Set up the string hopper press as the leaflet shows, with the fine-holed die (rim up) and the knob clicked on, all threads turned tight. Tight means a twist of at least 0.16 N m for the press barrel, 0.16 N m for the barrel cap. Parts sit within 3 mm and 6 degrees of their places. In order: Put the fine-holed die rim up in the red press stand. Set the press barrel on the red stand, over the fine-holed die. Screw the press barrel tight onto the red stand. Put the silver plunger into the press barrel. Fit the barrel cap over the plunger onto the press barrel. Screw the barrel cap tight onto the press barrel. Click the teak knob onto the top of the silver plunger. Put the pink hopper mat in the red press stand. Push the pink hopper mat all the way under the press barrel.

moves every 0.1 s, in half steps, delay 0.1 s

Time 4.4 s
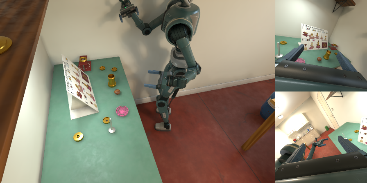C545 R488621550517508402408538487110e521676624 L518680460403507522522490597110e609697509

hold
R500506500 L500506500
R500520500e500520500 L500520500e500518500
R500536500e500536500 L500536500e500536500
R500544500e500544500 L500544500e500544500
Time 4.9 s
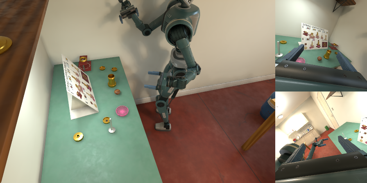C545 R489624550517508402408538487110e521677624 L518683460403507522522490597110e609698509

R500544500e500544500 L500544500e500542500
R500538500e497540499 L500538500e500542500
R500524500e496526500 L500524500e501530497
hold
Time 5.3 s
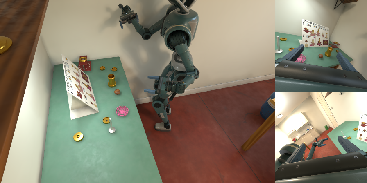C545 R488633550517508402408538487110e521687624 L518692460403507522522490597110e609708509

R500500500
hold
hold
hold
B501502500
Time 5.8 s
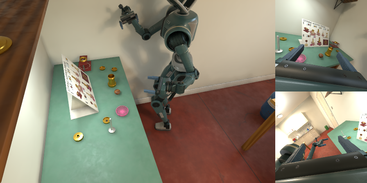C545 R488633550517508402408538487110e521688624 L518692460403507522522490597110e609709509

B501504501
B502508503
B504511504
B505515504
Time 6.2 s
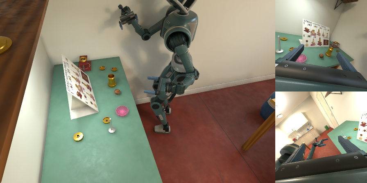C545 R488633548517508402408538487110e520688622 L518692458403507522521490597110e609709507

B506518505
B507521506
B508524507
B508527508
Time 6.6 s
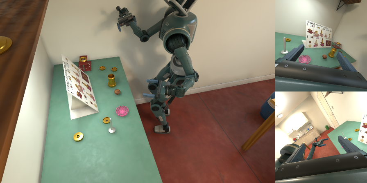C545 R485633539519508402408538486110e516688614 L516692450402507521520490597110e606709500

B509529508
B510531509
B511533510
B511535510
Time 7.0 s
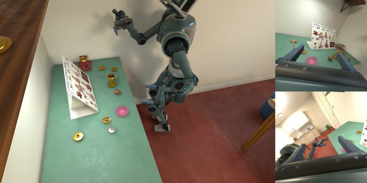C545 R480633525521508403409538483110e509688600 L514692436402507518517490598110e602709489

B512536511
B512537511
B512539511
B512539511
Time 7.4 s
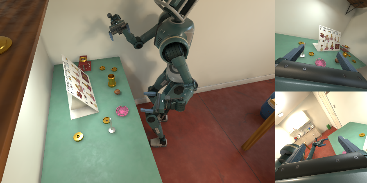C545 R475633506524508403409538480110e501688582 L511692418401507515514490598110e598709474

B513539512
B513539512
B512538511
B512538511
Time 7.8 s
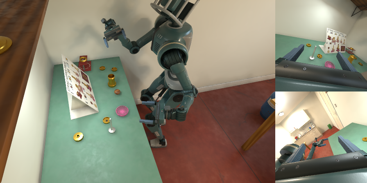C545 R470633486528508404410538477110e494688563 L509692399401507511511490599110e594709458

B512537511
B512536510
B511534510
B510532510
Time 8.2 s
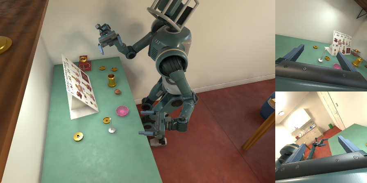C545 R465633467531508405411538474110e487688544 L507692381401507508507490599110e591709443

B509530509
B509528508
B508525507
B507522506
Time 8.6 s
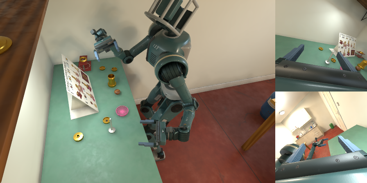C545 R463633450533508406412538472110e482688529 L507692366400507505505490599110e589709430

B507519506
B506517505
B504514504
B503510503
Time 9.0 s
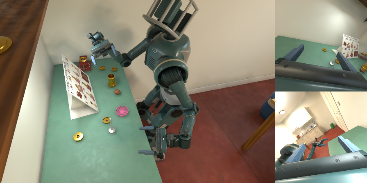C545 R461633440535508407412538470110e479688519 L507692357400507504503490599110e587709422

B502506502
hold
hold
hold
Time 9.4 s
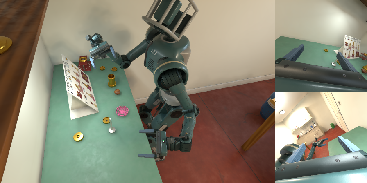C545 R460633436536508407412538470110e478688515 L507692353400507503502490599110e587709419

hold
hold
hold
R497502499501502502500
R491504496501506506500
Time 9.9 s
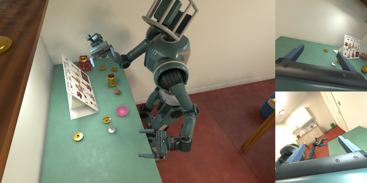C545 R460633436536508407412538470110e478688515 L507692353400507503502490599110e587709419

R485506492501510511500
R476508490504514516500
R467512488505518522500e489490517
R457514487504522529500e486490525
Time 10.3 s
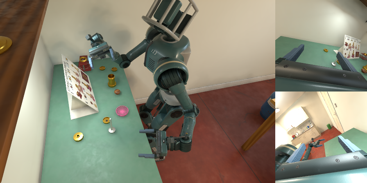C545 R457634435528512405408531476110e477688516 L507692353400507503502490599110e587709419

R449516489505526536500e485490528
R443516491507530544500e485488528
R434512494509532552500e485484531
R426508501510534558500e484480533
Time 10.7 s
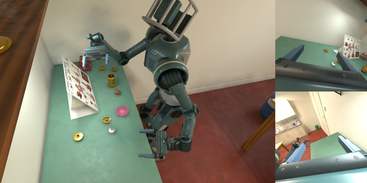C545 R447638432506520402400506495110e474685522 L507692353400507503502490599110e587710419

R422504510512534566500e484480538
R421494517514532574500e484478542
R422484523518532581500e483474545
R427474529522532588500e485472549
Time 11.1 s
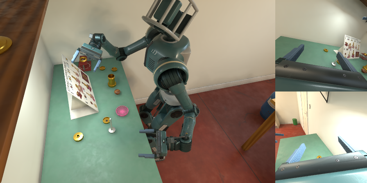C545 R430638433471522407411457518110e470680530 L507692353400507503502490599110e587710419

R435464535526528595500e488470549
R445456538530526599500e489468551
R462450538535522604500e491466555
R480448535540520610500e494464557
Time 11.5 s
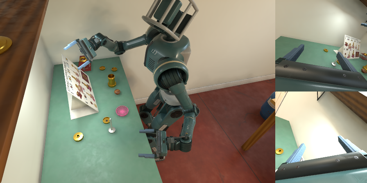C545 R416631440441506419466408519110e467674540 L507692353400507503502490599110e587709419

R499452528545516610500e498462556
R516460521550512612500e500462556
R531474515555510611500e504462559
R541494510559506611500e508462557
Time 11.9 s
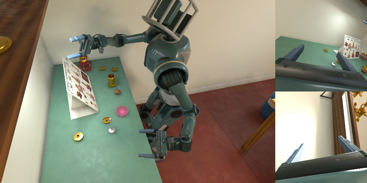C545 R415621447439479424548413486110e466666553 L507692353400507503502490599110e587709419

R548518506563502609500e512462557
R549542508566500608500e516460560
R549566512570496606500e519460558
R544588520572494598500
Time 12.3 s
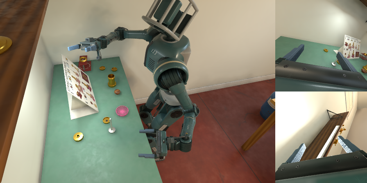C545 R425624449459472413591490460110e469657566 L507692353400507503502490599110e587710419

R537608530575492594500
R527620542575488587500
R515628558576486580500
R506632576575484573500e534474548
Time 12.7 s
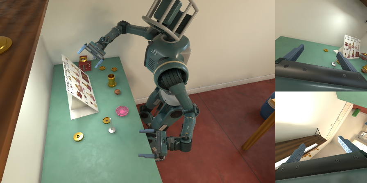C545 R433646455476501403571569483110e474650577 L507692353400507503502490599110e587709419

R499628589575484564500e533478541
R494624600575484560500
R489612608570482551500
R488602615568482543500
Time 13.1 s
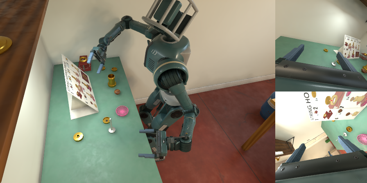C545 R433674474476542412526590536110e482644587 L507692353400507503502490599110e587710419

R488590617565484538500
R489578617562486531500
R489564612556486525500
R491552602550488521500
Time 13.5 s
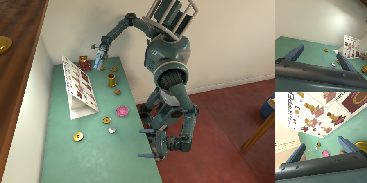C545 R431694499469571437495565576110e489641594 L507692353400507503502490599110e587710419

R492542592543490518500e522490516
R496534582539492513500e517488511
R497526572532492510500
R499520555526494507500
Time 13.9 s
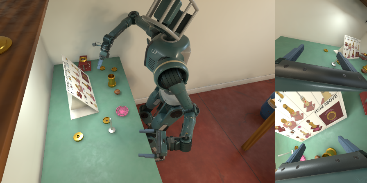C545 R429704519462584460481535592110e495640598 L507692353400507503502490599110e587709419

R499512541519496506500
R499508528514498504500
R500504513
R500502504
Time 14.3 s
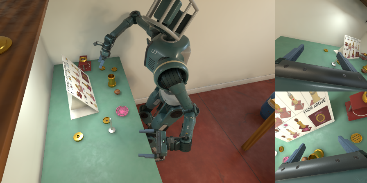C545 R429707529459587472476519595110e497640600 L507692353400507503502490599110e587709419

hold
R500500500
hold
R506502506502504499466
R516510521504516500500
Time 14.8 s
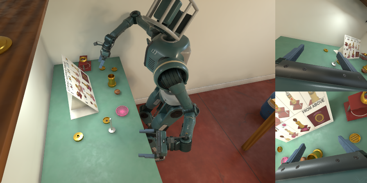C545 R429707530459587473476519595110e497640600 L507692353400507503502490599110e587709419

R529520537507532501500
R543528552510544502500
R551532561512552501500
R557536569512558498500
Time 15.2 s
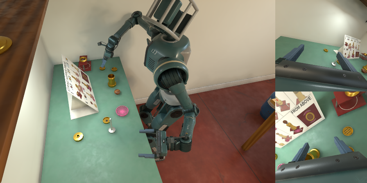C545 R435711537455588486497514599080e502642602 L507692353400507503502490599110e587709419

R560538570512560496500e516508509
R562538569511560494500
R554538564509554495500
R542542553506542494500
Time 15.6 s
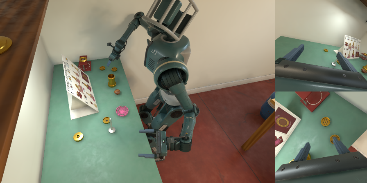C545 R448719552457589514540505592076e507644605 L507692353400507503502490599110e587710419

R524542537504528495500
R509532520503514496500
R500520509
R498510501500502500500
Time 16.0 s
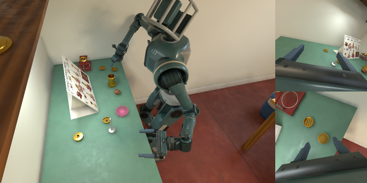C545 R453728561465590526560500580076e507647605 L507692353400507503502490599110e587709419

hold
R500500500
hold
R499510503
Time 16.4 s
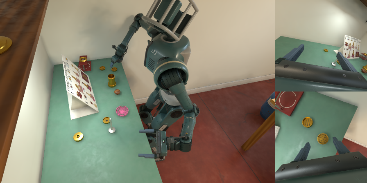C545 R453729561465590527561500580076e506647604 L507692353400507503502490599110e587709419

R493532508
R490552512
R491556514
R492550511500500500496e482508491
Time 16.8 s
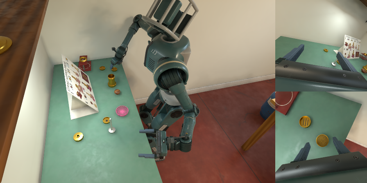C545 R452737563465590527561500580076e505649604 L507692353400507503502490599110e587709419

R491538509
R492526506500500500496
R497514504
hold
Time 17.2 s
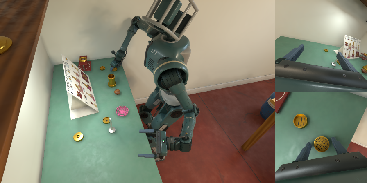C545 R450744565465590527561500579069e502651602 L507692353400507503502490599110e587709419

hold
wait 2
R500500500500500500496
hold
R500500500500500500496
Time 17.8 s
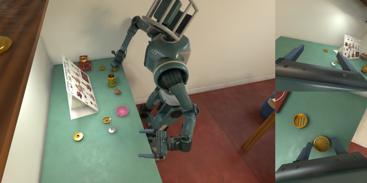C545 R450744565465590526561500579065e501651602 L507692353400507503502490599110e587709419

hold
R500500500500500500496
hold
R500500500500500500496
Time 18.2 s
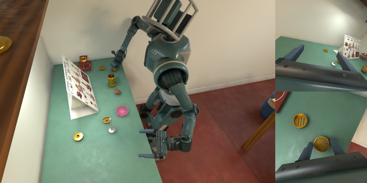C545 R450744565465590526561500579058e501651602 L507692353400507503502490599110e587709419

hold
R500500500500500500496
hold
R500500500500500500496
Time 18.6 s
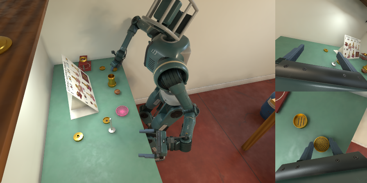C545 R450744565465590526561500579052e501651602 L507692353400507503502490599110e587709419

hold
R497490499500498500500
R489466501500496500500
R472444503500492500500
R441436509500484500500
R415440511500478500500
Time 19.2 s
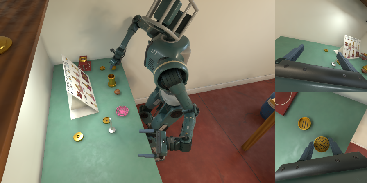C545 R447738565464590525558500582051e504649603 L507692353400507503502490599110e587709419

R398444513500474500500e480474492
R396450512500470500500e469476485
R391450512501470502500
R394452513500470500500
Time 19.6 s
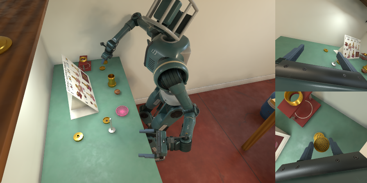C545 R427726568460590518541500591051e500644601 L507692353400507503502490599110e587709419

R396452512500470500500
R400456512501472502500
R411472511501476502500
R426488510500484500500
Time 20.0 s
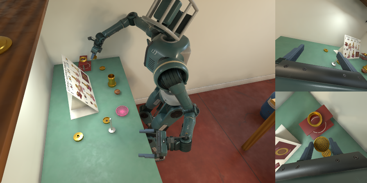C545 R404716570457590509521500598051e491642595 L507692353400507503502490599110e587709419

R449502507500490500500e468502469
R472508503
hold
R498502501
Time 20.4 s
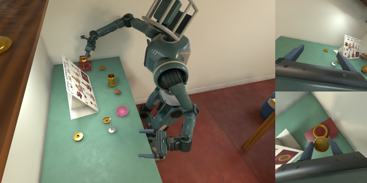C545 R392715572457590505512501599051e484642589 L507692353400507503502490599110e587710419

hold
R500500500
R492502502
R471508504
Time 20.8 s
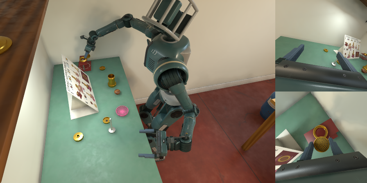C545 R391715572456590505512500599051e483643589 L507692353400507503502490599110e587710419

R454516506
R451520506
R460520505
R477522503
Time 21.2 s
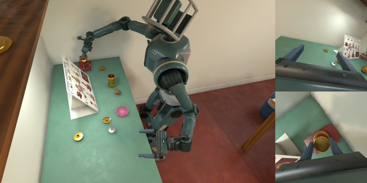C545 R383718573457590505512501599051e477646582 L507692353400507503502490599110e587710419

R492524502
R498520501
R501514502
R502508499
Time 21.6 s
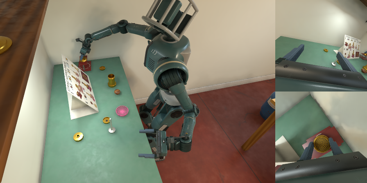C545 R380723574456590505513500599051e475650578 L507692353400507503502490599110e587710419

hold
hold
R502504499
R502502499502500499515
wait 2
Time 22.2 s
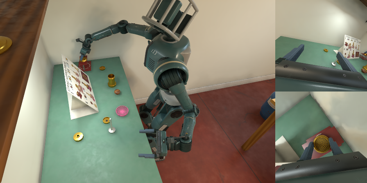C545 R380723574456590505513500599052e475650578 L507692353400507503502490599110e587710419

hold
R502496499
R512474498502498499500
R526452493503492496514
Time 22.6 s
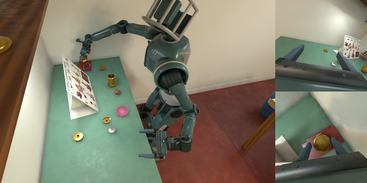C545 R380723573456590506512500599066e475650578 L507692353400507503502490599110e587710419

R548440475507476492500
R570446456512460489500
R585470439518444483500
R590492427521432480500
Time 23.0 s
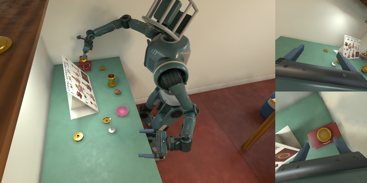C545 R390712568460592504495494600080e481642586 L507692353400507503502490599110e587710419

R594504421520424478500e517482516
R597506422518422479500e512480510
R597506422518420479500
R595508423517420480500
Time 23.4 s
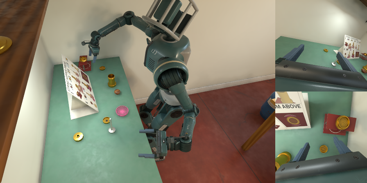C545 R410711552472596500444484581080e486637591 L507692353400507503502490599110e587709419

R595506423514420479500
R595506423512420480500
R597506422510420481500
R591508424509424482500e480490479
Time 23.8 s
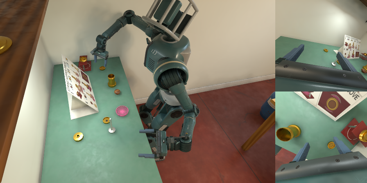C545 R431712536486599499406488533080e485636590 L507692353400507503502490599110e587710419

R578516434505434484500
R563522444504448486500
R541526462502468490500
R519524481500486496500
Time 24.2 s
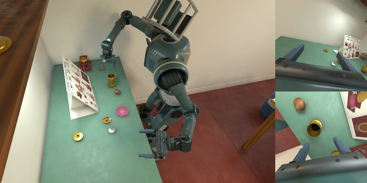C545 R448716521498600500401498484080e480635585 L507692353400507503502490599110e587710419

R505516493
hold
R500500500500500500500
R500500500
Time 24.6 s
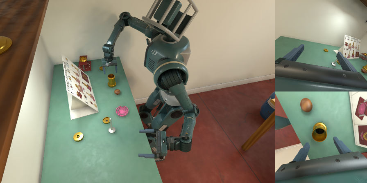C545 R451719519500600500403500477080e478637583 L507692353400507503502490599110e587710419

R499504498
R502526492
R506548486
R507556483
R504552482500500500490
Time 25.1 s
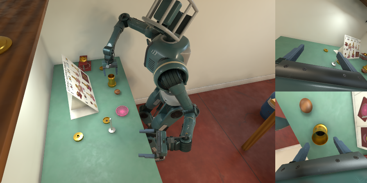C545 R452724517500600500403500477080e477639581 L507692353400507503502490599110e587710419

R504542486
R503530489
R500516496
R502506499
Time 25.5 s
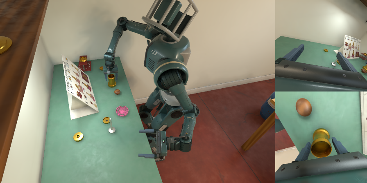C545 R452733514500600500403500477070e474644577 L507692353400507503502490599110e587710419

hold
R500500500
hold
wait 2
R500500500500500500460
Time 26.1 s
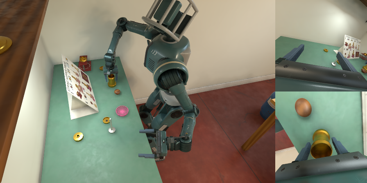C545 R452734514500600500403500477070e474645577 L507692353400507503502490599110e587710419

R500500500500500500460
R500500500500500500460
R500500500500500500460
R500500500500500500490
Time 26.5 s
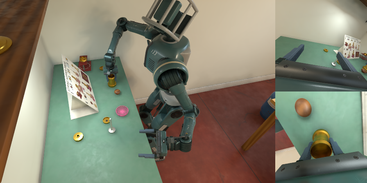C545 R452734514500600500403500477053e474645577 L507692353400507503502490599110e587710419

R500500500500500500490
R500484504500498500490e503486505
R498458510500496500500e510470515
R490442532500488500500
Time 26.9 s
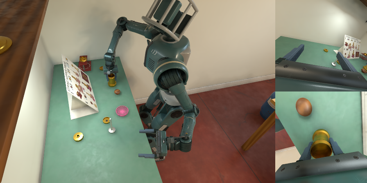C545 R452732515500600500403500476053e474644577 L507692353400507503502490599110e587710419

R480444569500474500500
R473450598500462500500
R472460610500458500500
R473468603500460500500
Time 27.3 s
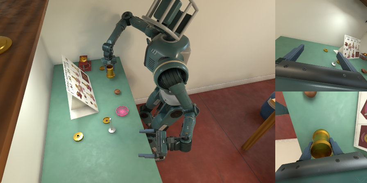C545 R448721531500600500410500456053e482638588 L507692353400507503502490599110e587709419

R475472590502464499500
R482476568502470499500
R487482548501480502500
R493490526501490502500
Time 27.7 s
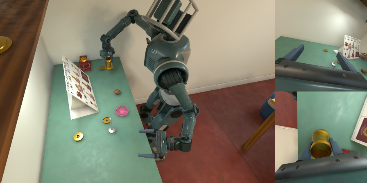C545 R443716548500600500424500436053e493637597 L507692353400507503502490599110e587709419

hold
R498498501500498500500
hold
hold
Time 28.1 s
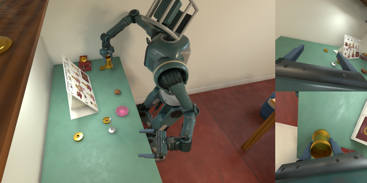C545 R442715551500600500426500433053e495637598 L507692353400507503502490599110e587709419

B500498504
B500495515
B500489531
B500484546
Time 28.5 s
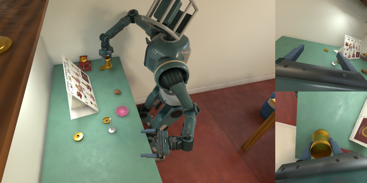C545 R440715549500600500428500431053e493637598 L510692353400507500499490599110e588709421

B500480558
B500477566
B500476570
B500477567
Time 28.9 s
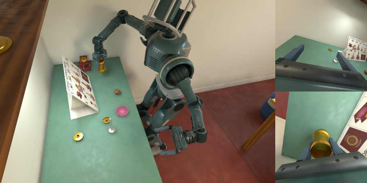C545 R428715536500600500441500419053e473637594 L533692356402507482481490598110e596709435

B500479561
R502496499 B500482553
B500486540
B500492524
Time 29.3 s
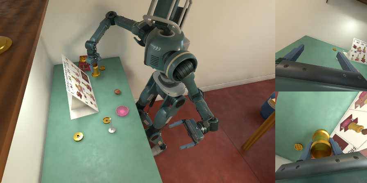C545 R419716521500600500457500410053e452637586 L553692363407507465465490593110e602709453

hold
hold
hold
hold
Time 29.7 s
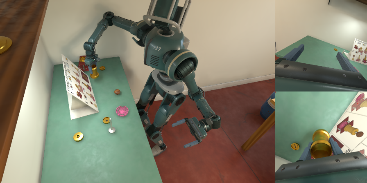C545 R418715519500600500459500409053e447637584 L556692364408507463462490592110e603709457

hold
R488490520500506500500
R473484544500514500500
R460478566500520500500
R452474580500524500500
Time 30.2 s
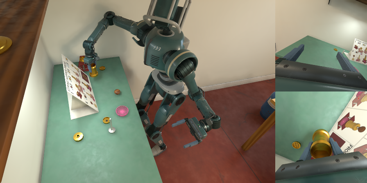C545 R415714523500600500455500411053e449638587 L556692364407507463462490592110e603709457

R446470585500526500500
R444468586500528500500
R444466586501532502500
R444466586501532502500
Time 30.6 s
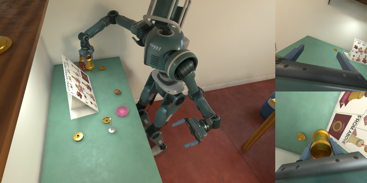C545 R404709541500600499438500421053e455638594 L556692364407507463462490592110e603709457

R443470589500532500500e505492504
R443474589500532500500
R444482586501528502500
R446488585501528502500
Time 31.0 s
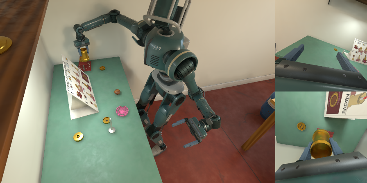C545 R391703560500600499421500439053e456637595 L556692364407507463462490592110e603709457

R452498575500524500500
R461506559500518500500
R475512538503510501500
R487514518503506501500
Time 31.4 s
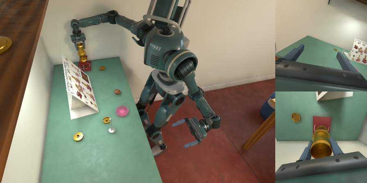C545 R380702577500600499411500454053e453638592 L556692364407507463462490592110e603709457

R497508506
R498502501
hold
hold
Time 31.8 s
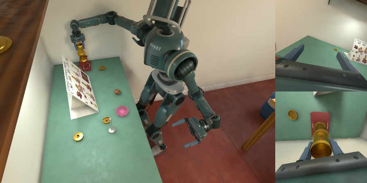C545 R379705580500600500410500456053e452639591 L556692364407507463462490592110e603709457

R502496499
hold
R506500490
R513510473
R514518467
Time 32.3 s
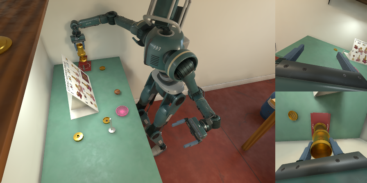C545 R379705578500600500410500456053e452639591 L556692364407507463462490592110e603709457

R514520475
R508520485
R503520494
R501520497
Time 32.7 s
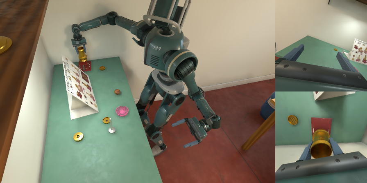C545 R382710573500600500410500456053e453640592 L556692364407507463462490592110e603709457

R500518500
R500512500
hold
R502502499
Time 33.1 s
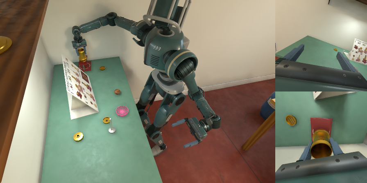C545 R382714573500600500410500456053e452641591 L556692364407507463462490592110e603709457

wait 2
R502502499500542500500e499496498
R502502499500584500500
R502502499498602501500
R502502499498604501500
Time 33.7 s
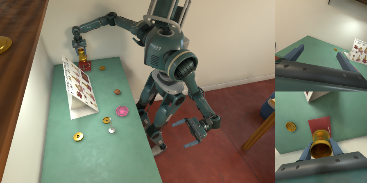C545 R382714573500600500401500485053e452641591 L556692364407507463462490592110e603709457

R502502499498604501500e500496500
R502502499498604501500
R502502499499604503500
R502502499499602503500
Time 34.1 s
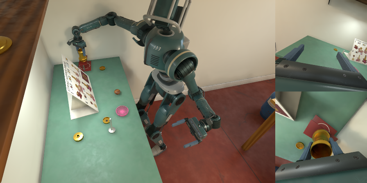C545 R381714573500600500419500558053e452640590 L556692364407507463462490592110e603709457

R502502499499604503500
R502502499501604502500e503496501
R502502499501604502500
R502502499501596502500
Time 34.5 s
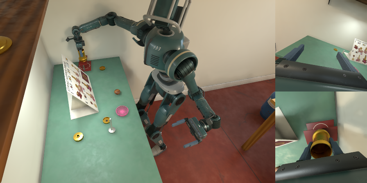C545 R381714573501600500482500598053e452640590 L556692364407507463462490592110e603709457

R504502498501560502500
R504504498501524502513
hold
hold
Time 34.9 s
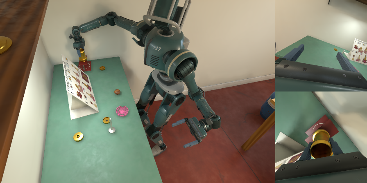C545 R382714573501600499527500596058e452640590 L556692364407507463462490592110e603709457

hold
R498500501500492500500
R498498501500454500500e498492496
R500498500500414500500
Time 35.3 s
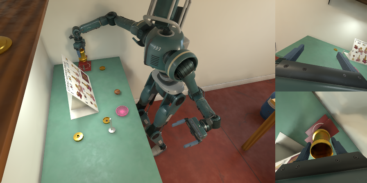C545 R382715573500600500526500597066e452640590 L556692364407507463462490592110e603709457

R500498500500396500500
R500500500500394500500
R500500500500394500500
R500500500500392500500
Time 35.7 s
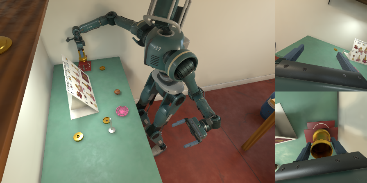C545 R382714573500600500456500590066e452640590 L556692364407507463462490592110e603709457

R500500500502392499500
R500500500502394499500
R500500500500392500500e502494499
R502500499500392500500
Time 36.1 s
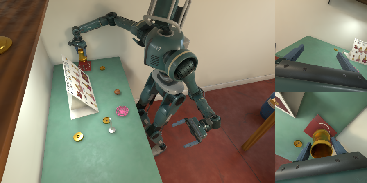C545 R382714573500600500405500531066e452641591 L556692364407507463462490592110e603709457

R499498498500394500500
R500500500500392500500
R501500502500392500500
R501500502502400499500
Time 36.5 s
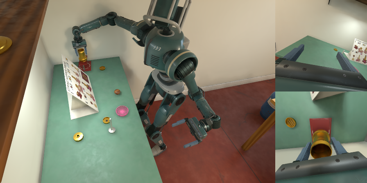C545 R382714573499600500412499453066e452640591 L556692364407507463462490592110e603709457

R500500500502436499500
hold
hold
R500500500500500500460
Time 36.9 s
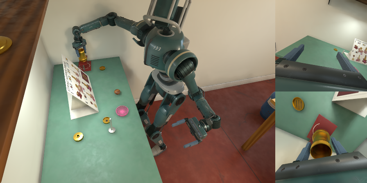C545 R382714573500600500444500417066e452641591 L556692364407507463462490592110e603709457

R500500500500500500460
R500500500500500500460
R500500500500500500460
R499500498500508500490
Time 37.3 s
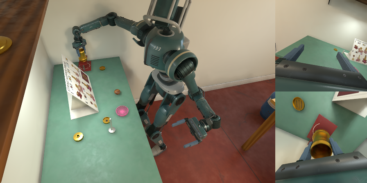C545 R382714573500600500444500417053e452641591 L556692364407507463462490592110e603709457

R499502498500546500490
R499504498498586501490
R500504500498604501500e498492496
R500504500498608501500
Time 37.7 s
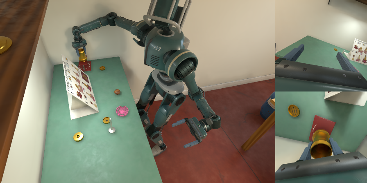C545 R382714573500600500420500439053e452641591 L556692364407507463462490592110e603709457

R500504500498608501500
R500504500498608501500
R500504500498608501500
R502504499499608503500
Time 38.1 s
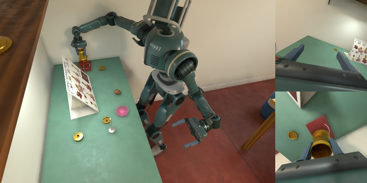C545 R382714573500600500401500515053e451640590 L556692364407507463462490592110e603709457

R502504499499608503500
R502504499499606503500
R502504499499608503500e500492500
R502504499501608502500
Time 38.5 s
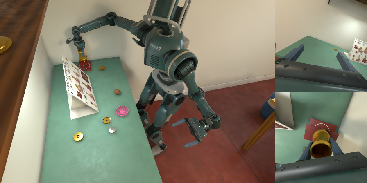C545 R381714573500600500442500582053e451640590 L556692364407507463462490592110e603709457

R504504498501608502500
R504504498501600502500
R504504498501564502500
R504504498501522502513
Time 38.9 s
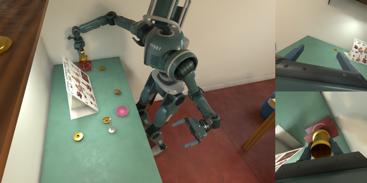C545 R381715573500600500518500598053e451639590 L556692364407507463462490592110e603709457

hold
hold
R500500500500500500500
R500500500500494500500
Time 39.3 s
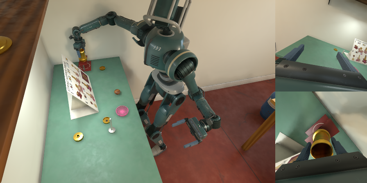C545 R382715573500600500527500596066e452639590 L556692364407507463462490592110e603709457

R500500500500456500500
R500498500500414500500
R501496502500396500500
R500498500500394500500
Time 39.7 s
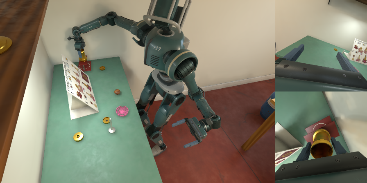C545 R382715573500600500495500600066e452640590 L556692364407507463462490592110e603709457

R500500500500392500500
R500500500500392500500e499496498
R500500500500392500500
R499500498500394500500
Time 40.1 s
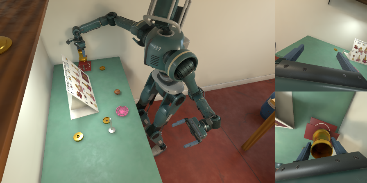C545 R382715573500600500424500565066e452640591 L556692364407507463462490592110e603709457

R500502500502394499500
R500500500500394500500
R500498500500392500500
R500500500500392500500
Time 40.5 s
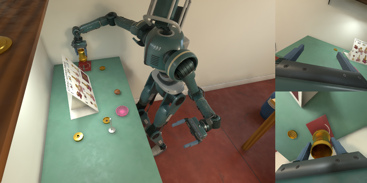C545 R382715573500600500400500491066e452641591 L556692364407507463462490592110e603709457

R500500500500390500500e499498498
R500500500502400499500
R500500500500438500500
R500502500500478500500
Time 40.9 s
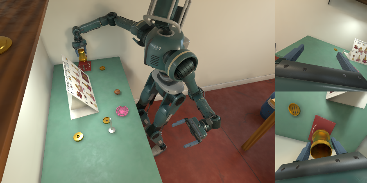C545 R382714573500600500436500423066e452641591 L556692364407507463462490592110e603709457

hold
R500500500500500500460
R500500500500500500460
R500500500500500500460
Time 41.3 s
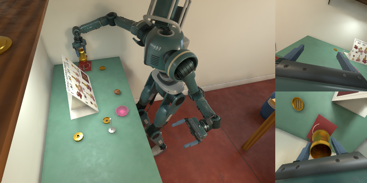C545 R382715573500600500444500417062e452641591 L556692364407507463462490592110e603709457

R500500500500500500460
R499500498500500500490
R499500498500500500490
R499500498500500500490
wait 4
R499500498500546500500
R499502498500590500500
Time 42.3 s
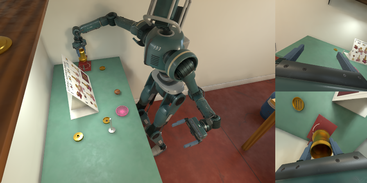C545 R382715573500600500444500417053e452641591 L556692364407507463462490592110e603709457

R499504498500606500500
R499504498500606500500e499494498 Le502500499
R500504500498608501500
R500504500498608501500
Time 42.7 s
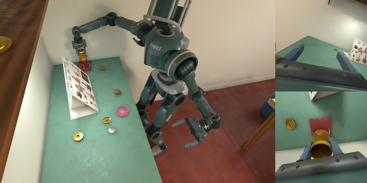C545 R382715573500600500403500475053e452641590 L556692364407507463462490592110e603709457

R502504499498606501500
R502504499499608503500
R502504499499608503500
R502504499499610503500e501496502
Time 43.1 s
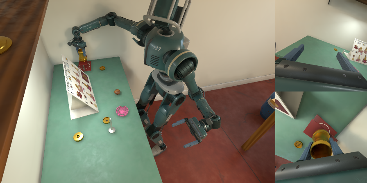C545 R381715573500600500415500552053e451641590 L556692364407507463462490592110e603709457

R502504499499608503500
R502504499501608502500
R504504498501608502500
R504504498501602502500
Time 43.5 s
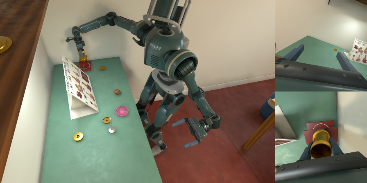C545 R381715573501600500479501598053e451640590 L556692364407507463462490592110e603709457

R504504498501564502500e503492501
R504504498501522502514
hold
hold
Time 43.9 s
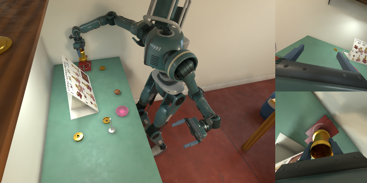C545 R381715573500600499528501596054e451639590 L556692364407507463462490592110e603709457

hold
R498500501500492500500
R500498500500454500500
R500496500500414500500
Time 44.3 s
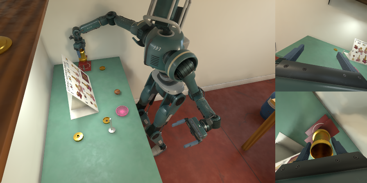C545 R382716573500600500525500597067e451639590 L556692364407507463462490592110e603709457

R500498500500396500500
R500500500500394500500
R500500500502392499500
R500500500500392500500
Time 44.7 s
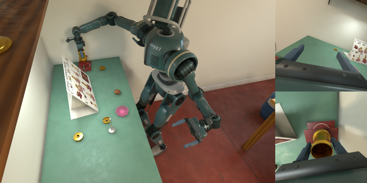C545 R382715573500600500456500590067e452640590 L556692364407507463462490592110e603709457

R500500500500390500500e500498500
R501500502500394500500
R499500498500392500500
R500502500502392499500
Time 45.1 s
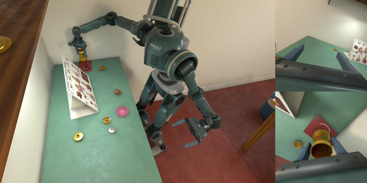C545 R382715573500600500405500531067e452640590 L556692364407507463462490592110e603709457

R500500500500392500500
R502500499500392500500
R501500502500392500500e502496499
R500500500502398499500
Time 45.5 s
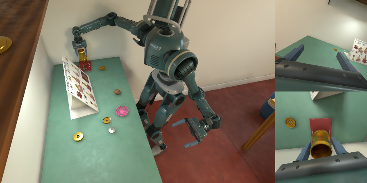C545 R382715573500600500412499453067e452641591 L556692364407507463462490592110e603709457

R499498498500438500500
R500500500500478500500
hold
R500500500500500500460
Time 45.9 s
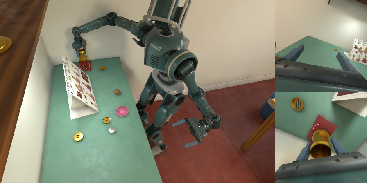C545 R382715573500600500444500417067e452641591 L556692364407507463462490592110e603709457

R500500500500500500460
R500500500500500500460
R499500498500500500460
R499500498500508500490
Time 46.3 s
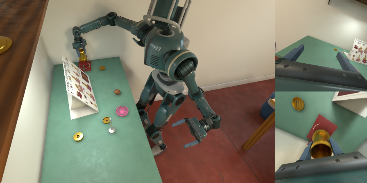C545 R382715573500600500444500417053e452641591 L556692364407507463462490592110e603709457

R499502498500546500490
R499502498500586500490
R499504498500604500500
R499504498498608501500
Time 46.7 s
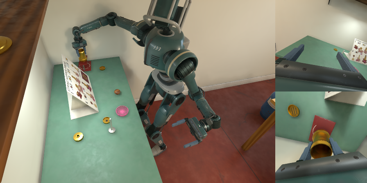C545 R382715573500600500420500439053e452641591 L556692364407507463462490592110e603709457

R500504500498606501500
R500504500498608501500e499494498
R500504500498608501500
R502504499499608503500
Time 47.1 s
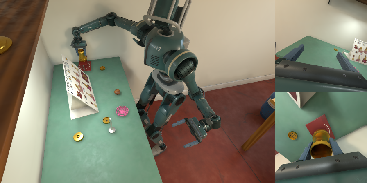C545 R382715573500600500401500516053e451641590 L556692364407507463462490592110e603709457

R502504499499606503500
R502504499499608503500
R502504499499608503500
R502504499501610502500e503496501
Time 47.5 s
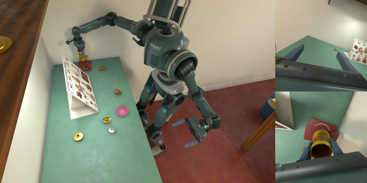C545 R381715573501600500442500582053e451640590 L556692364407507463462490592110e603709457

R504504498501608502500
R504504498501602502500
R504504498501564502500
R503504496501522502513
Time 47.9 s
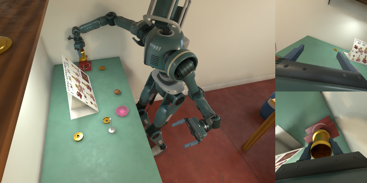C545 R381715573501600499518500598053e451640590 L556692364407507463462490592110e603709457

hold
hold
hold
R501500502500492500500
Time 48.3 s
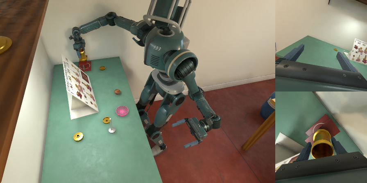C545 R382716573500600500528500596066e451640590 L556692364407507463462490592110e603709457

R501498502500458500500
R500498500500420500500e502494499
R500498500500404500500
R500498500500400500500
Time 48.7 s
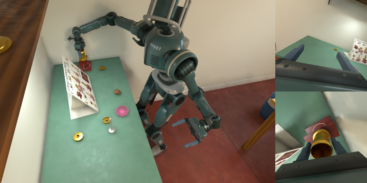C545 R382716573500600500498500600066e451640590 L556692364407507463462490592110e603709457

R500500500500400500500
R500500500500400500500
R500500500500400500500
R500500500502400499500
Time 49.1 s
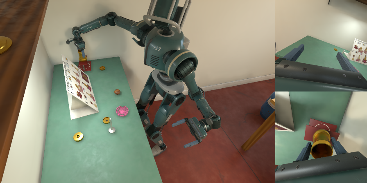C545 R382715573500600499430500572066e452640590 L556692364407507463462490592110e603709457

R500500500500398500500
R500500500500400500500e502494499
R501500502500400500500
R499500498500408500500
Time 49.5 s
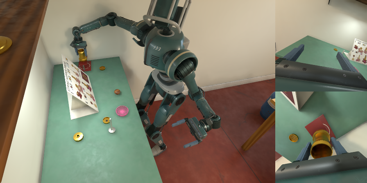C545 R382715573500600500400500504066e452641590 L556692364407507463462490592110e603709457

R500502500500442500500
R500500500
hold
R500500500500500500460
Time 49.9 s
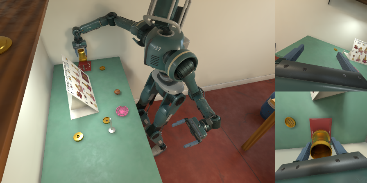C545 R382715573500600499408499461066e452641591 L556692364407507463462490592110e603709457

R500500500500500500460
R500500500500500500460
R500500500500500500460
R500500500500508500490
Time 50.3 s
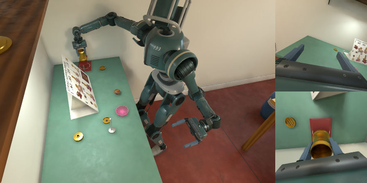C545 R382715573500600500408500461053e452641591 L556692364407507463462490592110e603709457

R500500500500542500490
R500502500500580500490
R500504500500598500500
R500506500500602500500
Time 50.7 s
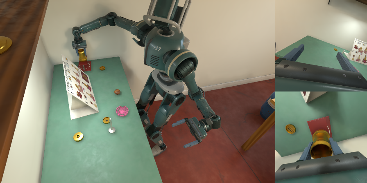C545 R382715573500600500400500490053e452641590 L556692364407507463462490592110e603709457

R500508500500602500500
R502508499500602500500e501494497
R503510501500600500500
R503510501500600500500
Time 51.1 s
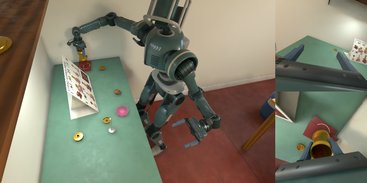C545 R381715573500600500422500562053e451640590 L556692364407507463462490592110e603709457

R504510498500602500500
R504510498500594500500
R504510498500560500500
hold
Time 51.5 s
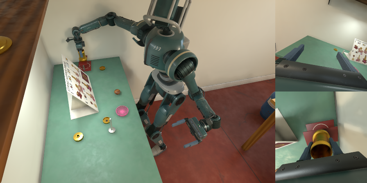C545 R381716573500600500482500598053e451640589 L556692364407507463462490592110e603709457

R504510498500510500500
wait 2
R501506497
R501504497500508500518
hold
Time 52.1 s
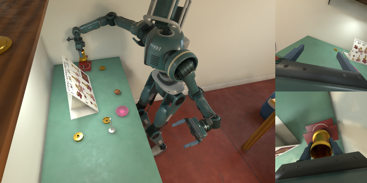C545 R381716573500600499490501599053e451640590 L556692364407507463462490592110e603709457

hold
hold
R502494499
R501470497501500502500
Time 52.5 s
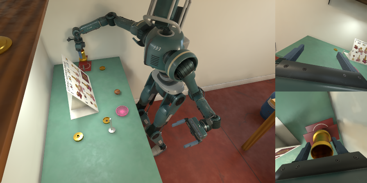C545 R382716573500600499493501600071e451640590 L556692364407507463462490592110e603709457

R505444493501498502469
R513422477501494502500
R522414457499488503500e518472517
R533422426499482507500
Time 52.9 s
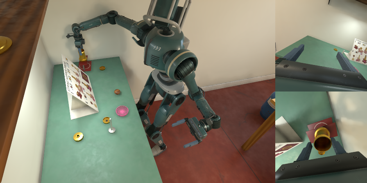C545 R383706571499600500491499600059e454638593 L556692364407507463462490592110e603709457

R545438406500478509500
R552468402502478508500
R552488398499476507500
R551498396498474508500
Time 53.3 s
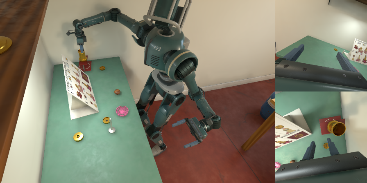C545 R392693553493600500476498597040e457634596 L556692364407507463462490592110e603709457

R552502393498472510500e487488484
R554504392498472510500e481486476
R552504393496472509500e478484471
R552506393494472510500
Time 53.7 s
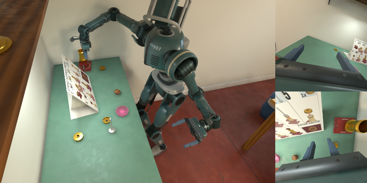C545 R404693530485599497457496590040e454632593 L556692364407507463462490592110e603709457

R553506390494472510500
R553508390494472510500
R552508393491472509500
R554508392491470509500e468484440
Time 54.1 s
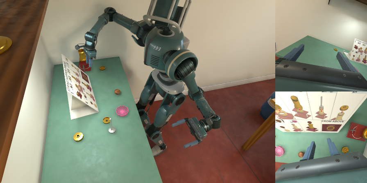C545 R415694507479597490440495580040e448629583 L556692364407507463462490592110e603709457

R552510393491470509500e468486431
R551510391490472507500e470490426
R554510392489472506500e473494419
R554508392489472506500
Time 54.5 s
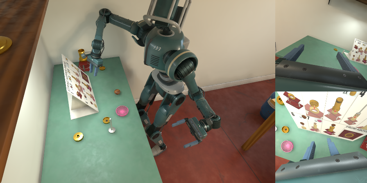C545 R427697484476595479424496565040e441627568 L556692364407507463462490592110e603709457

R556508391489474506500
R556510391489474506500
R555510394488474504500e491508410
R555510394490476503500e497506409
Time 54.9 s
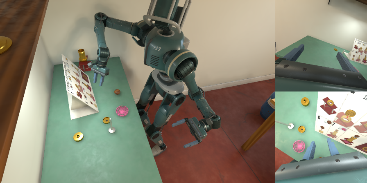C545 R439699460478592467413496549040e437628549 L556692364408507463462490592110e603709457

R557510393490476503500e501514409
R558512392489476501500e507520410
R555512394489476501500e514518411
R554514397491478500500
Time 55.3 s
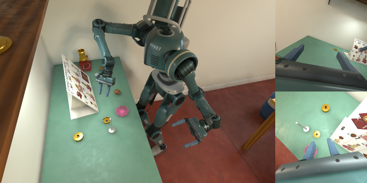C545 R452701437483589457405498532040e437630528 L556692364408507463462490592110e603709457

R554516397491478500500
R545520410491482500500
R534522428493486499500
R519522451496492500500
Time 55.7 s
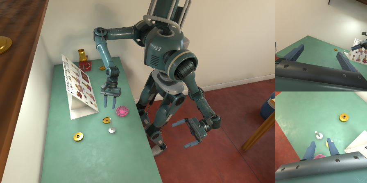C545 R463705415491586450401499517040e442636510 L556692364408507463462490592110e603709457

R509520470497496499500
R502512487
hold
hold
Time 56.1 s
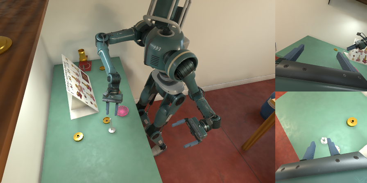C545 R466709408493585448401500513040e445641504 L556692364407507463462490592110e603709457

R494524489
R490546481e510524481
R491554478
R491546480498500501488
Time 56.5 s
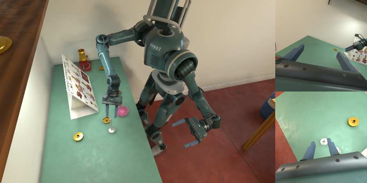C545 R465714406493585448401500513040e446644502 L556692364407507463462490592110e603710457

R493540483
R497530486
R498516492
hold
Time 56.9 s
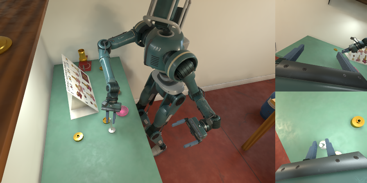C545 R464722402493585447401500513028e449650498 L556692364407507463462490592110e603710457

hold
hold
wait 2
R500500500500500500472
hold
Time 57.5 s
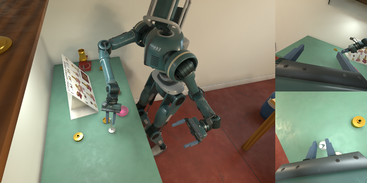C545 R464723401493585447401500513027e449650498 L556692364407507463462490592110e603710457

hold
hold
hold
hold
R497488506500502500500
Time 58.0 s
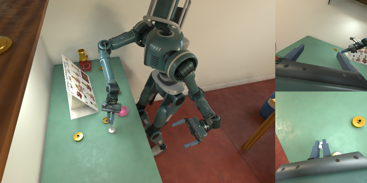C545 R464723401493585447401500513011e449650498 L556692364407507463462490592110e603710457

R490466519500508500500
R477448542500518500500
R462446570500530500500
R453452591500538500500
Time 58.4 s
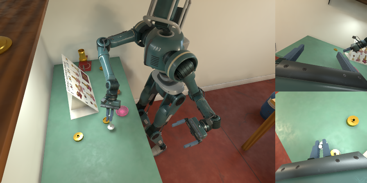C545 R461717406489585448402500519011e446646502 L556692364407507463462490592110e603710457

R447460601500542500500e469460573
R444466604500544500500e474464575
R445470606502546499500e477474580
R446474608502546499500e483478579
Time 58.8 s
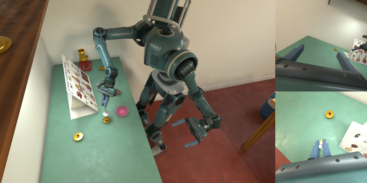C545 R450707427474584453412500548011e439637519 L556692364407507463462490592110e603709457

R444472609500546500500e488476581
R447472610500546500500e492482583
R447470610500546500500e498480582
R445472610502548499500
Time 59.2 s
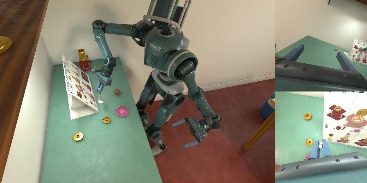C545 R439701450460584464433500574011e436633537 L556692364407507463462490592110e603709457

R445472610502546499500
R447472610500546500500
R448472611500546500500e517486584
R450472610502546499500e521484575
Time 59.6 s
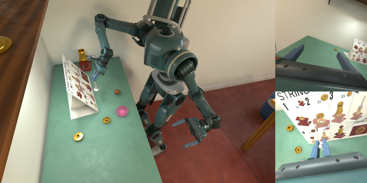C545 R427695474451585479462501593011e437630555 L556692364407507463462490592110e603709457

R450470610502546499500
R450472610502546499500
R452470609501546502500
R451470612501546502500
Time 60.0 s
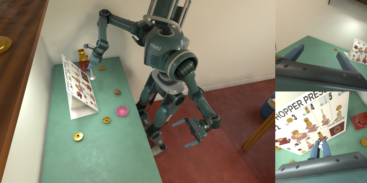C545 R416689497447585497495501600011e442629572 L556692364407507463462490592110e603709457

R454472610500544500500e535502561
R453472608500544500500e532500548
R453470611502546499500e531504545
R454470610502546499500e527508538
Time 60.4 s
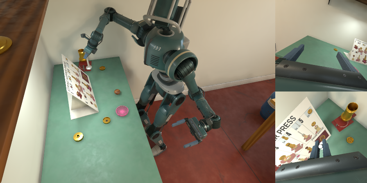C545 R406683521449585515529501596011e450630586 L556692364407507463462490592110e603709457

R456470609500546500500e524510533
R455472608501544502500e520506525
R455476608501544502500
R458480599500540500500
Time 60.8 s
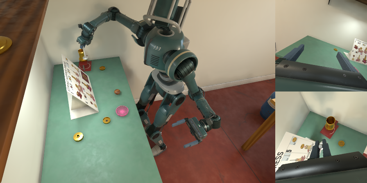C545 R396676545458585531560500580011e455631593 L556692364407507463462490592110e603709457

R463488583500530500500
R468496564501522502500
R477504542501512502500
R487506523
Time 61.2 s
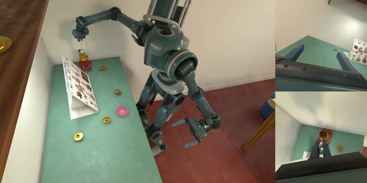C545 R387674564466585540577500563011e457633595 L556692364407507463462490592110e603709457

R495502507502502499500
R498500501
R499500498500500500500
hold
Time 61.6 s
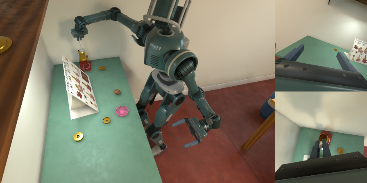C545 R385675567468585542579500561011e457633595 L556692364407507463462490592110e603709457

R495502512
R485510531
R479516541
R479518541
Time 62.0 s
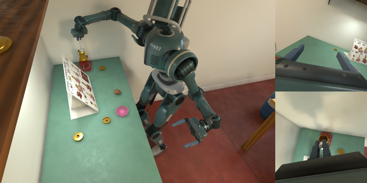C545 R384676570467585542579500561011e457634596 L556692364407507463462490592110e603709457

R485518528
R493522513
R497526504
R500532500
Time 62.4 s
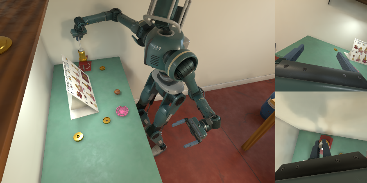C545 R380680576467585542579500562011e458635597 L556692364407507463462490592110e603709457

R500546500
R501562502e499502498
R501572502e496508497
R502570499e495508496
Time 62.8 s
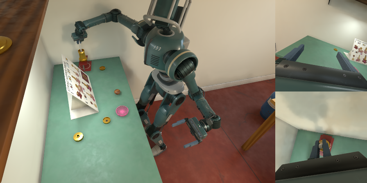C545 R380689576467585542579501561011e458636597 L556692364407507463462490592110e603709457

R502562499e492508493
R500548500
R501532502
R503516501
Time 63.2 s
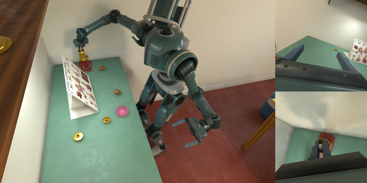C545 R380701576467585542579501561011e457638596 L556692364407507463462490592110e603709457

hold
hold
R503506501
R501504502499500498523
hold
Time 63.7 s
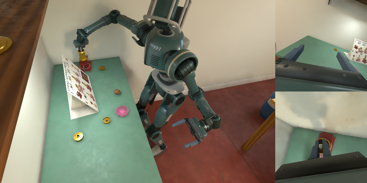C545 R380702576467585542579501561011e457638596 L556692364407507463462490592110e603709457

R500502500
hold
R503498501
hold
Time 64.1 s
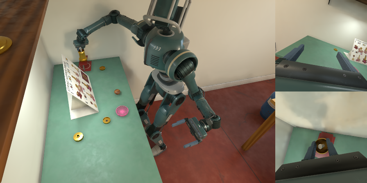C545 R380702576467585542579500561034e457638596 L556692364407507463462490592110e603709457

R501494497
R507476487
R515454474498498501540
R526442450493492499540
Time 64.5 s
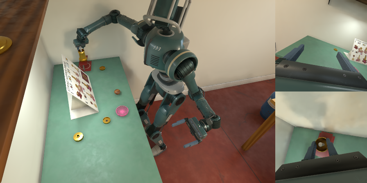C545 R381698574467585541579501562034e457638596 L556692364407507463462490592110e603709457

R533444426486486496540
R540464404480478492540
R544484391476472488534
R549492388475468482500e493486490
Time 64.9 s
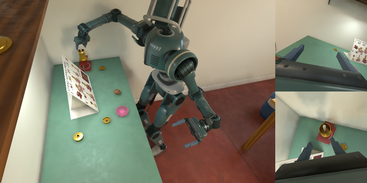C545 R389689557466590527570506571065e458636597 L556692364407507463462490592110e603709457

R555492387477466478500
R560490391482470478500
R564492398487474480500
R560494412491480482500
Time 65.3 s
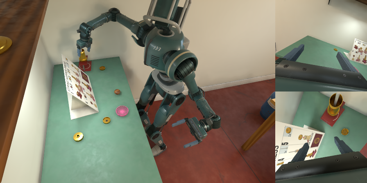C545 R402687533476597506553508584086e455634594 L556692364407507463462490592110e603709457

R550496428494484485500
R535498450497490490500
R523498467497494495500
R512498485498496496500
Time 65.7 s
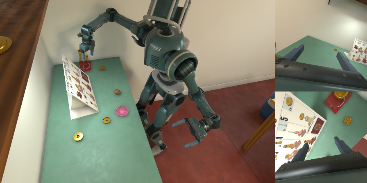C545 R411686520485599501545506589086e451632588 L556692364407507463462490592110e603709457

hold
hold
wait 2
B501501503
B503505513
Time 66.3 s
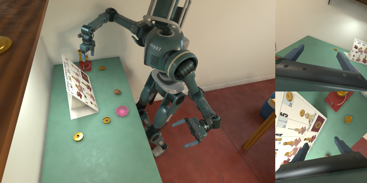C545 R412685519486599500544506590086e450631587 L556692364407507463462490592110e603709457

B505510528
B507515542
B509520554
B511524563
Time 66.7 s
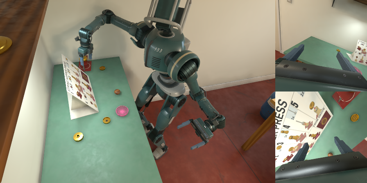C545 R411685504486599499537506593086e444631575 L566692361411507456455490589110e606709457

B512526570
B512527573
B512527573
B512525569
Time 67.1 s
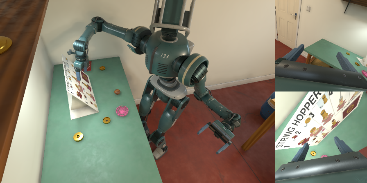C545 R414686463487599496517506598086e431631539 L595692355422507438438490578110e614709457

B511523563
B509520555
B507515544
B505510530
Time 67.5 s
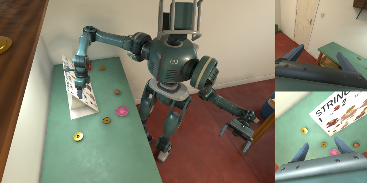C545 R424685426488599494498506600086e426631504 L623692355435507425424490565110e622709459

B503505515
hold
hold
hold
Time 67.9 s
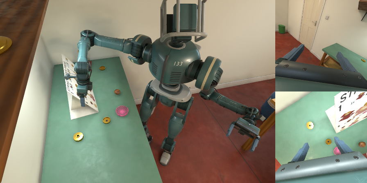C545 R428685416488599493492506600086e426631494 L631692356439507421421490560110e624709460

hold
R501504497
R495522487501498497500
R489546472503496496500
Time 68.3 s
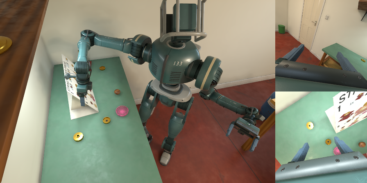C545 R428686416488599493492506600086e426631494 L630692356439507421421490560110e624709460

R486570457503492494500
R486584448503490494500
R484590445503492494500
R483594441505492493500
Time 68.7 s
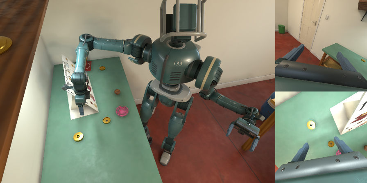C545 R426699408493600495487504599086e425635485 L630692356439507421421490560110e624709460

R483596441505490493500e510534420
R483594443503490494500e514538420
R485584454502492495500
R485570467503494496500
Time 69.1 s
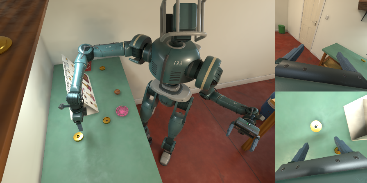C545 R422720395498600499481501598086e428642467 L630692356439507421421490560110e624709460

R488552481
R494532492
R496516497
hold
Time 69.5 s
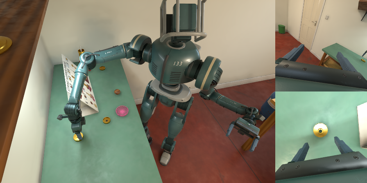C545 R419731391500600500478500598086e430649459 L630692356439507421421490560110e624709460

hold
hold
hold
R488524499
R478548501
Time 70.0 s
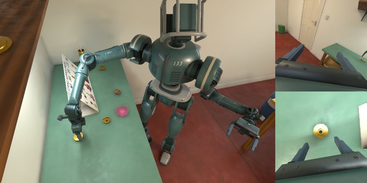C545 R419732391500600500478500598086e430650459 L631692356439507421421490560110e624709460

R478558501
R478550498500500500491
R485540497
R490532498
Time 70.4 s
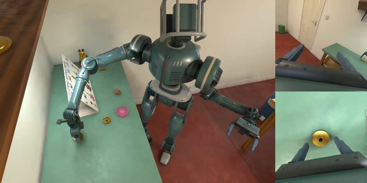C545 R414743391500600500479500598081e433656456 L630692356439507421421490560110e624709460

R496518500
hold
hold
R498504501500500500460
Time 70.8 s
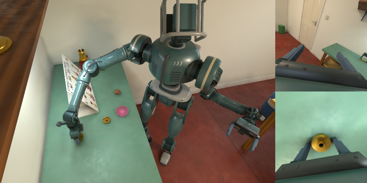C545 R413747390500600500478500598077e434659454 L631692356439507421421490560110e624709460

R498504501500500500460
R498504501500500500460
R500504500500500500460
R500504500500500500490
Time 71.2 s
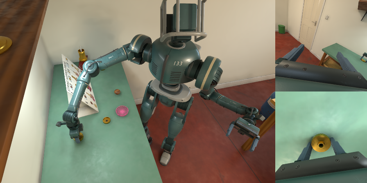C545 R413747390500600500478500598060e434659454 L631692356439507421421490560110e624709460

R500504500501500502490
R501490502501500502490
R502466504500498500500
R502436512500494500500
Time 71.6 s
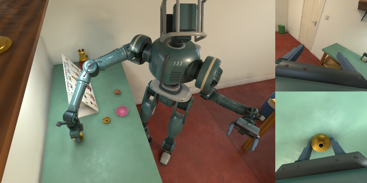C545 R413746390500600500478500598059e434659454 L630692356439507421421490560110e624709460

R506414524500490500500
R510404536500486500500
R514402544500482500500
R517404550502478499500e482446568 Le500500500
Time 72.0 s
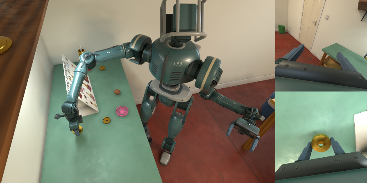C545 R414730395499600500471500596059e429649464 L630692356439507421421490560110e624709460

R518404551501478497500e487450566
R518404551501478497500
R516402551502478499500
R516402551502478499500
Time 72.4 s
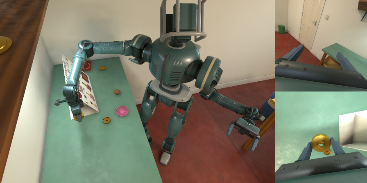C545 R418709406500600499456500590059e426638479 L630692356439507421421490560110e624709460

R517404550500480500500
R517412545500480500500
R514426540502482499500
R510442531502488499500
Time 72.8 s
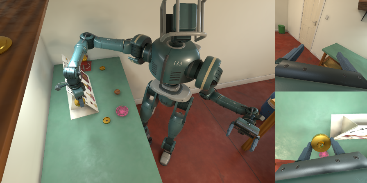C545 R422689417499600499443500582059e426633492 L630692356439507421421490560110e624709460

R506462520502492499500
R503478510
R502490504500498500500
hold
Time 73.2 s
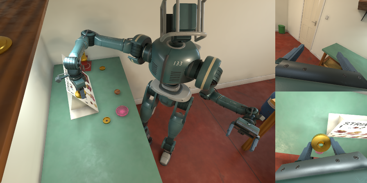C545 R423680422500600500438500578059e426632496 L630692356439507421421490560110e624709460

R500500500
hold
B499499496
B497495486
B494490472
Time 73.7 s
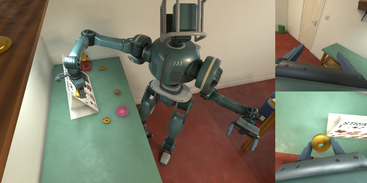C545 R423680422499600500438500578059e426632497 L630692356439507421421490560110e624709460

B491485459
B488480446
B486477436
B485476430
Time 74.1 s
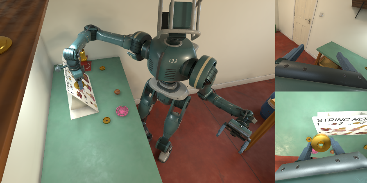C545 R416680444499600500447499585059e427632518 L614692355430507429429489569110e619709458

B484475429
B484475428
B484476430
B486478437
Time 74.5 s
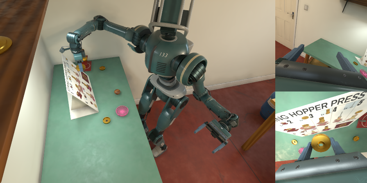C545 R409680487500600500466500594059e436632556 L583692357417507445445490583110e611709457

B488482448
B491486459
B495491473
B498496488
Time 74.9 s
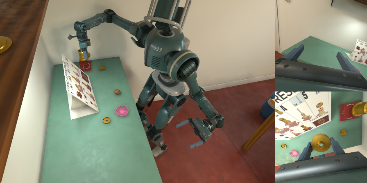C545 R410680521500600500482500598059e448632584 L560692364409507460459490591110e604709457

hold
hold
hold
hold
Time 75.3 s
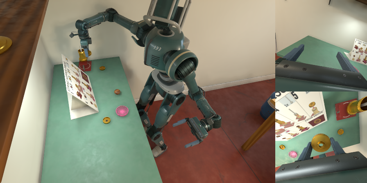C545 R411680524500600500484500599059e450632587 L558692364408507462461490592110e604709457

R489500522500498500500
R474498545500494500500
R461498568500494500500
R455500578500492500500
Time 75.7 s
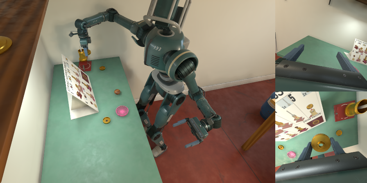C545 R408680529500600500482500598059e451633589 L558692364408507462461490592110e604709457

R453502586500488500500
R452504593500484500500
R456508596500482500500
R460512596501480502500
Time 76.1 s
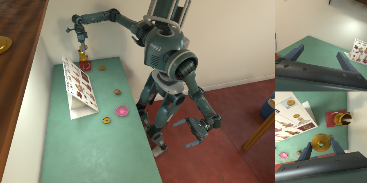C545 R398681548500600500474500597059e455635594 L558692364408507462461490592110e604709457

R467512596501480502500
R475512595500482500500
R486514584502486499500
R493518567503490501500
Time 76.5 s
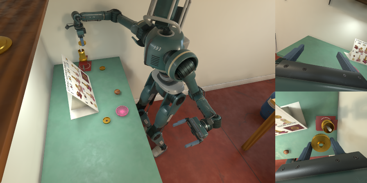C545 R390683568500600500461500592059e458638598 L558692365408507462461490592110e604709457

R496522540501494502500
R499520519
hold
R500502500
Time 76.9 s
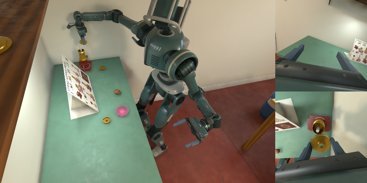C545 R389688579499600500456500590059e461639600 L558692365408507462461490592110e604709457

hold
hold
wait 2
R501500497
hold
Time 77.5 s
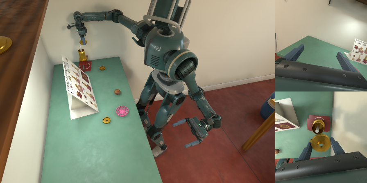C545 R389688579499600500456499590059e461639600 L558692365408507462461490592110e604709457

hold
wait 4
R482504487e484488483
R465510476
R466512475
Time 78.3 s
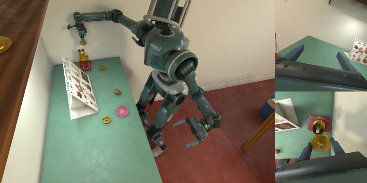C545 R388689577499600500456500590059e459638599 L558692365408507462461490592110e604709457

R477518483
R489522492
R496526497
R500534500
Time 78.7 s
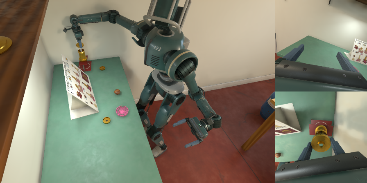C545 R382693573499600500456500590059e454638594 L558692365408507462461490592110e604709457

R500540500
R500538500
R500532500
R500526500
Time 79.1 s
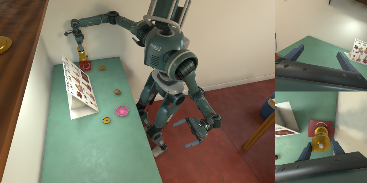C545 R382701573500600500456500590059e454640593 L558692365408507462461490592110e604709457

R500520500
R500510500
hold
hold
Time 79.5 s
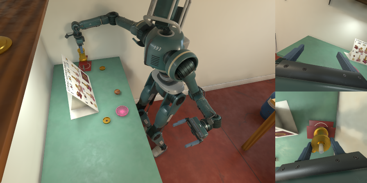C545 R382705574499600500456500590059e454641593 L558692365408507462461490592110e604709457

R499502498500538500500
R499502498500576500500
R499502498500592500500
R499502498500588500500
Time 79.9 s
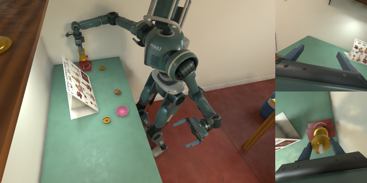C545 R382705573500600500491500600059e454641593 L558692365408507462461490592110e604709457

R500502500500554500500
R500504500500520500513
hold
hold
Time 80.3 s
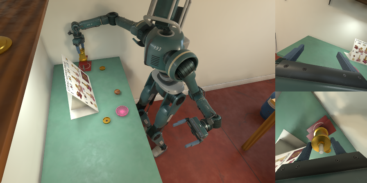C545 R382705573500600501524499597067e454641593 L558692364408507462461490592110e604709457

hold
R500498500500492500500
R500498500500454500500
R500496500500414500500e500496500
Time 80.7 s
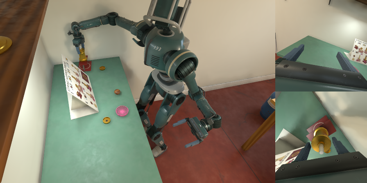C545 R382705573500600501518499598072e454641593 L558692365408507462461490592110e604709457

R500498500500396500500
R500498500500394500500
R501500502502392499500
R498500501502392499500
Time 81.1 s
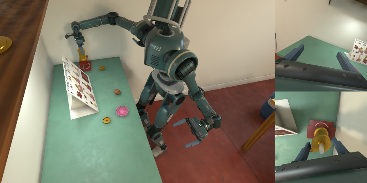C545 R382705573499600500444499583072e454641593 L558692364408507462461490592110e604709457

R498500501499392498500e498498496
R498500501499392498500
R500500500500392500500
R500500500500392500500
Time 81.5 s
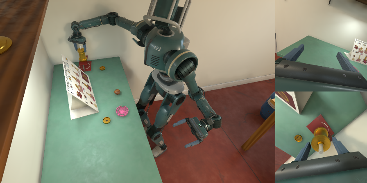C545 R382705574500600500402500518072e454641593 L558692365408507462461490592110e604709457

R500500500502392499500
R500500500502394499500e498494496
R499500498500392500500
R497500499500392500500
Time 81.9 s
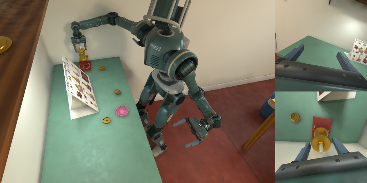C545 R382705573499600500419500441072e454641593 L558692364408507462461490592110e604709457

R500502500501392497500
R500500500501400497500
R500500500500438500500
hold
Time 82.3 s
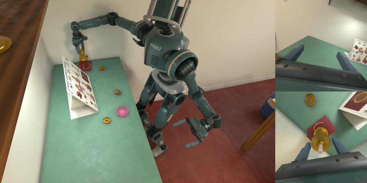C545 R382705573500600500481500402072e453641593 L558692364408507462461490592110e603709458

hold
R500500500500500500460
R500500500500500500460
R500500500500500500460
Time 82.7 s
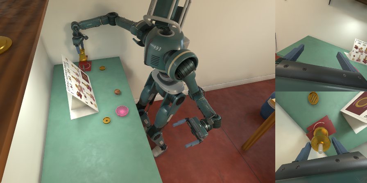C545 R382705573499600500485500401065e453641593 L558692365408507462461490592110e603709458

R500500500500500500460
R500500500500500500490
R500500500500500500490
R500500500500508500490
R500502500500546500500
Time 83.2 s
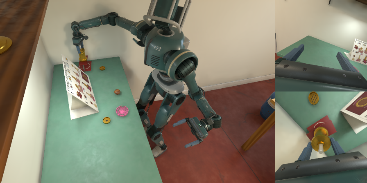C545 R382705574499600500485500401059e453641593 L558692365408507462461490592110e603709458

R500502500500586500500
R500504500500604500500
R500504500498606501500e502496499
R500504500499606503500
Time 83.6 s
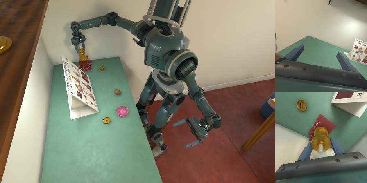C545 R382705574500600500437500422059e453642593 L558692365408507462461490592110e603709458

R500504500499606503500
R500504500499608503500
R500504500499608503500
R500504500499608503500
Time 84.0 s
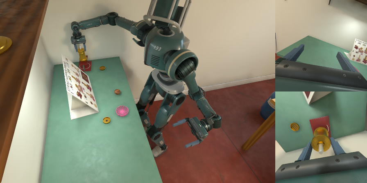C545 R382705574500600500400500491059e453641593 L558692365408507462461490592110e603709458

R500504500499608503500e504494503 Le500502500
R500504500499608503500
R502504499502608504500
R502504499502608504500
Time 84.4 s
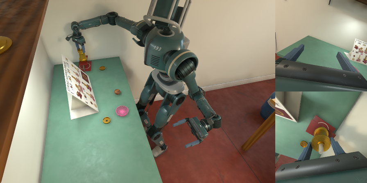C545 R382705574501600500425501566059e453641592 L558692364408507462461490592110e603709457

R500504500502610504500
R500504500502608504500
R500504500501598502500
R500504500503564501500
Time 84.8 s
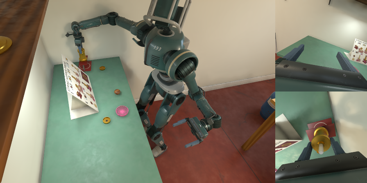C545 R382705573500600499496501600059e454641593 L558692365408507462461490592110e603709457

R500504500503524501513
hold
hold
hold
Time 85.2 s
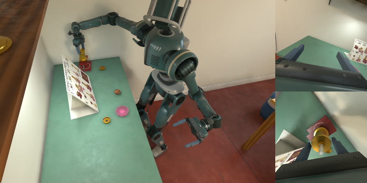C545 R382706573500600500524500597072e454641593 L558692365408507462461490592110e603709457

R500498500500492500500
R500498500500454500500
R500498500500414500500e499494498
R501498502502396499500
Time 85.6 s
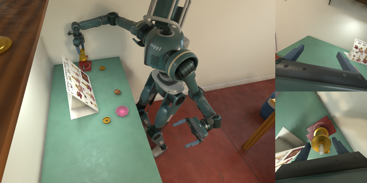C545 R382706573499600500510500600072e454641593 L558692365408507462461490592110e603709457

R500498500500394500500
R500500500499392498500
R500500500500392500500
R500500500502394499500
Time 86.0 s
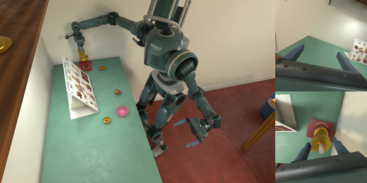C545 R382705574500600500436500577072e454641593 L558692365408507462461490592110e604709457

R498500501502392499500
R497500499500392500500
R500500500500392500500e499496498
R501500502502392499500
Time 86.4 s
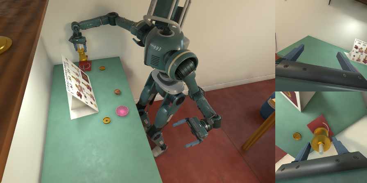C545 R382705573499600500400499508072e454642593 L558692364408507462461490592110e603709457

R500500500502392499500
R499502498501392497500
R499500498499392498500
R500500500500392500500
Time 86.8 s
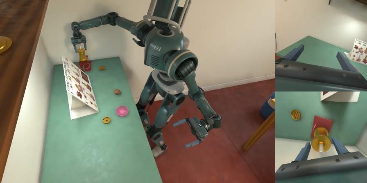C545 R382705573500600501425500433072e454641593 L558692365408507462461490592110e604709457

R501500502500400500500
R500500500502436499500
hold
R499500498500496500500
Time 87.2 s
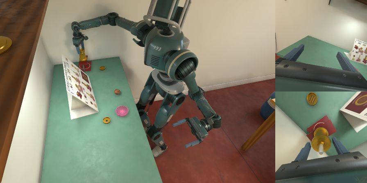C545 R382705574500600500483500401072e454642593 L558692365408507462461490592110e604709457

R500500500500500500460
R500500500500502500460
R500500500500502500460e499494498
R500500500500500500460e499492498
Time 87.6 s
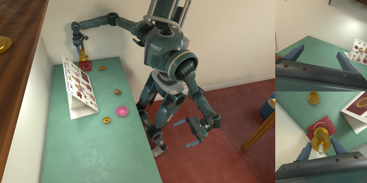C545 R382705573500600501485501401061e454642593 L558692365408507462461490592110e604709457

R499500498498500501490
R499500498500500500490
R499500498500500500490
hold
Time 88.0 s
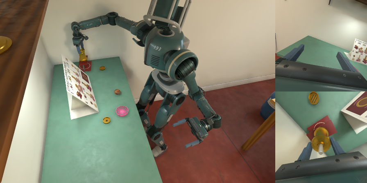C545 R382705573500600501485501401060e453641593 L558692365408507462461490592110e603709457

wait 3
R500500500498544501500
R500502500498590501500
R500504500498606501500
R500504500498606501500
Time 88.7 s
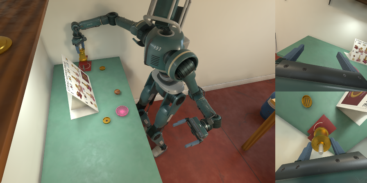C545 R382705573500600501454501411060e453641593 L558692365408507462461490592110e603709457

R500504500499608503500
R500504500499608503500
R501504502499608503500e504496503
R501504502499608503500
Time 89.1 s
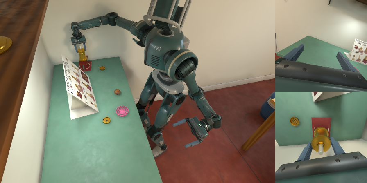C545 R382705573500600501404501471060e453642592 L558692364408507462461490592110e603709457

R501504502499608503500
R501504502500610504500
R503504501500608504500
R503504501501608502500
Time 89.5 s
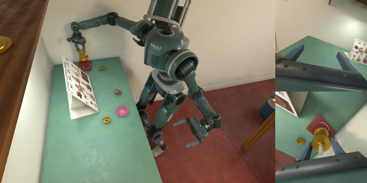C545 R382706573501600500413500550060e453641592 L558692364408507462461490592110e603709458

R503504501501608502500e504494503 Le500502500
R503504501501606502500
R503504501503608501500
R503504501502602499500
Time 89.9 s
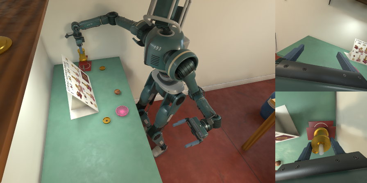C545 R382706573500600499475500597060e454641593 L558692365408507462461490592110e603709458

R504504500502564499500
R504504500502522499513
hold
hold
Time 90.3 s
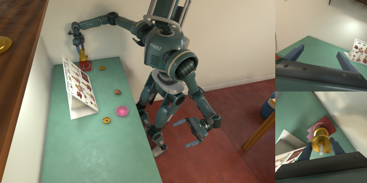C545 R382706573500600500524500597062e454641593 L558692365408507462461490592110e603709458

hold
R498500501500492500500
R498498501500456500500
R500496500500416500500
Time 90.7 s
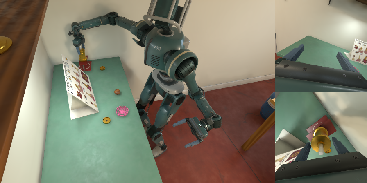C545 R382706573500600500522500598073e454641593 L558692365408507462461490592110e603709457

R500498500500396500500
R500498500500392500500
R501500502502394499500
R501500502502392499500e499494498 Le500502500
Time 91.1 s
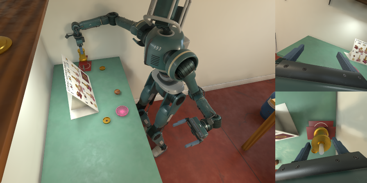C545 R382706573499600500453500589073e454641593 L558692365408507462461490592110e603709457

R500500500500392500500
R497498499500390500500
R498500501501392497500
R500502500501394497500
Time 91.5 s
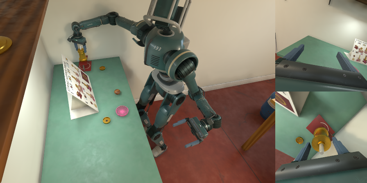C545 R382706574499600500404499527073e454641593 L558692365408507462461490592110e603709457

R499500498500392500500
R500500500500392500500
R500500500500394500500
R500500500502390499500e498496496
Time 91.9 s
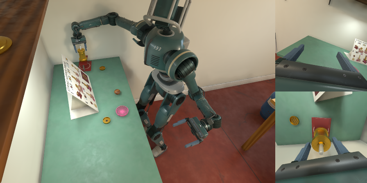C545 R382706573499600500413500450073e454642593 L558692365408507462461490592110e603709457

R500500500502390499500
R499500498499398498500
R500500500499438498500
R500500500500478500500
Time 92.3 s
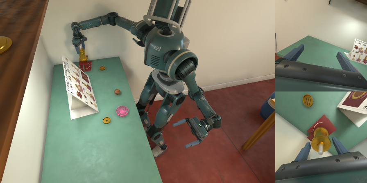C545 R382706573500600500475500403073e454641593 L558692364408507462461490592110e603709457

R500500500
R500500500500500500460
R500500500500500500460
R500500500500500500460
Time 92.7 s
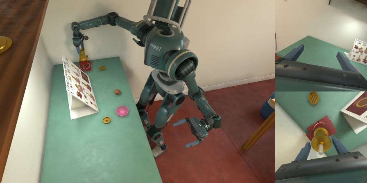C545 R382706573499600500485500401071e454641593 L558692365408507462461490592110e603709457

R500500500500500500460
R500500500500500500490
R500500500500500500490
R500500500500508500490
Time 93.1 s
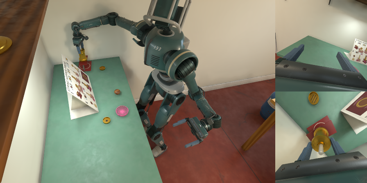C545 R382706573500600500485500401060e454641593 L558692365408507462461490592110e603709457

R500502500500546500500
R500504500500586500500
R500504500500604500500
R501504502498608501500e502496499
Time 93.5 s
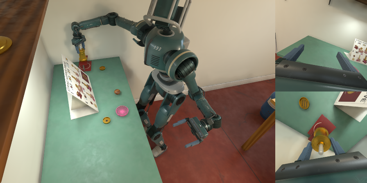C545 R382706573500600500445500416060e453642593 L558692364408507462461490592110e603709457

R501504502499608503500
R501504502499610503500
R501504502499608503500
R501504502499608503500
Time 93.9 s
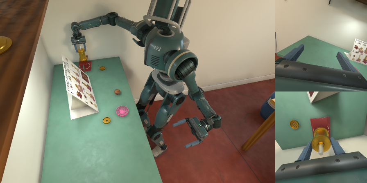C545 R382706573500600501402500481060e453641593 L558692364408507462461490592110e603709457

R501504502499608503500
R503504501499608503500
R503504501501608502500e504496503
R503504501501608502500
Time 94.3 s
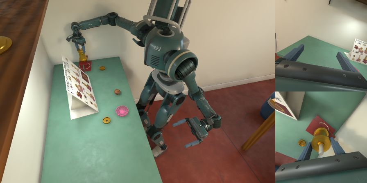C545 R382706573500600500418500558060e453642593 L558692365408507462461490592110e603709457

R503504501501610502500
R504504500501608502500
R504504500501606502500
R504504500502600499500e500494500 Le500502500
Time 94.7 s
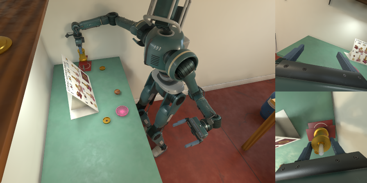C545 R382706573499600500485500599060e454641593 L558692365408507462461490592110e603709458

R504504500502564499500
R504504500502524499513
hold
hold
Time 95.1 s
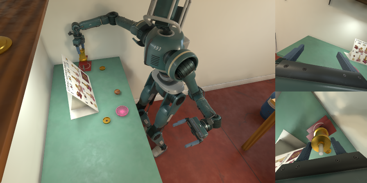C545 R382706573499600500524500597069e454641593 L558692365408507462461490592110e603709457

hold
R500500500500492500500
R500498500499458498500
R500498500499420498500
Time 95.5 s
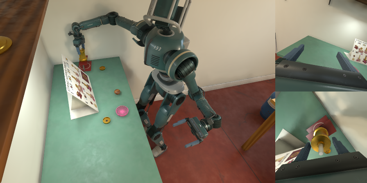C545 R382707573499600500518500598073e454641593 L558692365408507462461490592110e603709457

R500498500500400500500
R498498501500400500500
R498500501500400500500
R500500500500398500500
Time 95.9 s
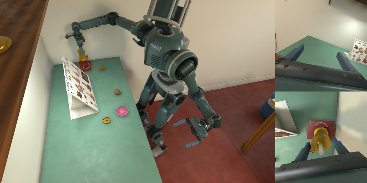C545 R382706574500600500449500586073e454641593 L558692365408507462461490592110e603709457

R501500502502398499500
R500500500502398499500e498496496
R499500498500398500500
R497500499500398500500
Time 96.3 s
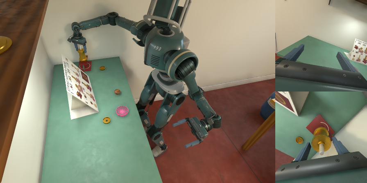C545 R382706574499600501404499527073e454641593 L558692365408507462461490592110e603709457

R498500501502400499500
R500500500502400499500
R500500500499398498500
R500500500499408498500
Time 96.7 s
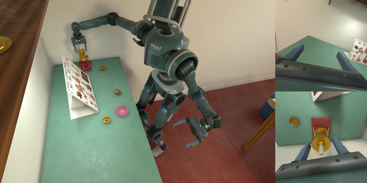C545 R382706574499600501412500453073e454642593 L558692364408507462461490592110e603709458

R500500500500442500500
R500500500500478500500
hold
R500500500500500500460
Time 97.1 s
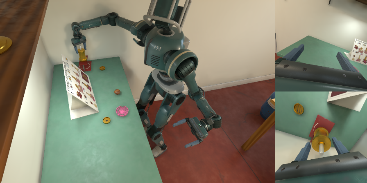C545 R382706574500600500434500425073e454642593 L558692365408507462461490592110e603709458

R500500500500502500460
R500500500500502500460
R500500500500500500460
R501500502500500500490
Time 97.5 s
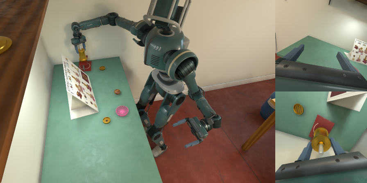C545 R382706573499600500433499426060e454642593 L558692365408507462461490592110e603709458

R501500502502500499490
R500500500502500499490
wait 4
R501502502500542500500e500492500 Le500502500
R501504502500586500500
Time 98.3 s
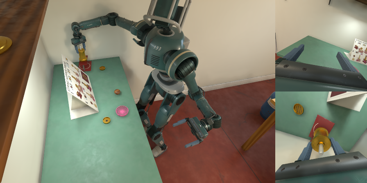C545 R382706573499600500431499428059e454642593 L558692365408507462461490592110e603709458

R501506502500602500500
R501506502500602500500
R503508501500602500500
R503510501500602500500
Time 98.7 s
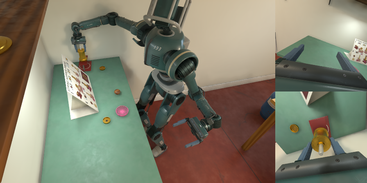C545 R382706573500600500400500494059e453641593 L558692364408507462461490592110e603709457

R504510503500604500500
R504512503501602502500
R504512503501602502500e504496503 Le500502500
R503512501501602502500
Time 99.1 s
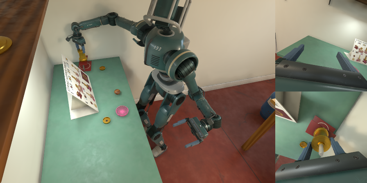C545 R382706573500600500424500566059e453642593 L558692364408507462461490592110e603709457

R504512500501602502500
R504512500501596502500
R505512502500560500500
R505512502502524499500
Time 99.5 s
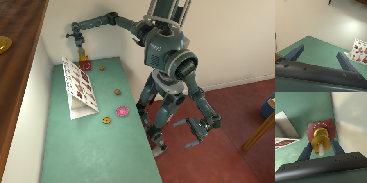C545 R382706573499600500483500599060e454641593 L558692365408507462461490592110e603709457

R503510501502510499500
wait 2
R503506501
R503504501501506497518
hold
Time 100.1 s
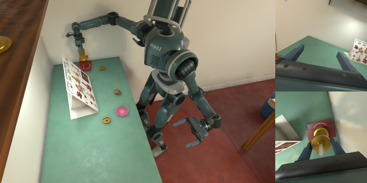C545 R382707573499600500487500599060e454641593 L558692364408507462461490592110e603709457

hold
hold
R499494498
R501472497501500502500
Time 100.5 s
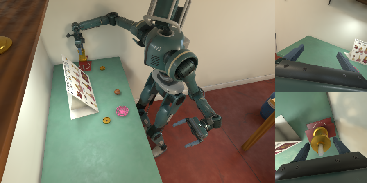C545 R383707574500600500489500599078e454641593 L558692365408507462461490592110e603709457

R502446492501498502496
R510426476499492503500
R518420457500486504500
R529446430502476508500
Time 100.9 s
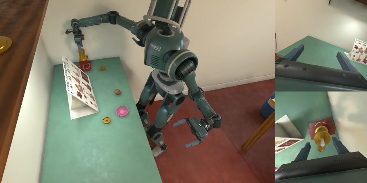C545 R383697571498600500487499599074e455639594 L558692365408507462461490592110e603709457

R535482409502470512500
R541512402500466513500e508498507
R542530401498464513500
R546538403496464514500
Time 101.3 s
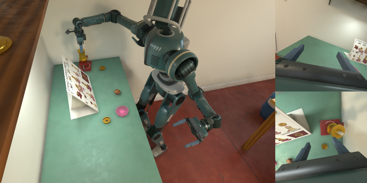C545 R391691553490599500466496594074e457638597 L558692365408507462461490592110e603710457

R551542403494462514500
R555540407491460514500
R560542407490458512500
R561544414489458513500
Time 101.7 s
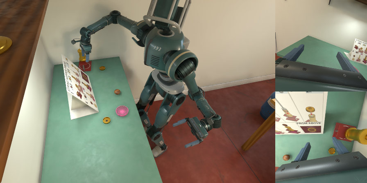C545 R402699532480598492441495581074e457640597 L558692365408507462461490592110e603710457

R566544415488458511500e494504494
R570544418487458509500
R573544420486458507500
R578548425485460506500
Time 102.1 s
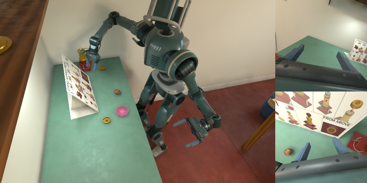C545 R416708514477594477420495559074e455641595 L558692365408507462461490592110e603710457

R581546430485464506500
R585548434486466503500
R588548435487468500500e473516467
R587548438488470499500
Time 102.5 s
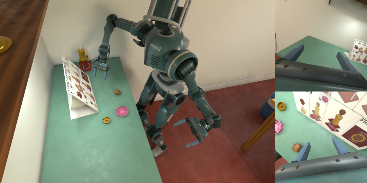C545 R434719498482590461406496535074e452646590 L558692365408507462461490592110e603710457

R586546441488470499500
R577540448490474498500
R565532456491478500500
R547524468493484499500
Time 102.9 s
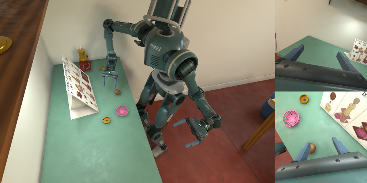C545 R453728486492587451401499514074e446652581 L558692365408507462461490592110e603709457

R529514482496490497500
R512508493
R504502498
hold
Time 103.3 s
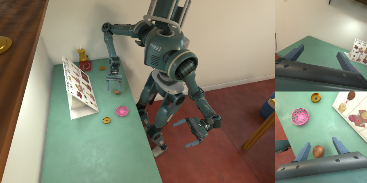C545 R460732481497585448400500506074e444656577 L558692365408507462461490592110e603709457

hold
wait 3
R499500503
hold
hold
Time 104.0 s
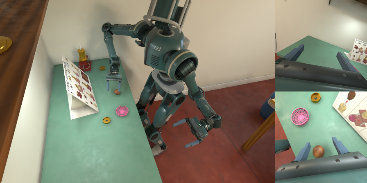C545 R460732482497585448400500506074e444656577 L558692365408507462461490592110e603709457

hold
B500502496
B499507484
B498514466
B498520450
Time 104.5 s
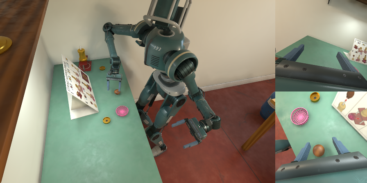C545 R460732483495585448400500509074e446656578 L554692363407507465464490593110e603709455

B498525440
B497526436
B497526436
B498523443
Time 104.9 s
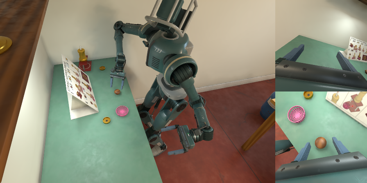C545 R465732490486585449404500527074e467656586 L536692355402507482482490598110e601709439

B498518456
B499511472
hold
hold
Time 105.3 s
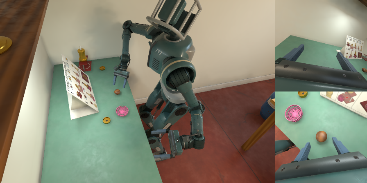C545 R469732494480585451408500538074e484656590 L523692352400507494493490599110e596710425

R499504498 B500500500
R494522485
R488540473
R484546470
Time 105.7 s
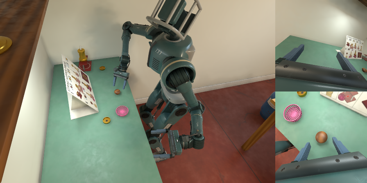C545 R468735492480585452408500538074e483657588 L523692352400507494493490599110e596709425

R486542473498500501489
R491536480
R495528487
R496516493
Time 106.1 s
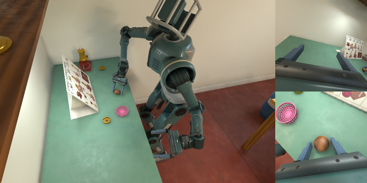C545 R465744487480585451408500538063e480664582 L523692352400507494493490599110e596709425

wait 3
R499502498
hold
hold
R499502498500500500460
R499502498500500500460
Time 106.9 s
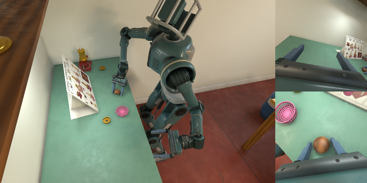C545 R465745487480585451407500538063e479665581 L523692352400507494493490599110e596709425

R499502498501500502460
R496502500501502502460
R496502502501502502460
R498502501501500502490
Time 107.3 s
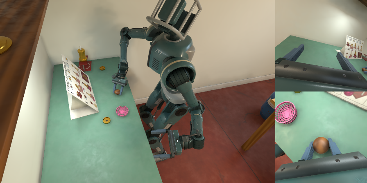C545 R465745486480585451408500538046e479666580 L523692352400507494493490599110e596709425

R496488505500502500490e497486504
R489466513500506500490e500472513
R477444526500512500500e511462528
R461434546500520500500e524458541
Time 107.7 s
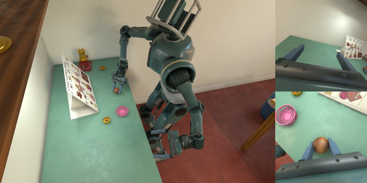C545 R463740488478585452409500541046e479663582 L523692352400507494493490599110e596710425

R446434565500528500500e532450548
R437442574500532500500
R433446579500536500500
R432448581500536500500
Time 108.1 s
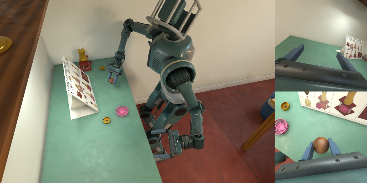C545 R451727502469585457419500559046e486653591 L523692352400507494493490599110e596709425

R434448580500536500500
R434450580500536500500
R434450580501536502500
R434448580501536502500
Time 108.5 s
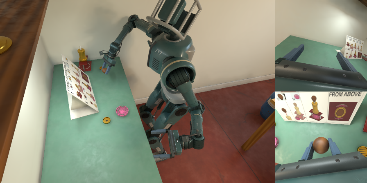C545 R437716520458585467439500579046e495648599 L523692352400507494493490599110e596709425

R434448580500536500500e518480513
R435448582500536500500e511480508
R435450582500536500500e507484505
R437450581500536500500e503490501
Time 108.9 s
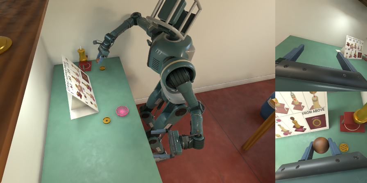C545 R422704537451585480462500592046e499644602 L523692352400507494493490599110e596709425

R437448581501536502500e496490497
R437448581503536501500e490488494
R436450579500534500500e483484489
R435450578500534500500
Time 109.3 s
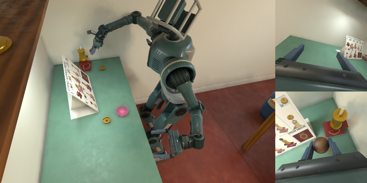C545 R408693555448585494488500599046e498641602 L523692352400507494493490599110e596709425

R436458572500532500500
R441472560501526502500
R454488542501518502500
R466500525503510501500
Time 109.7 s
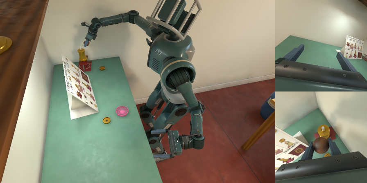C545 R395686569447585505509500600046e493639598 L523692352400507494493490599110e596710425

R478506509
R490504503
hold
hold
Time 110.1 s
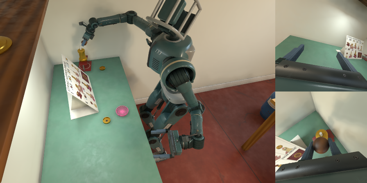C545 R391686572447585507512499599046e489639595 L523692352400507494493490599110e596710425

R480504504
R456510507
R447514508
R455514508
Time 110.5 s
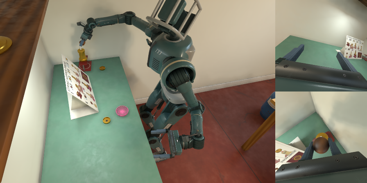C545 R385688573448585507512499599046e486639593 L523692352400507494493490599110e596710425

R472516506
R488520502
R496524502
R500528500
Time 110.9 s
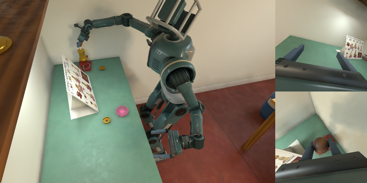C545 R380692574447585507512499599046e481641588 L523692352400507494493490599110e596710425

R500524500
R500518500
R500520500
R500526500
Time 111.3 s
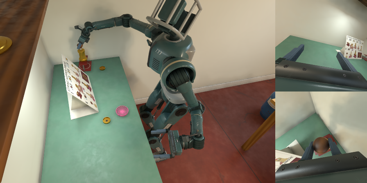C545 R380695574446584507512500599046e481642588 L523692352400507494493490599110e596710425

hold
R501526502
hold
R501526502500500496500
hold
R500522500
R500506500
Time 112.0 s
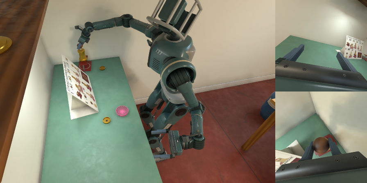C545 R380695574446584506512500599046e481643588 L523692352400507494493489599110e596710425

R501488502
R501470502
R502458499
R502472499
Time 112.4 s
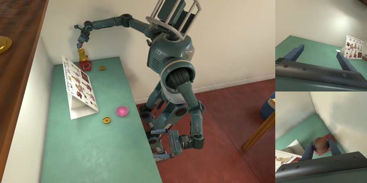C545 R379693574448585506512500599046e481641588 L523692352400507494493490599110e596710425

R500490500
hold
hold
R500512500
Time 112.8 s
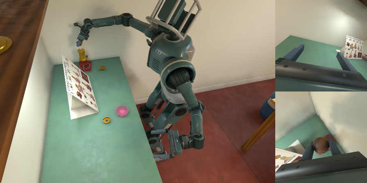C545 R380689574447585507512500599046e481640588 L523692352400507494493490599110e596710425

R500526500
R500532500e499504498
R500528500500500500518
R500516500
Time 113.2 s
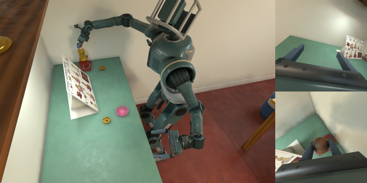C545 R380694574447585507512500599046e481641588 L523692352400507494493490599110e596710425

hold
hold
R504498498
R515478494500498500500
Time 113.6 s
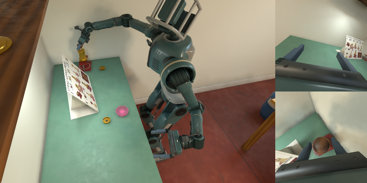C545 R380696574447585507512500599064e481642587 L523692352400507494493490599110e596710425

R530460484500496500540
R548460463501488502540
R564472437499478503540
R570494422499470503500
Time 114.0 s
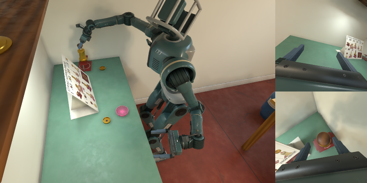C545 R386689569447584505508500600079e485640592 L523692352400507494493490599110e596710425

R570514413499468503500
R568526410499466503500
R567532408498466501500e518506513
R566534411498468501500e510500506
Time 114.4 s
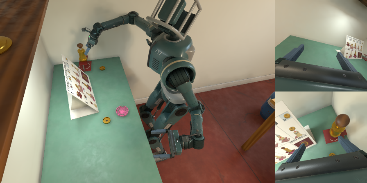C545 R401691551445583492484500599110e493641598 L523692352400507494493490599110e596710425

R566534411499466503500e504506503
R568532410499466503500
R568532410498466501500
R568534407498466501500
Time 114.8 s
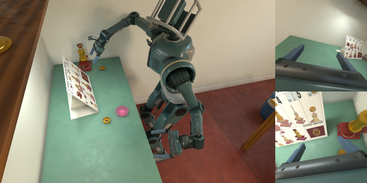C545 R416698532447582478461499592110e494642599 L523692352400507494493490599110e596710425

R568534410499466503500
R569534409498466501500e478512484
R568532410498468501500e471508479
R569532409496466502500e467512472
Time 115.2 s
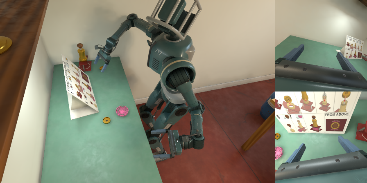C545 R431705513453581464439500579110e491645597 L523692352400507494493490599110e596709425

R569532409496466502500
R570532411498466501500
R572534410498466501500
R572532410496466502500e458526450
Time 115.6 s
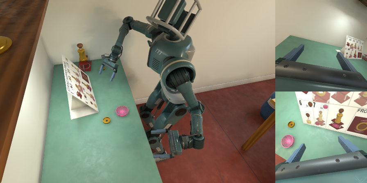C545 R446712493463580452421500561110e483649590 L523692352400507494493490599110e596709425

R570532411496468502500e457526444
R570532413498468501500
R570534411498466501500
R568534414496468502500
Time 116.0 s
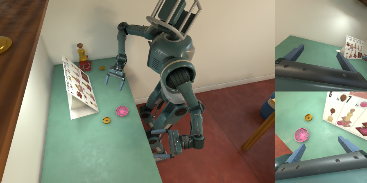C545 R462719474475578443408500540110e474656577 L523692352400507494493490599110e596709425

R566536415496470500500e471536425
R556536425497474499500e475528427
R542534439498480501500e485528438
R524528460498488501500
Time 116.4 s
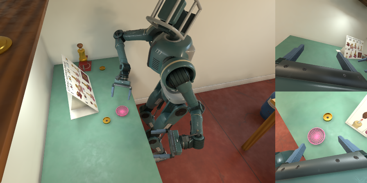C545 R476727456488577437402500518110e467664560 L523692352400507494493490599110e596710425

R512522476
R503512489
hold
hold
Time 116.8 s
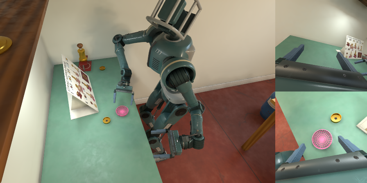C545 R479731449491576436401499513110e467668554 L523692352400507494493490599110e596709425

hold
hold
R498520488
R496542475
R496548471
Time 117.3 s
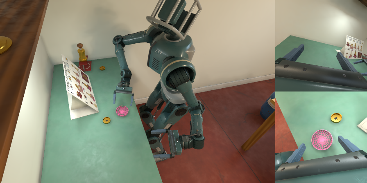C545 R479734448491576436401500513110e467669553 L523692352400507494493490599110e596709425

R496540475500500500497
R497534481
R497526486e500510479
R500514491e498502488
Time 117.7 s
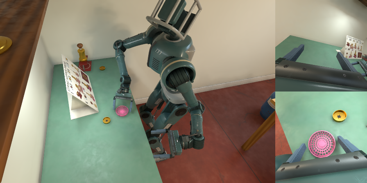C545 R478743443492577436401500513107e468676547 L523692352400507494493490599110e596709425

Re499500498
hold
hold
R500500500500500500497
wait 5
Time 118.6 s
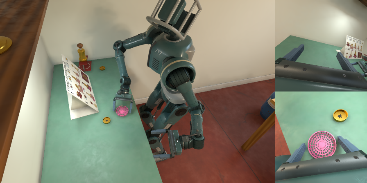C545 R478744442491576436401500513107e468676545 L523692352400507494493490599110e596710425

R500500500500500500497
hold
R500500500500500500497
hold
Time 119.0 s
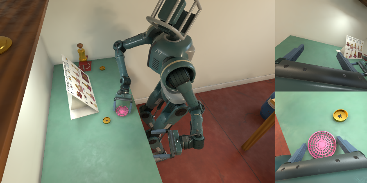C545 R478744442491576436401500513101e468676545 L523692352400507494493490599110e596710425

R500500500500500500497
hold
R500500500500500500497
hold
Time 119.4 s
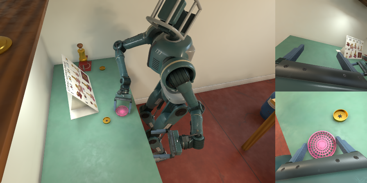C545 R478744442491576436401500513095e468676545 L523692352400507494493490599110e596710425

R500500500500500500497
hold
R500500500500500500497
hold
R497488506
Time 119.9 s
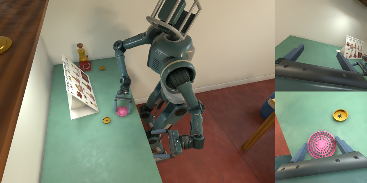C545 R478744442491576436401500513090e468676545 L523692352400507494493490599110e596710425

R490468519500504500500
R477456542500510500500
R463456567500518500500
R455466585500522500500e514468586
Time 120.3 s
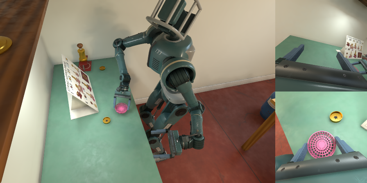C545 R476738446489576437401500516089e468673551 L523692352400507494493490599110e596710425

R448474598500524500500e524466592
R445480601500526500500e534470593
R447484601500528500500e540472588
R447486601500528500500
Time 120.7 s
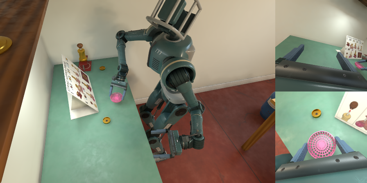C545 R465732467478576439406500534089e473666571 L523692352400507494493490599110e596709425

R448486602500528500500
R449486604500530500500
R447486605500532500500e552468563
R447488605500532500500
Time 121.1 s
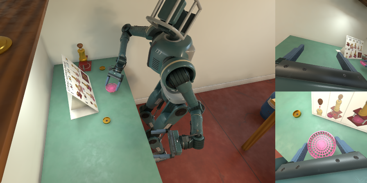C545 R453729489465576445416500554089e484661588 L523692352400507494493490599110e596709425

R449488604500534500500
R450488606502536499500
R449492609502536499500
R448494607500536500500e543478529
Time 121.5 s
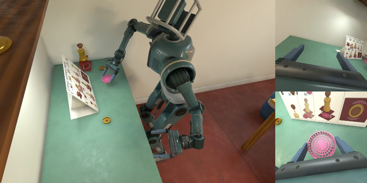C545 R442726512453577456432500573089e495655599 L523692352400507494493490599110e596710425

R451498608500534500500e537480523
R450500606500534500500e533486519
R451504608500534500500e524490512
R452510607501532502500
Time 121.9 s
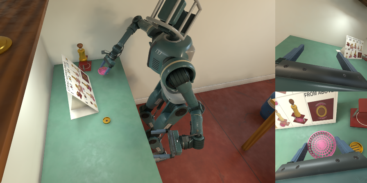C545 R431725535443577470454501589089e504651604 L523692352400507494493490599110e596710425

R452514607501530502500
R451520605500530500500
R450522601500530500500
R450524590500526500500
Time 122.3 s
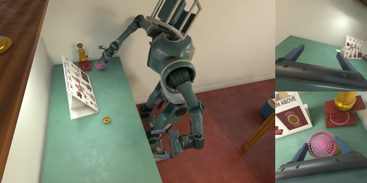C545 R420728558438577484475500597089e507650606 L523692352400507494493490599110e596709425

R453524573502520499500
R459522551503516501500
R471516527501508502500
R483510511500504500500
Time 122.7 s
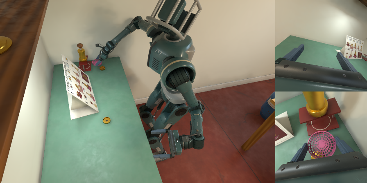C545 R410734574436577494491500600089e503653603 L523692352400507494493490599110e596709425

R492504502
hold
R500500500
hold
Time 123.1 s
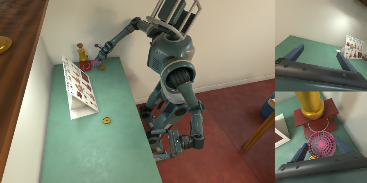C545 R407735575436577496493500600089e501654602 L523692352400507494493490599110e596709425

R488504499e485496492
R469510496
R452514494
R447518494
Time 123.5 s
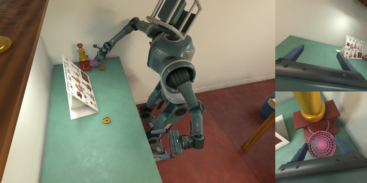C545 R403737575436577496493500600089e498654600 L523692352400507494493490599110e596709425

R454516495
R466514495
R476512497
R481512499
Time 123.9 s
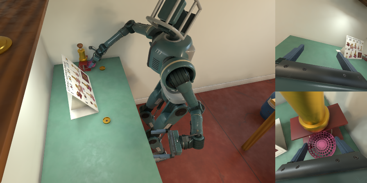C545 R394740574436577495493500600089e490657594 L523692352400507494493490599110e596709425

R487508500
hold
hold
hold
R500500500500500500510
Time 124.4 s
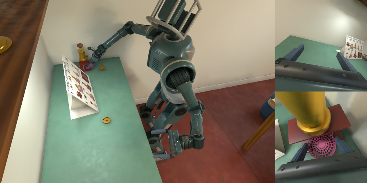C545 R392741574436577496493500600089e487658592 L523692352400507494493490599110e596709425

hold
hold
hold
R506502499
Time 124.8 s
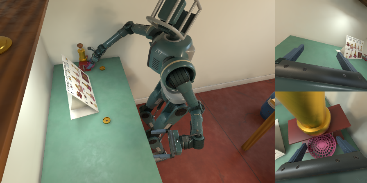C545 R392741574436577496493500600099e487658592 L523692352400507494493490599110e596709425

R518502500
R530500502500500500495
R539500504
R543502504500500500486
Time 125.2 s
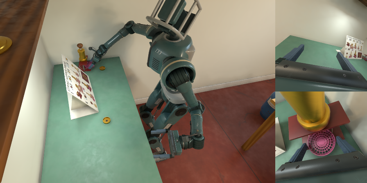C545 R395742574436577496493500600094e490658594 L523692352400507494493490599110e596709425

R541502505
R533502503500500500480
R521500500
R512500501
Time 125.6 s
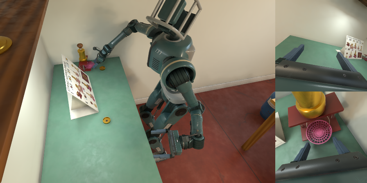C545 R404742575436577496493500600072e496657599 L523692352400507494493490599110e596709425

hold
hold
R500502500500500500485
hold
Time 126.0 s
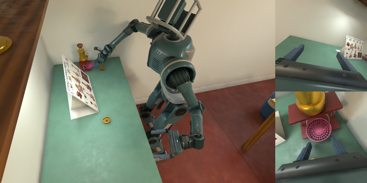C545 R405742575436577496493500600066e497657600 L523692352400507494493490599110e596709425

R500500500
hold
R496500500
R484500499
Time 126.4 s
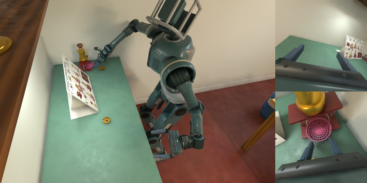C545 R405742575436577496493500600051e497657600 L523692352400507494493490599110e596709425

R470500498
R466500495e472498481
R470498498
R475498500
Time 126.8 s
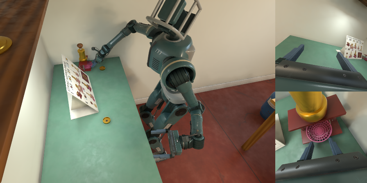C545 R399742574436577496493500600051e493657597 L523692352400507494493490599110e596709425

R479500500
R488500499
hold
hold
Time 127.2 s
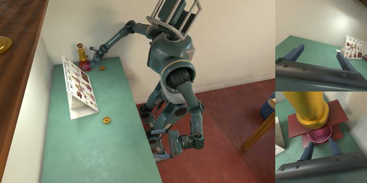C545 R396742574436577496493500600051e490657594 L523692352400507494493490599110e596709425

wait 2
R495502498
R488502499
R487502498
R490502498
hold
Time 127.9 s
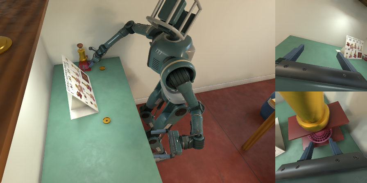C545 R394742574436576496493500600051e489658593 L523692352400507494493490599110e596709425

hold
hold
R526498502
R552490504
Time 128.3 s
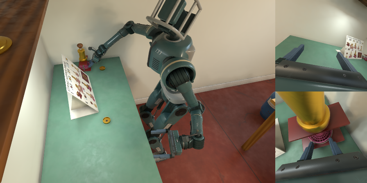C545 R394742574436577496493500600051e488658593 L523692352400507494493490599110e596709425

R567472507
R574458506500500500529
R575448505
R570442504
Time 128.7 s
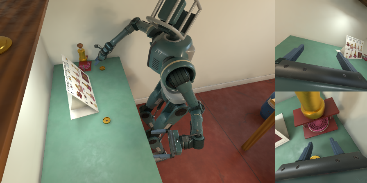C545 R409735575436577496493499600061e500654602 L523692352400507494493490599110e596709425

R558446503
R542460503
R522480502
R507494501
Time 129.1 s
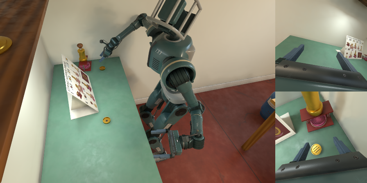C545 R420725576436577496493500600080e513648608 L523692352400507494493490599110e596709425

hold
hold
hold
hold
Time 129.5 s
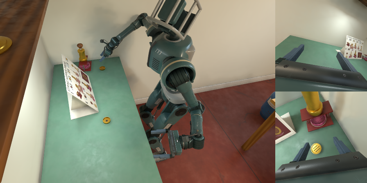C545 R421724576436577496493500600080e514648609 L523692352400507494493490599110e596709425

hold
hold
hold
hold
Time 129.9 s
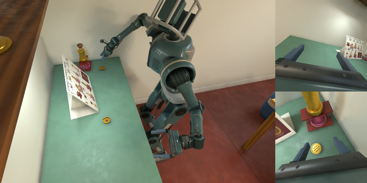C545 R421724576436577496493500600080e514648609 L523692352400507494493490599110e596709425

done
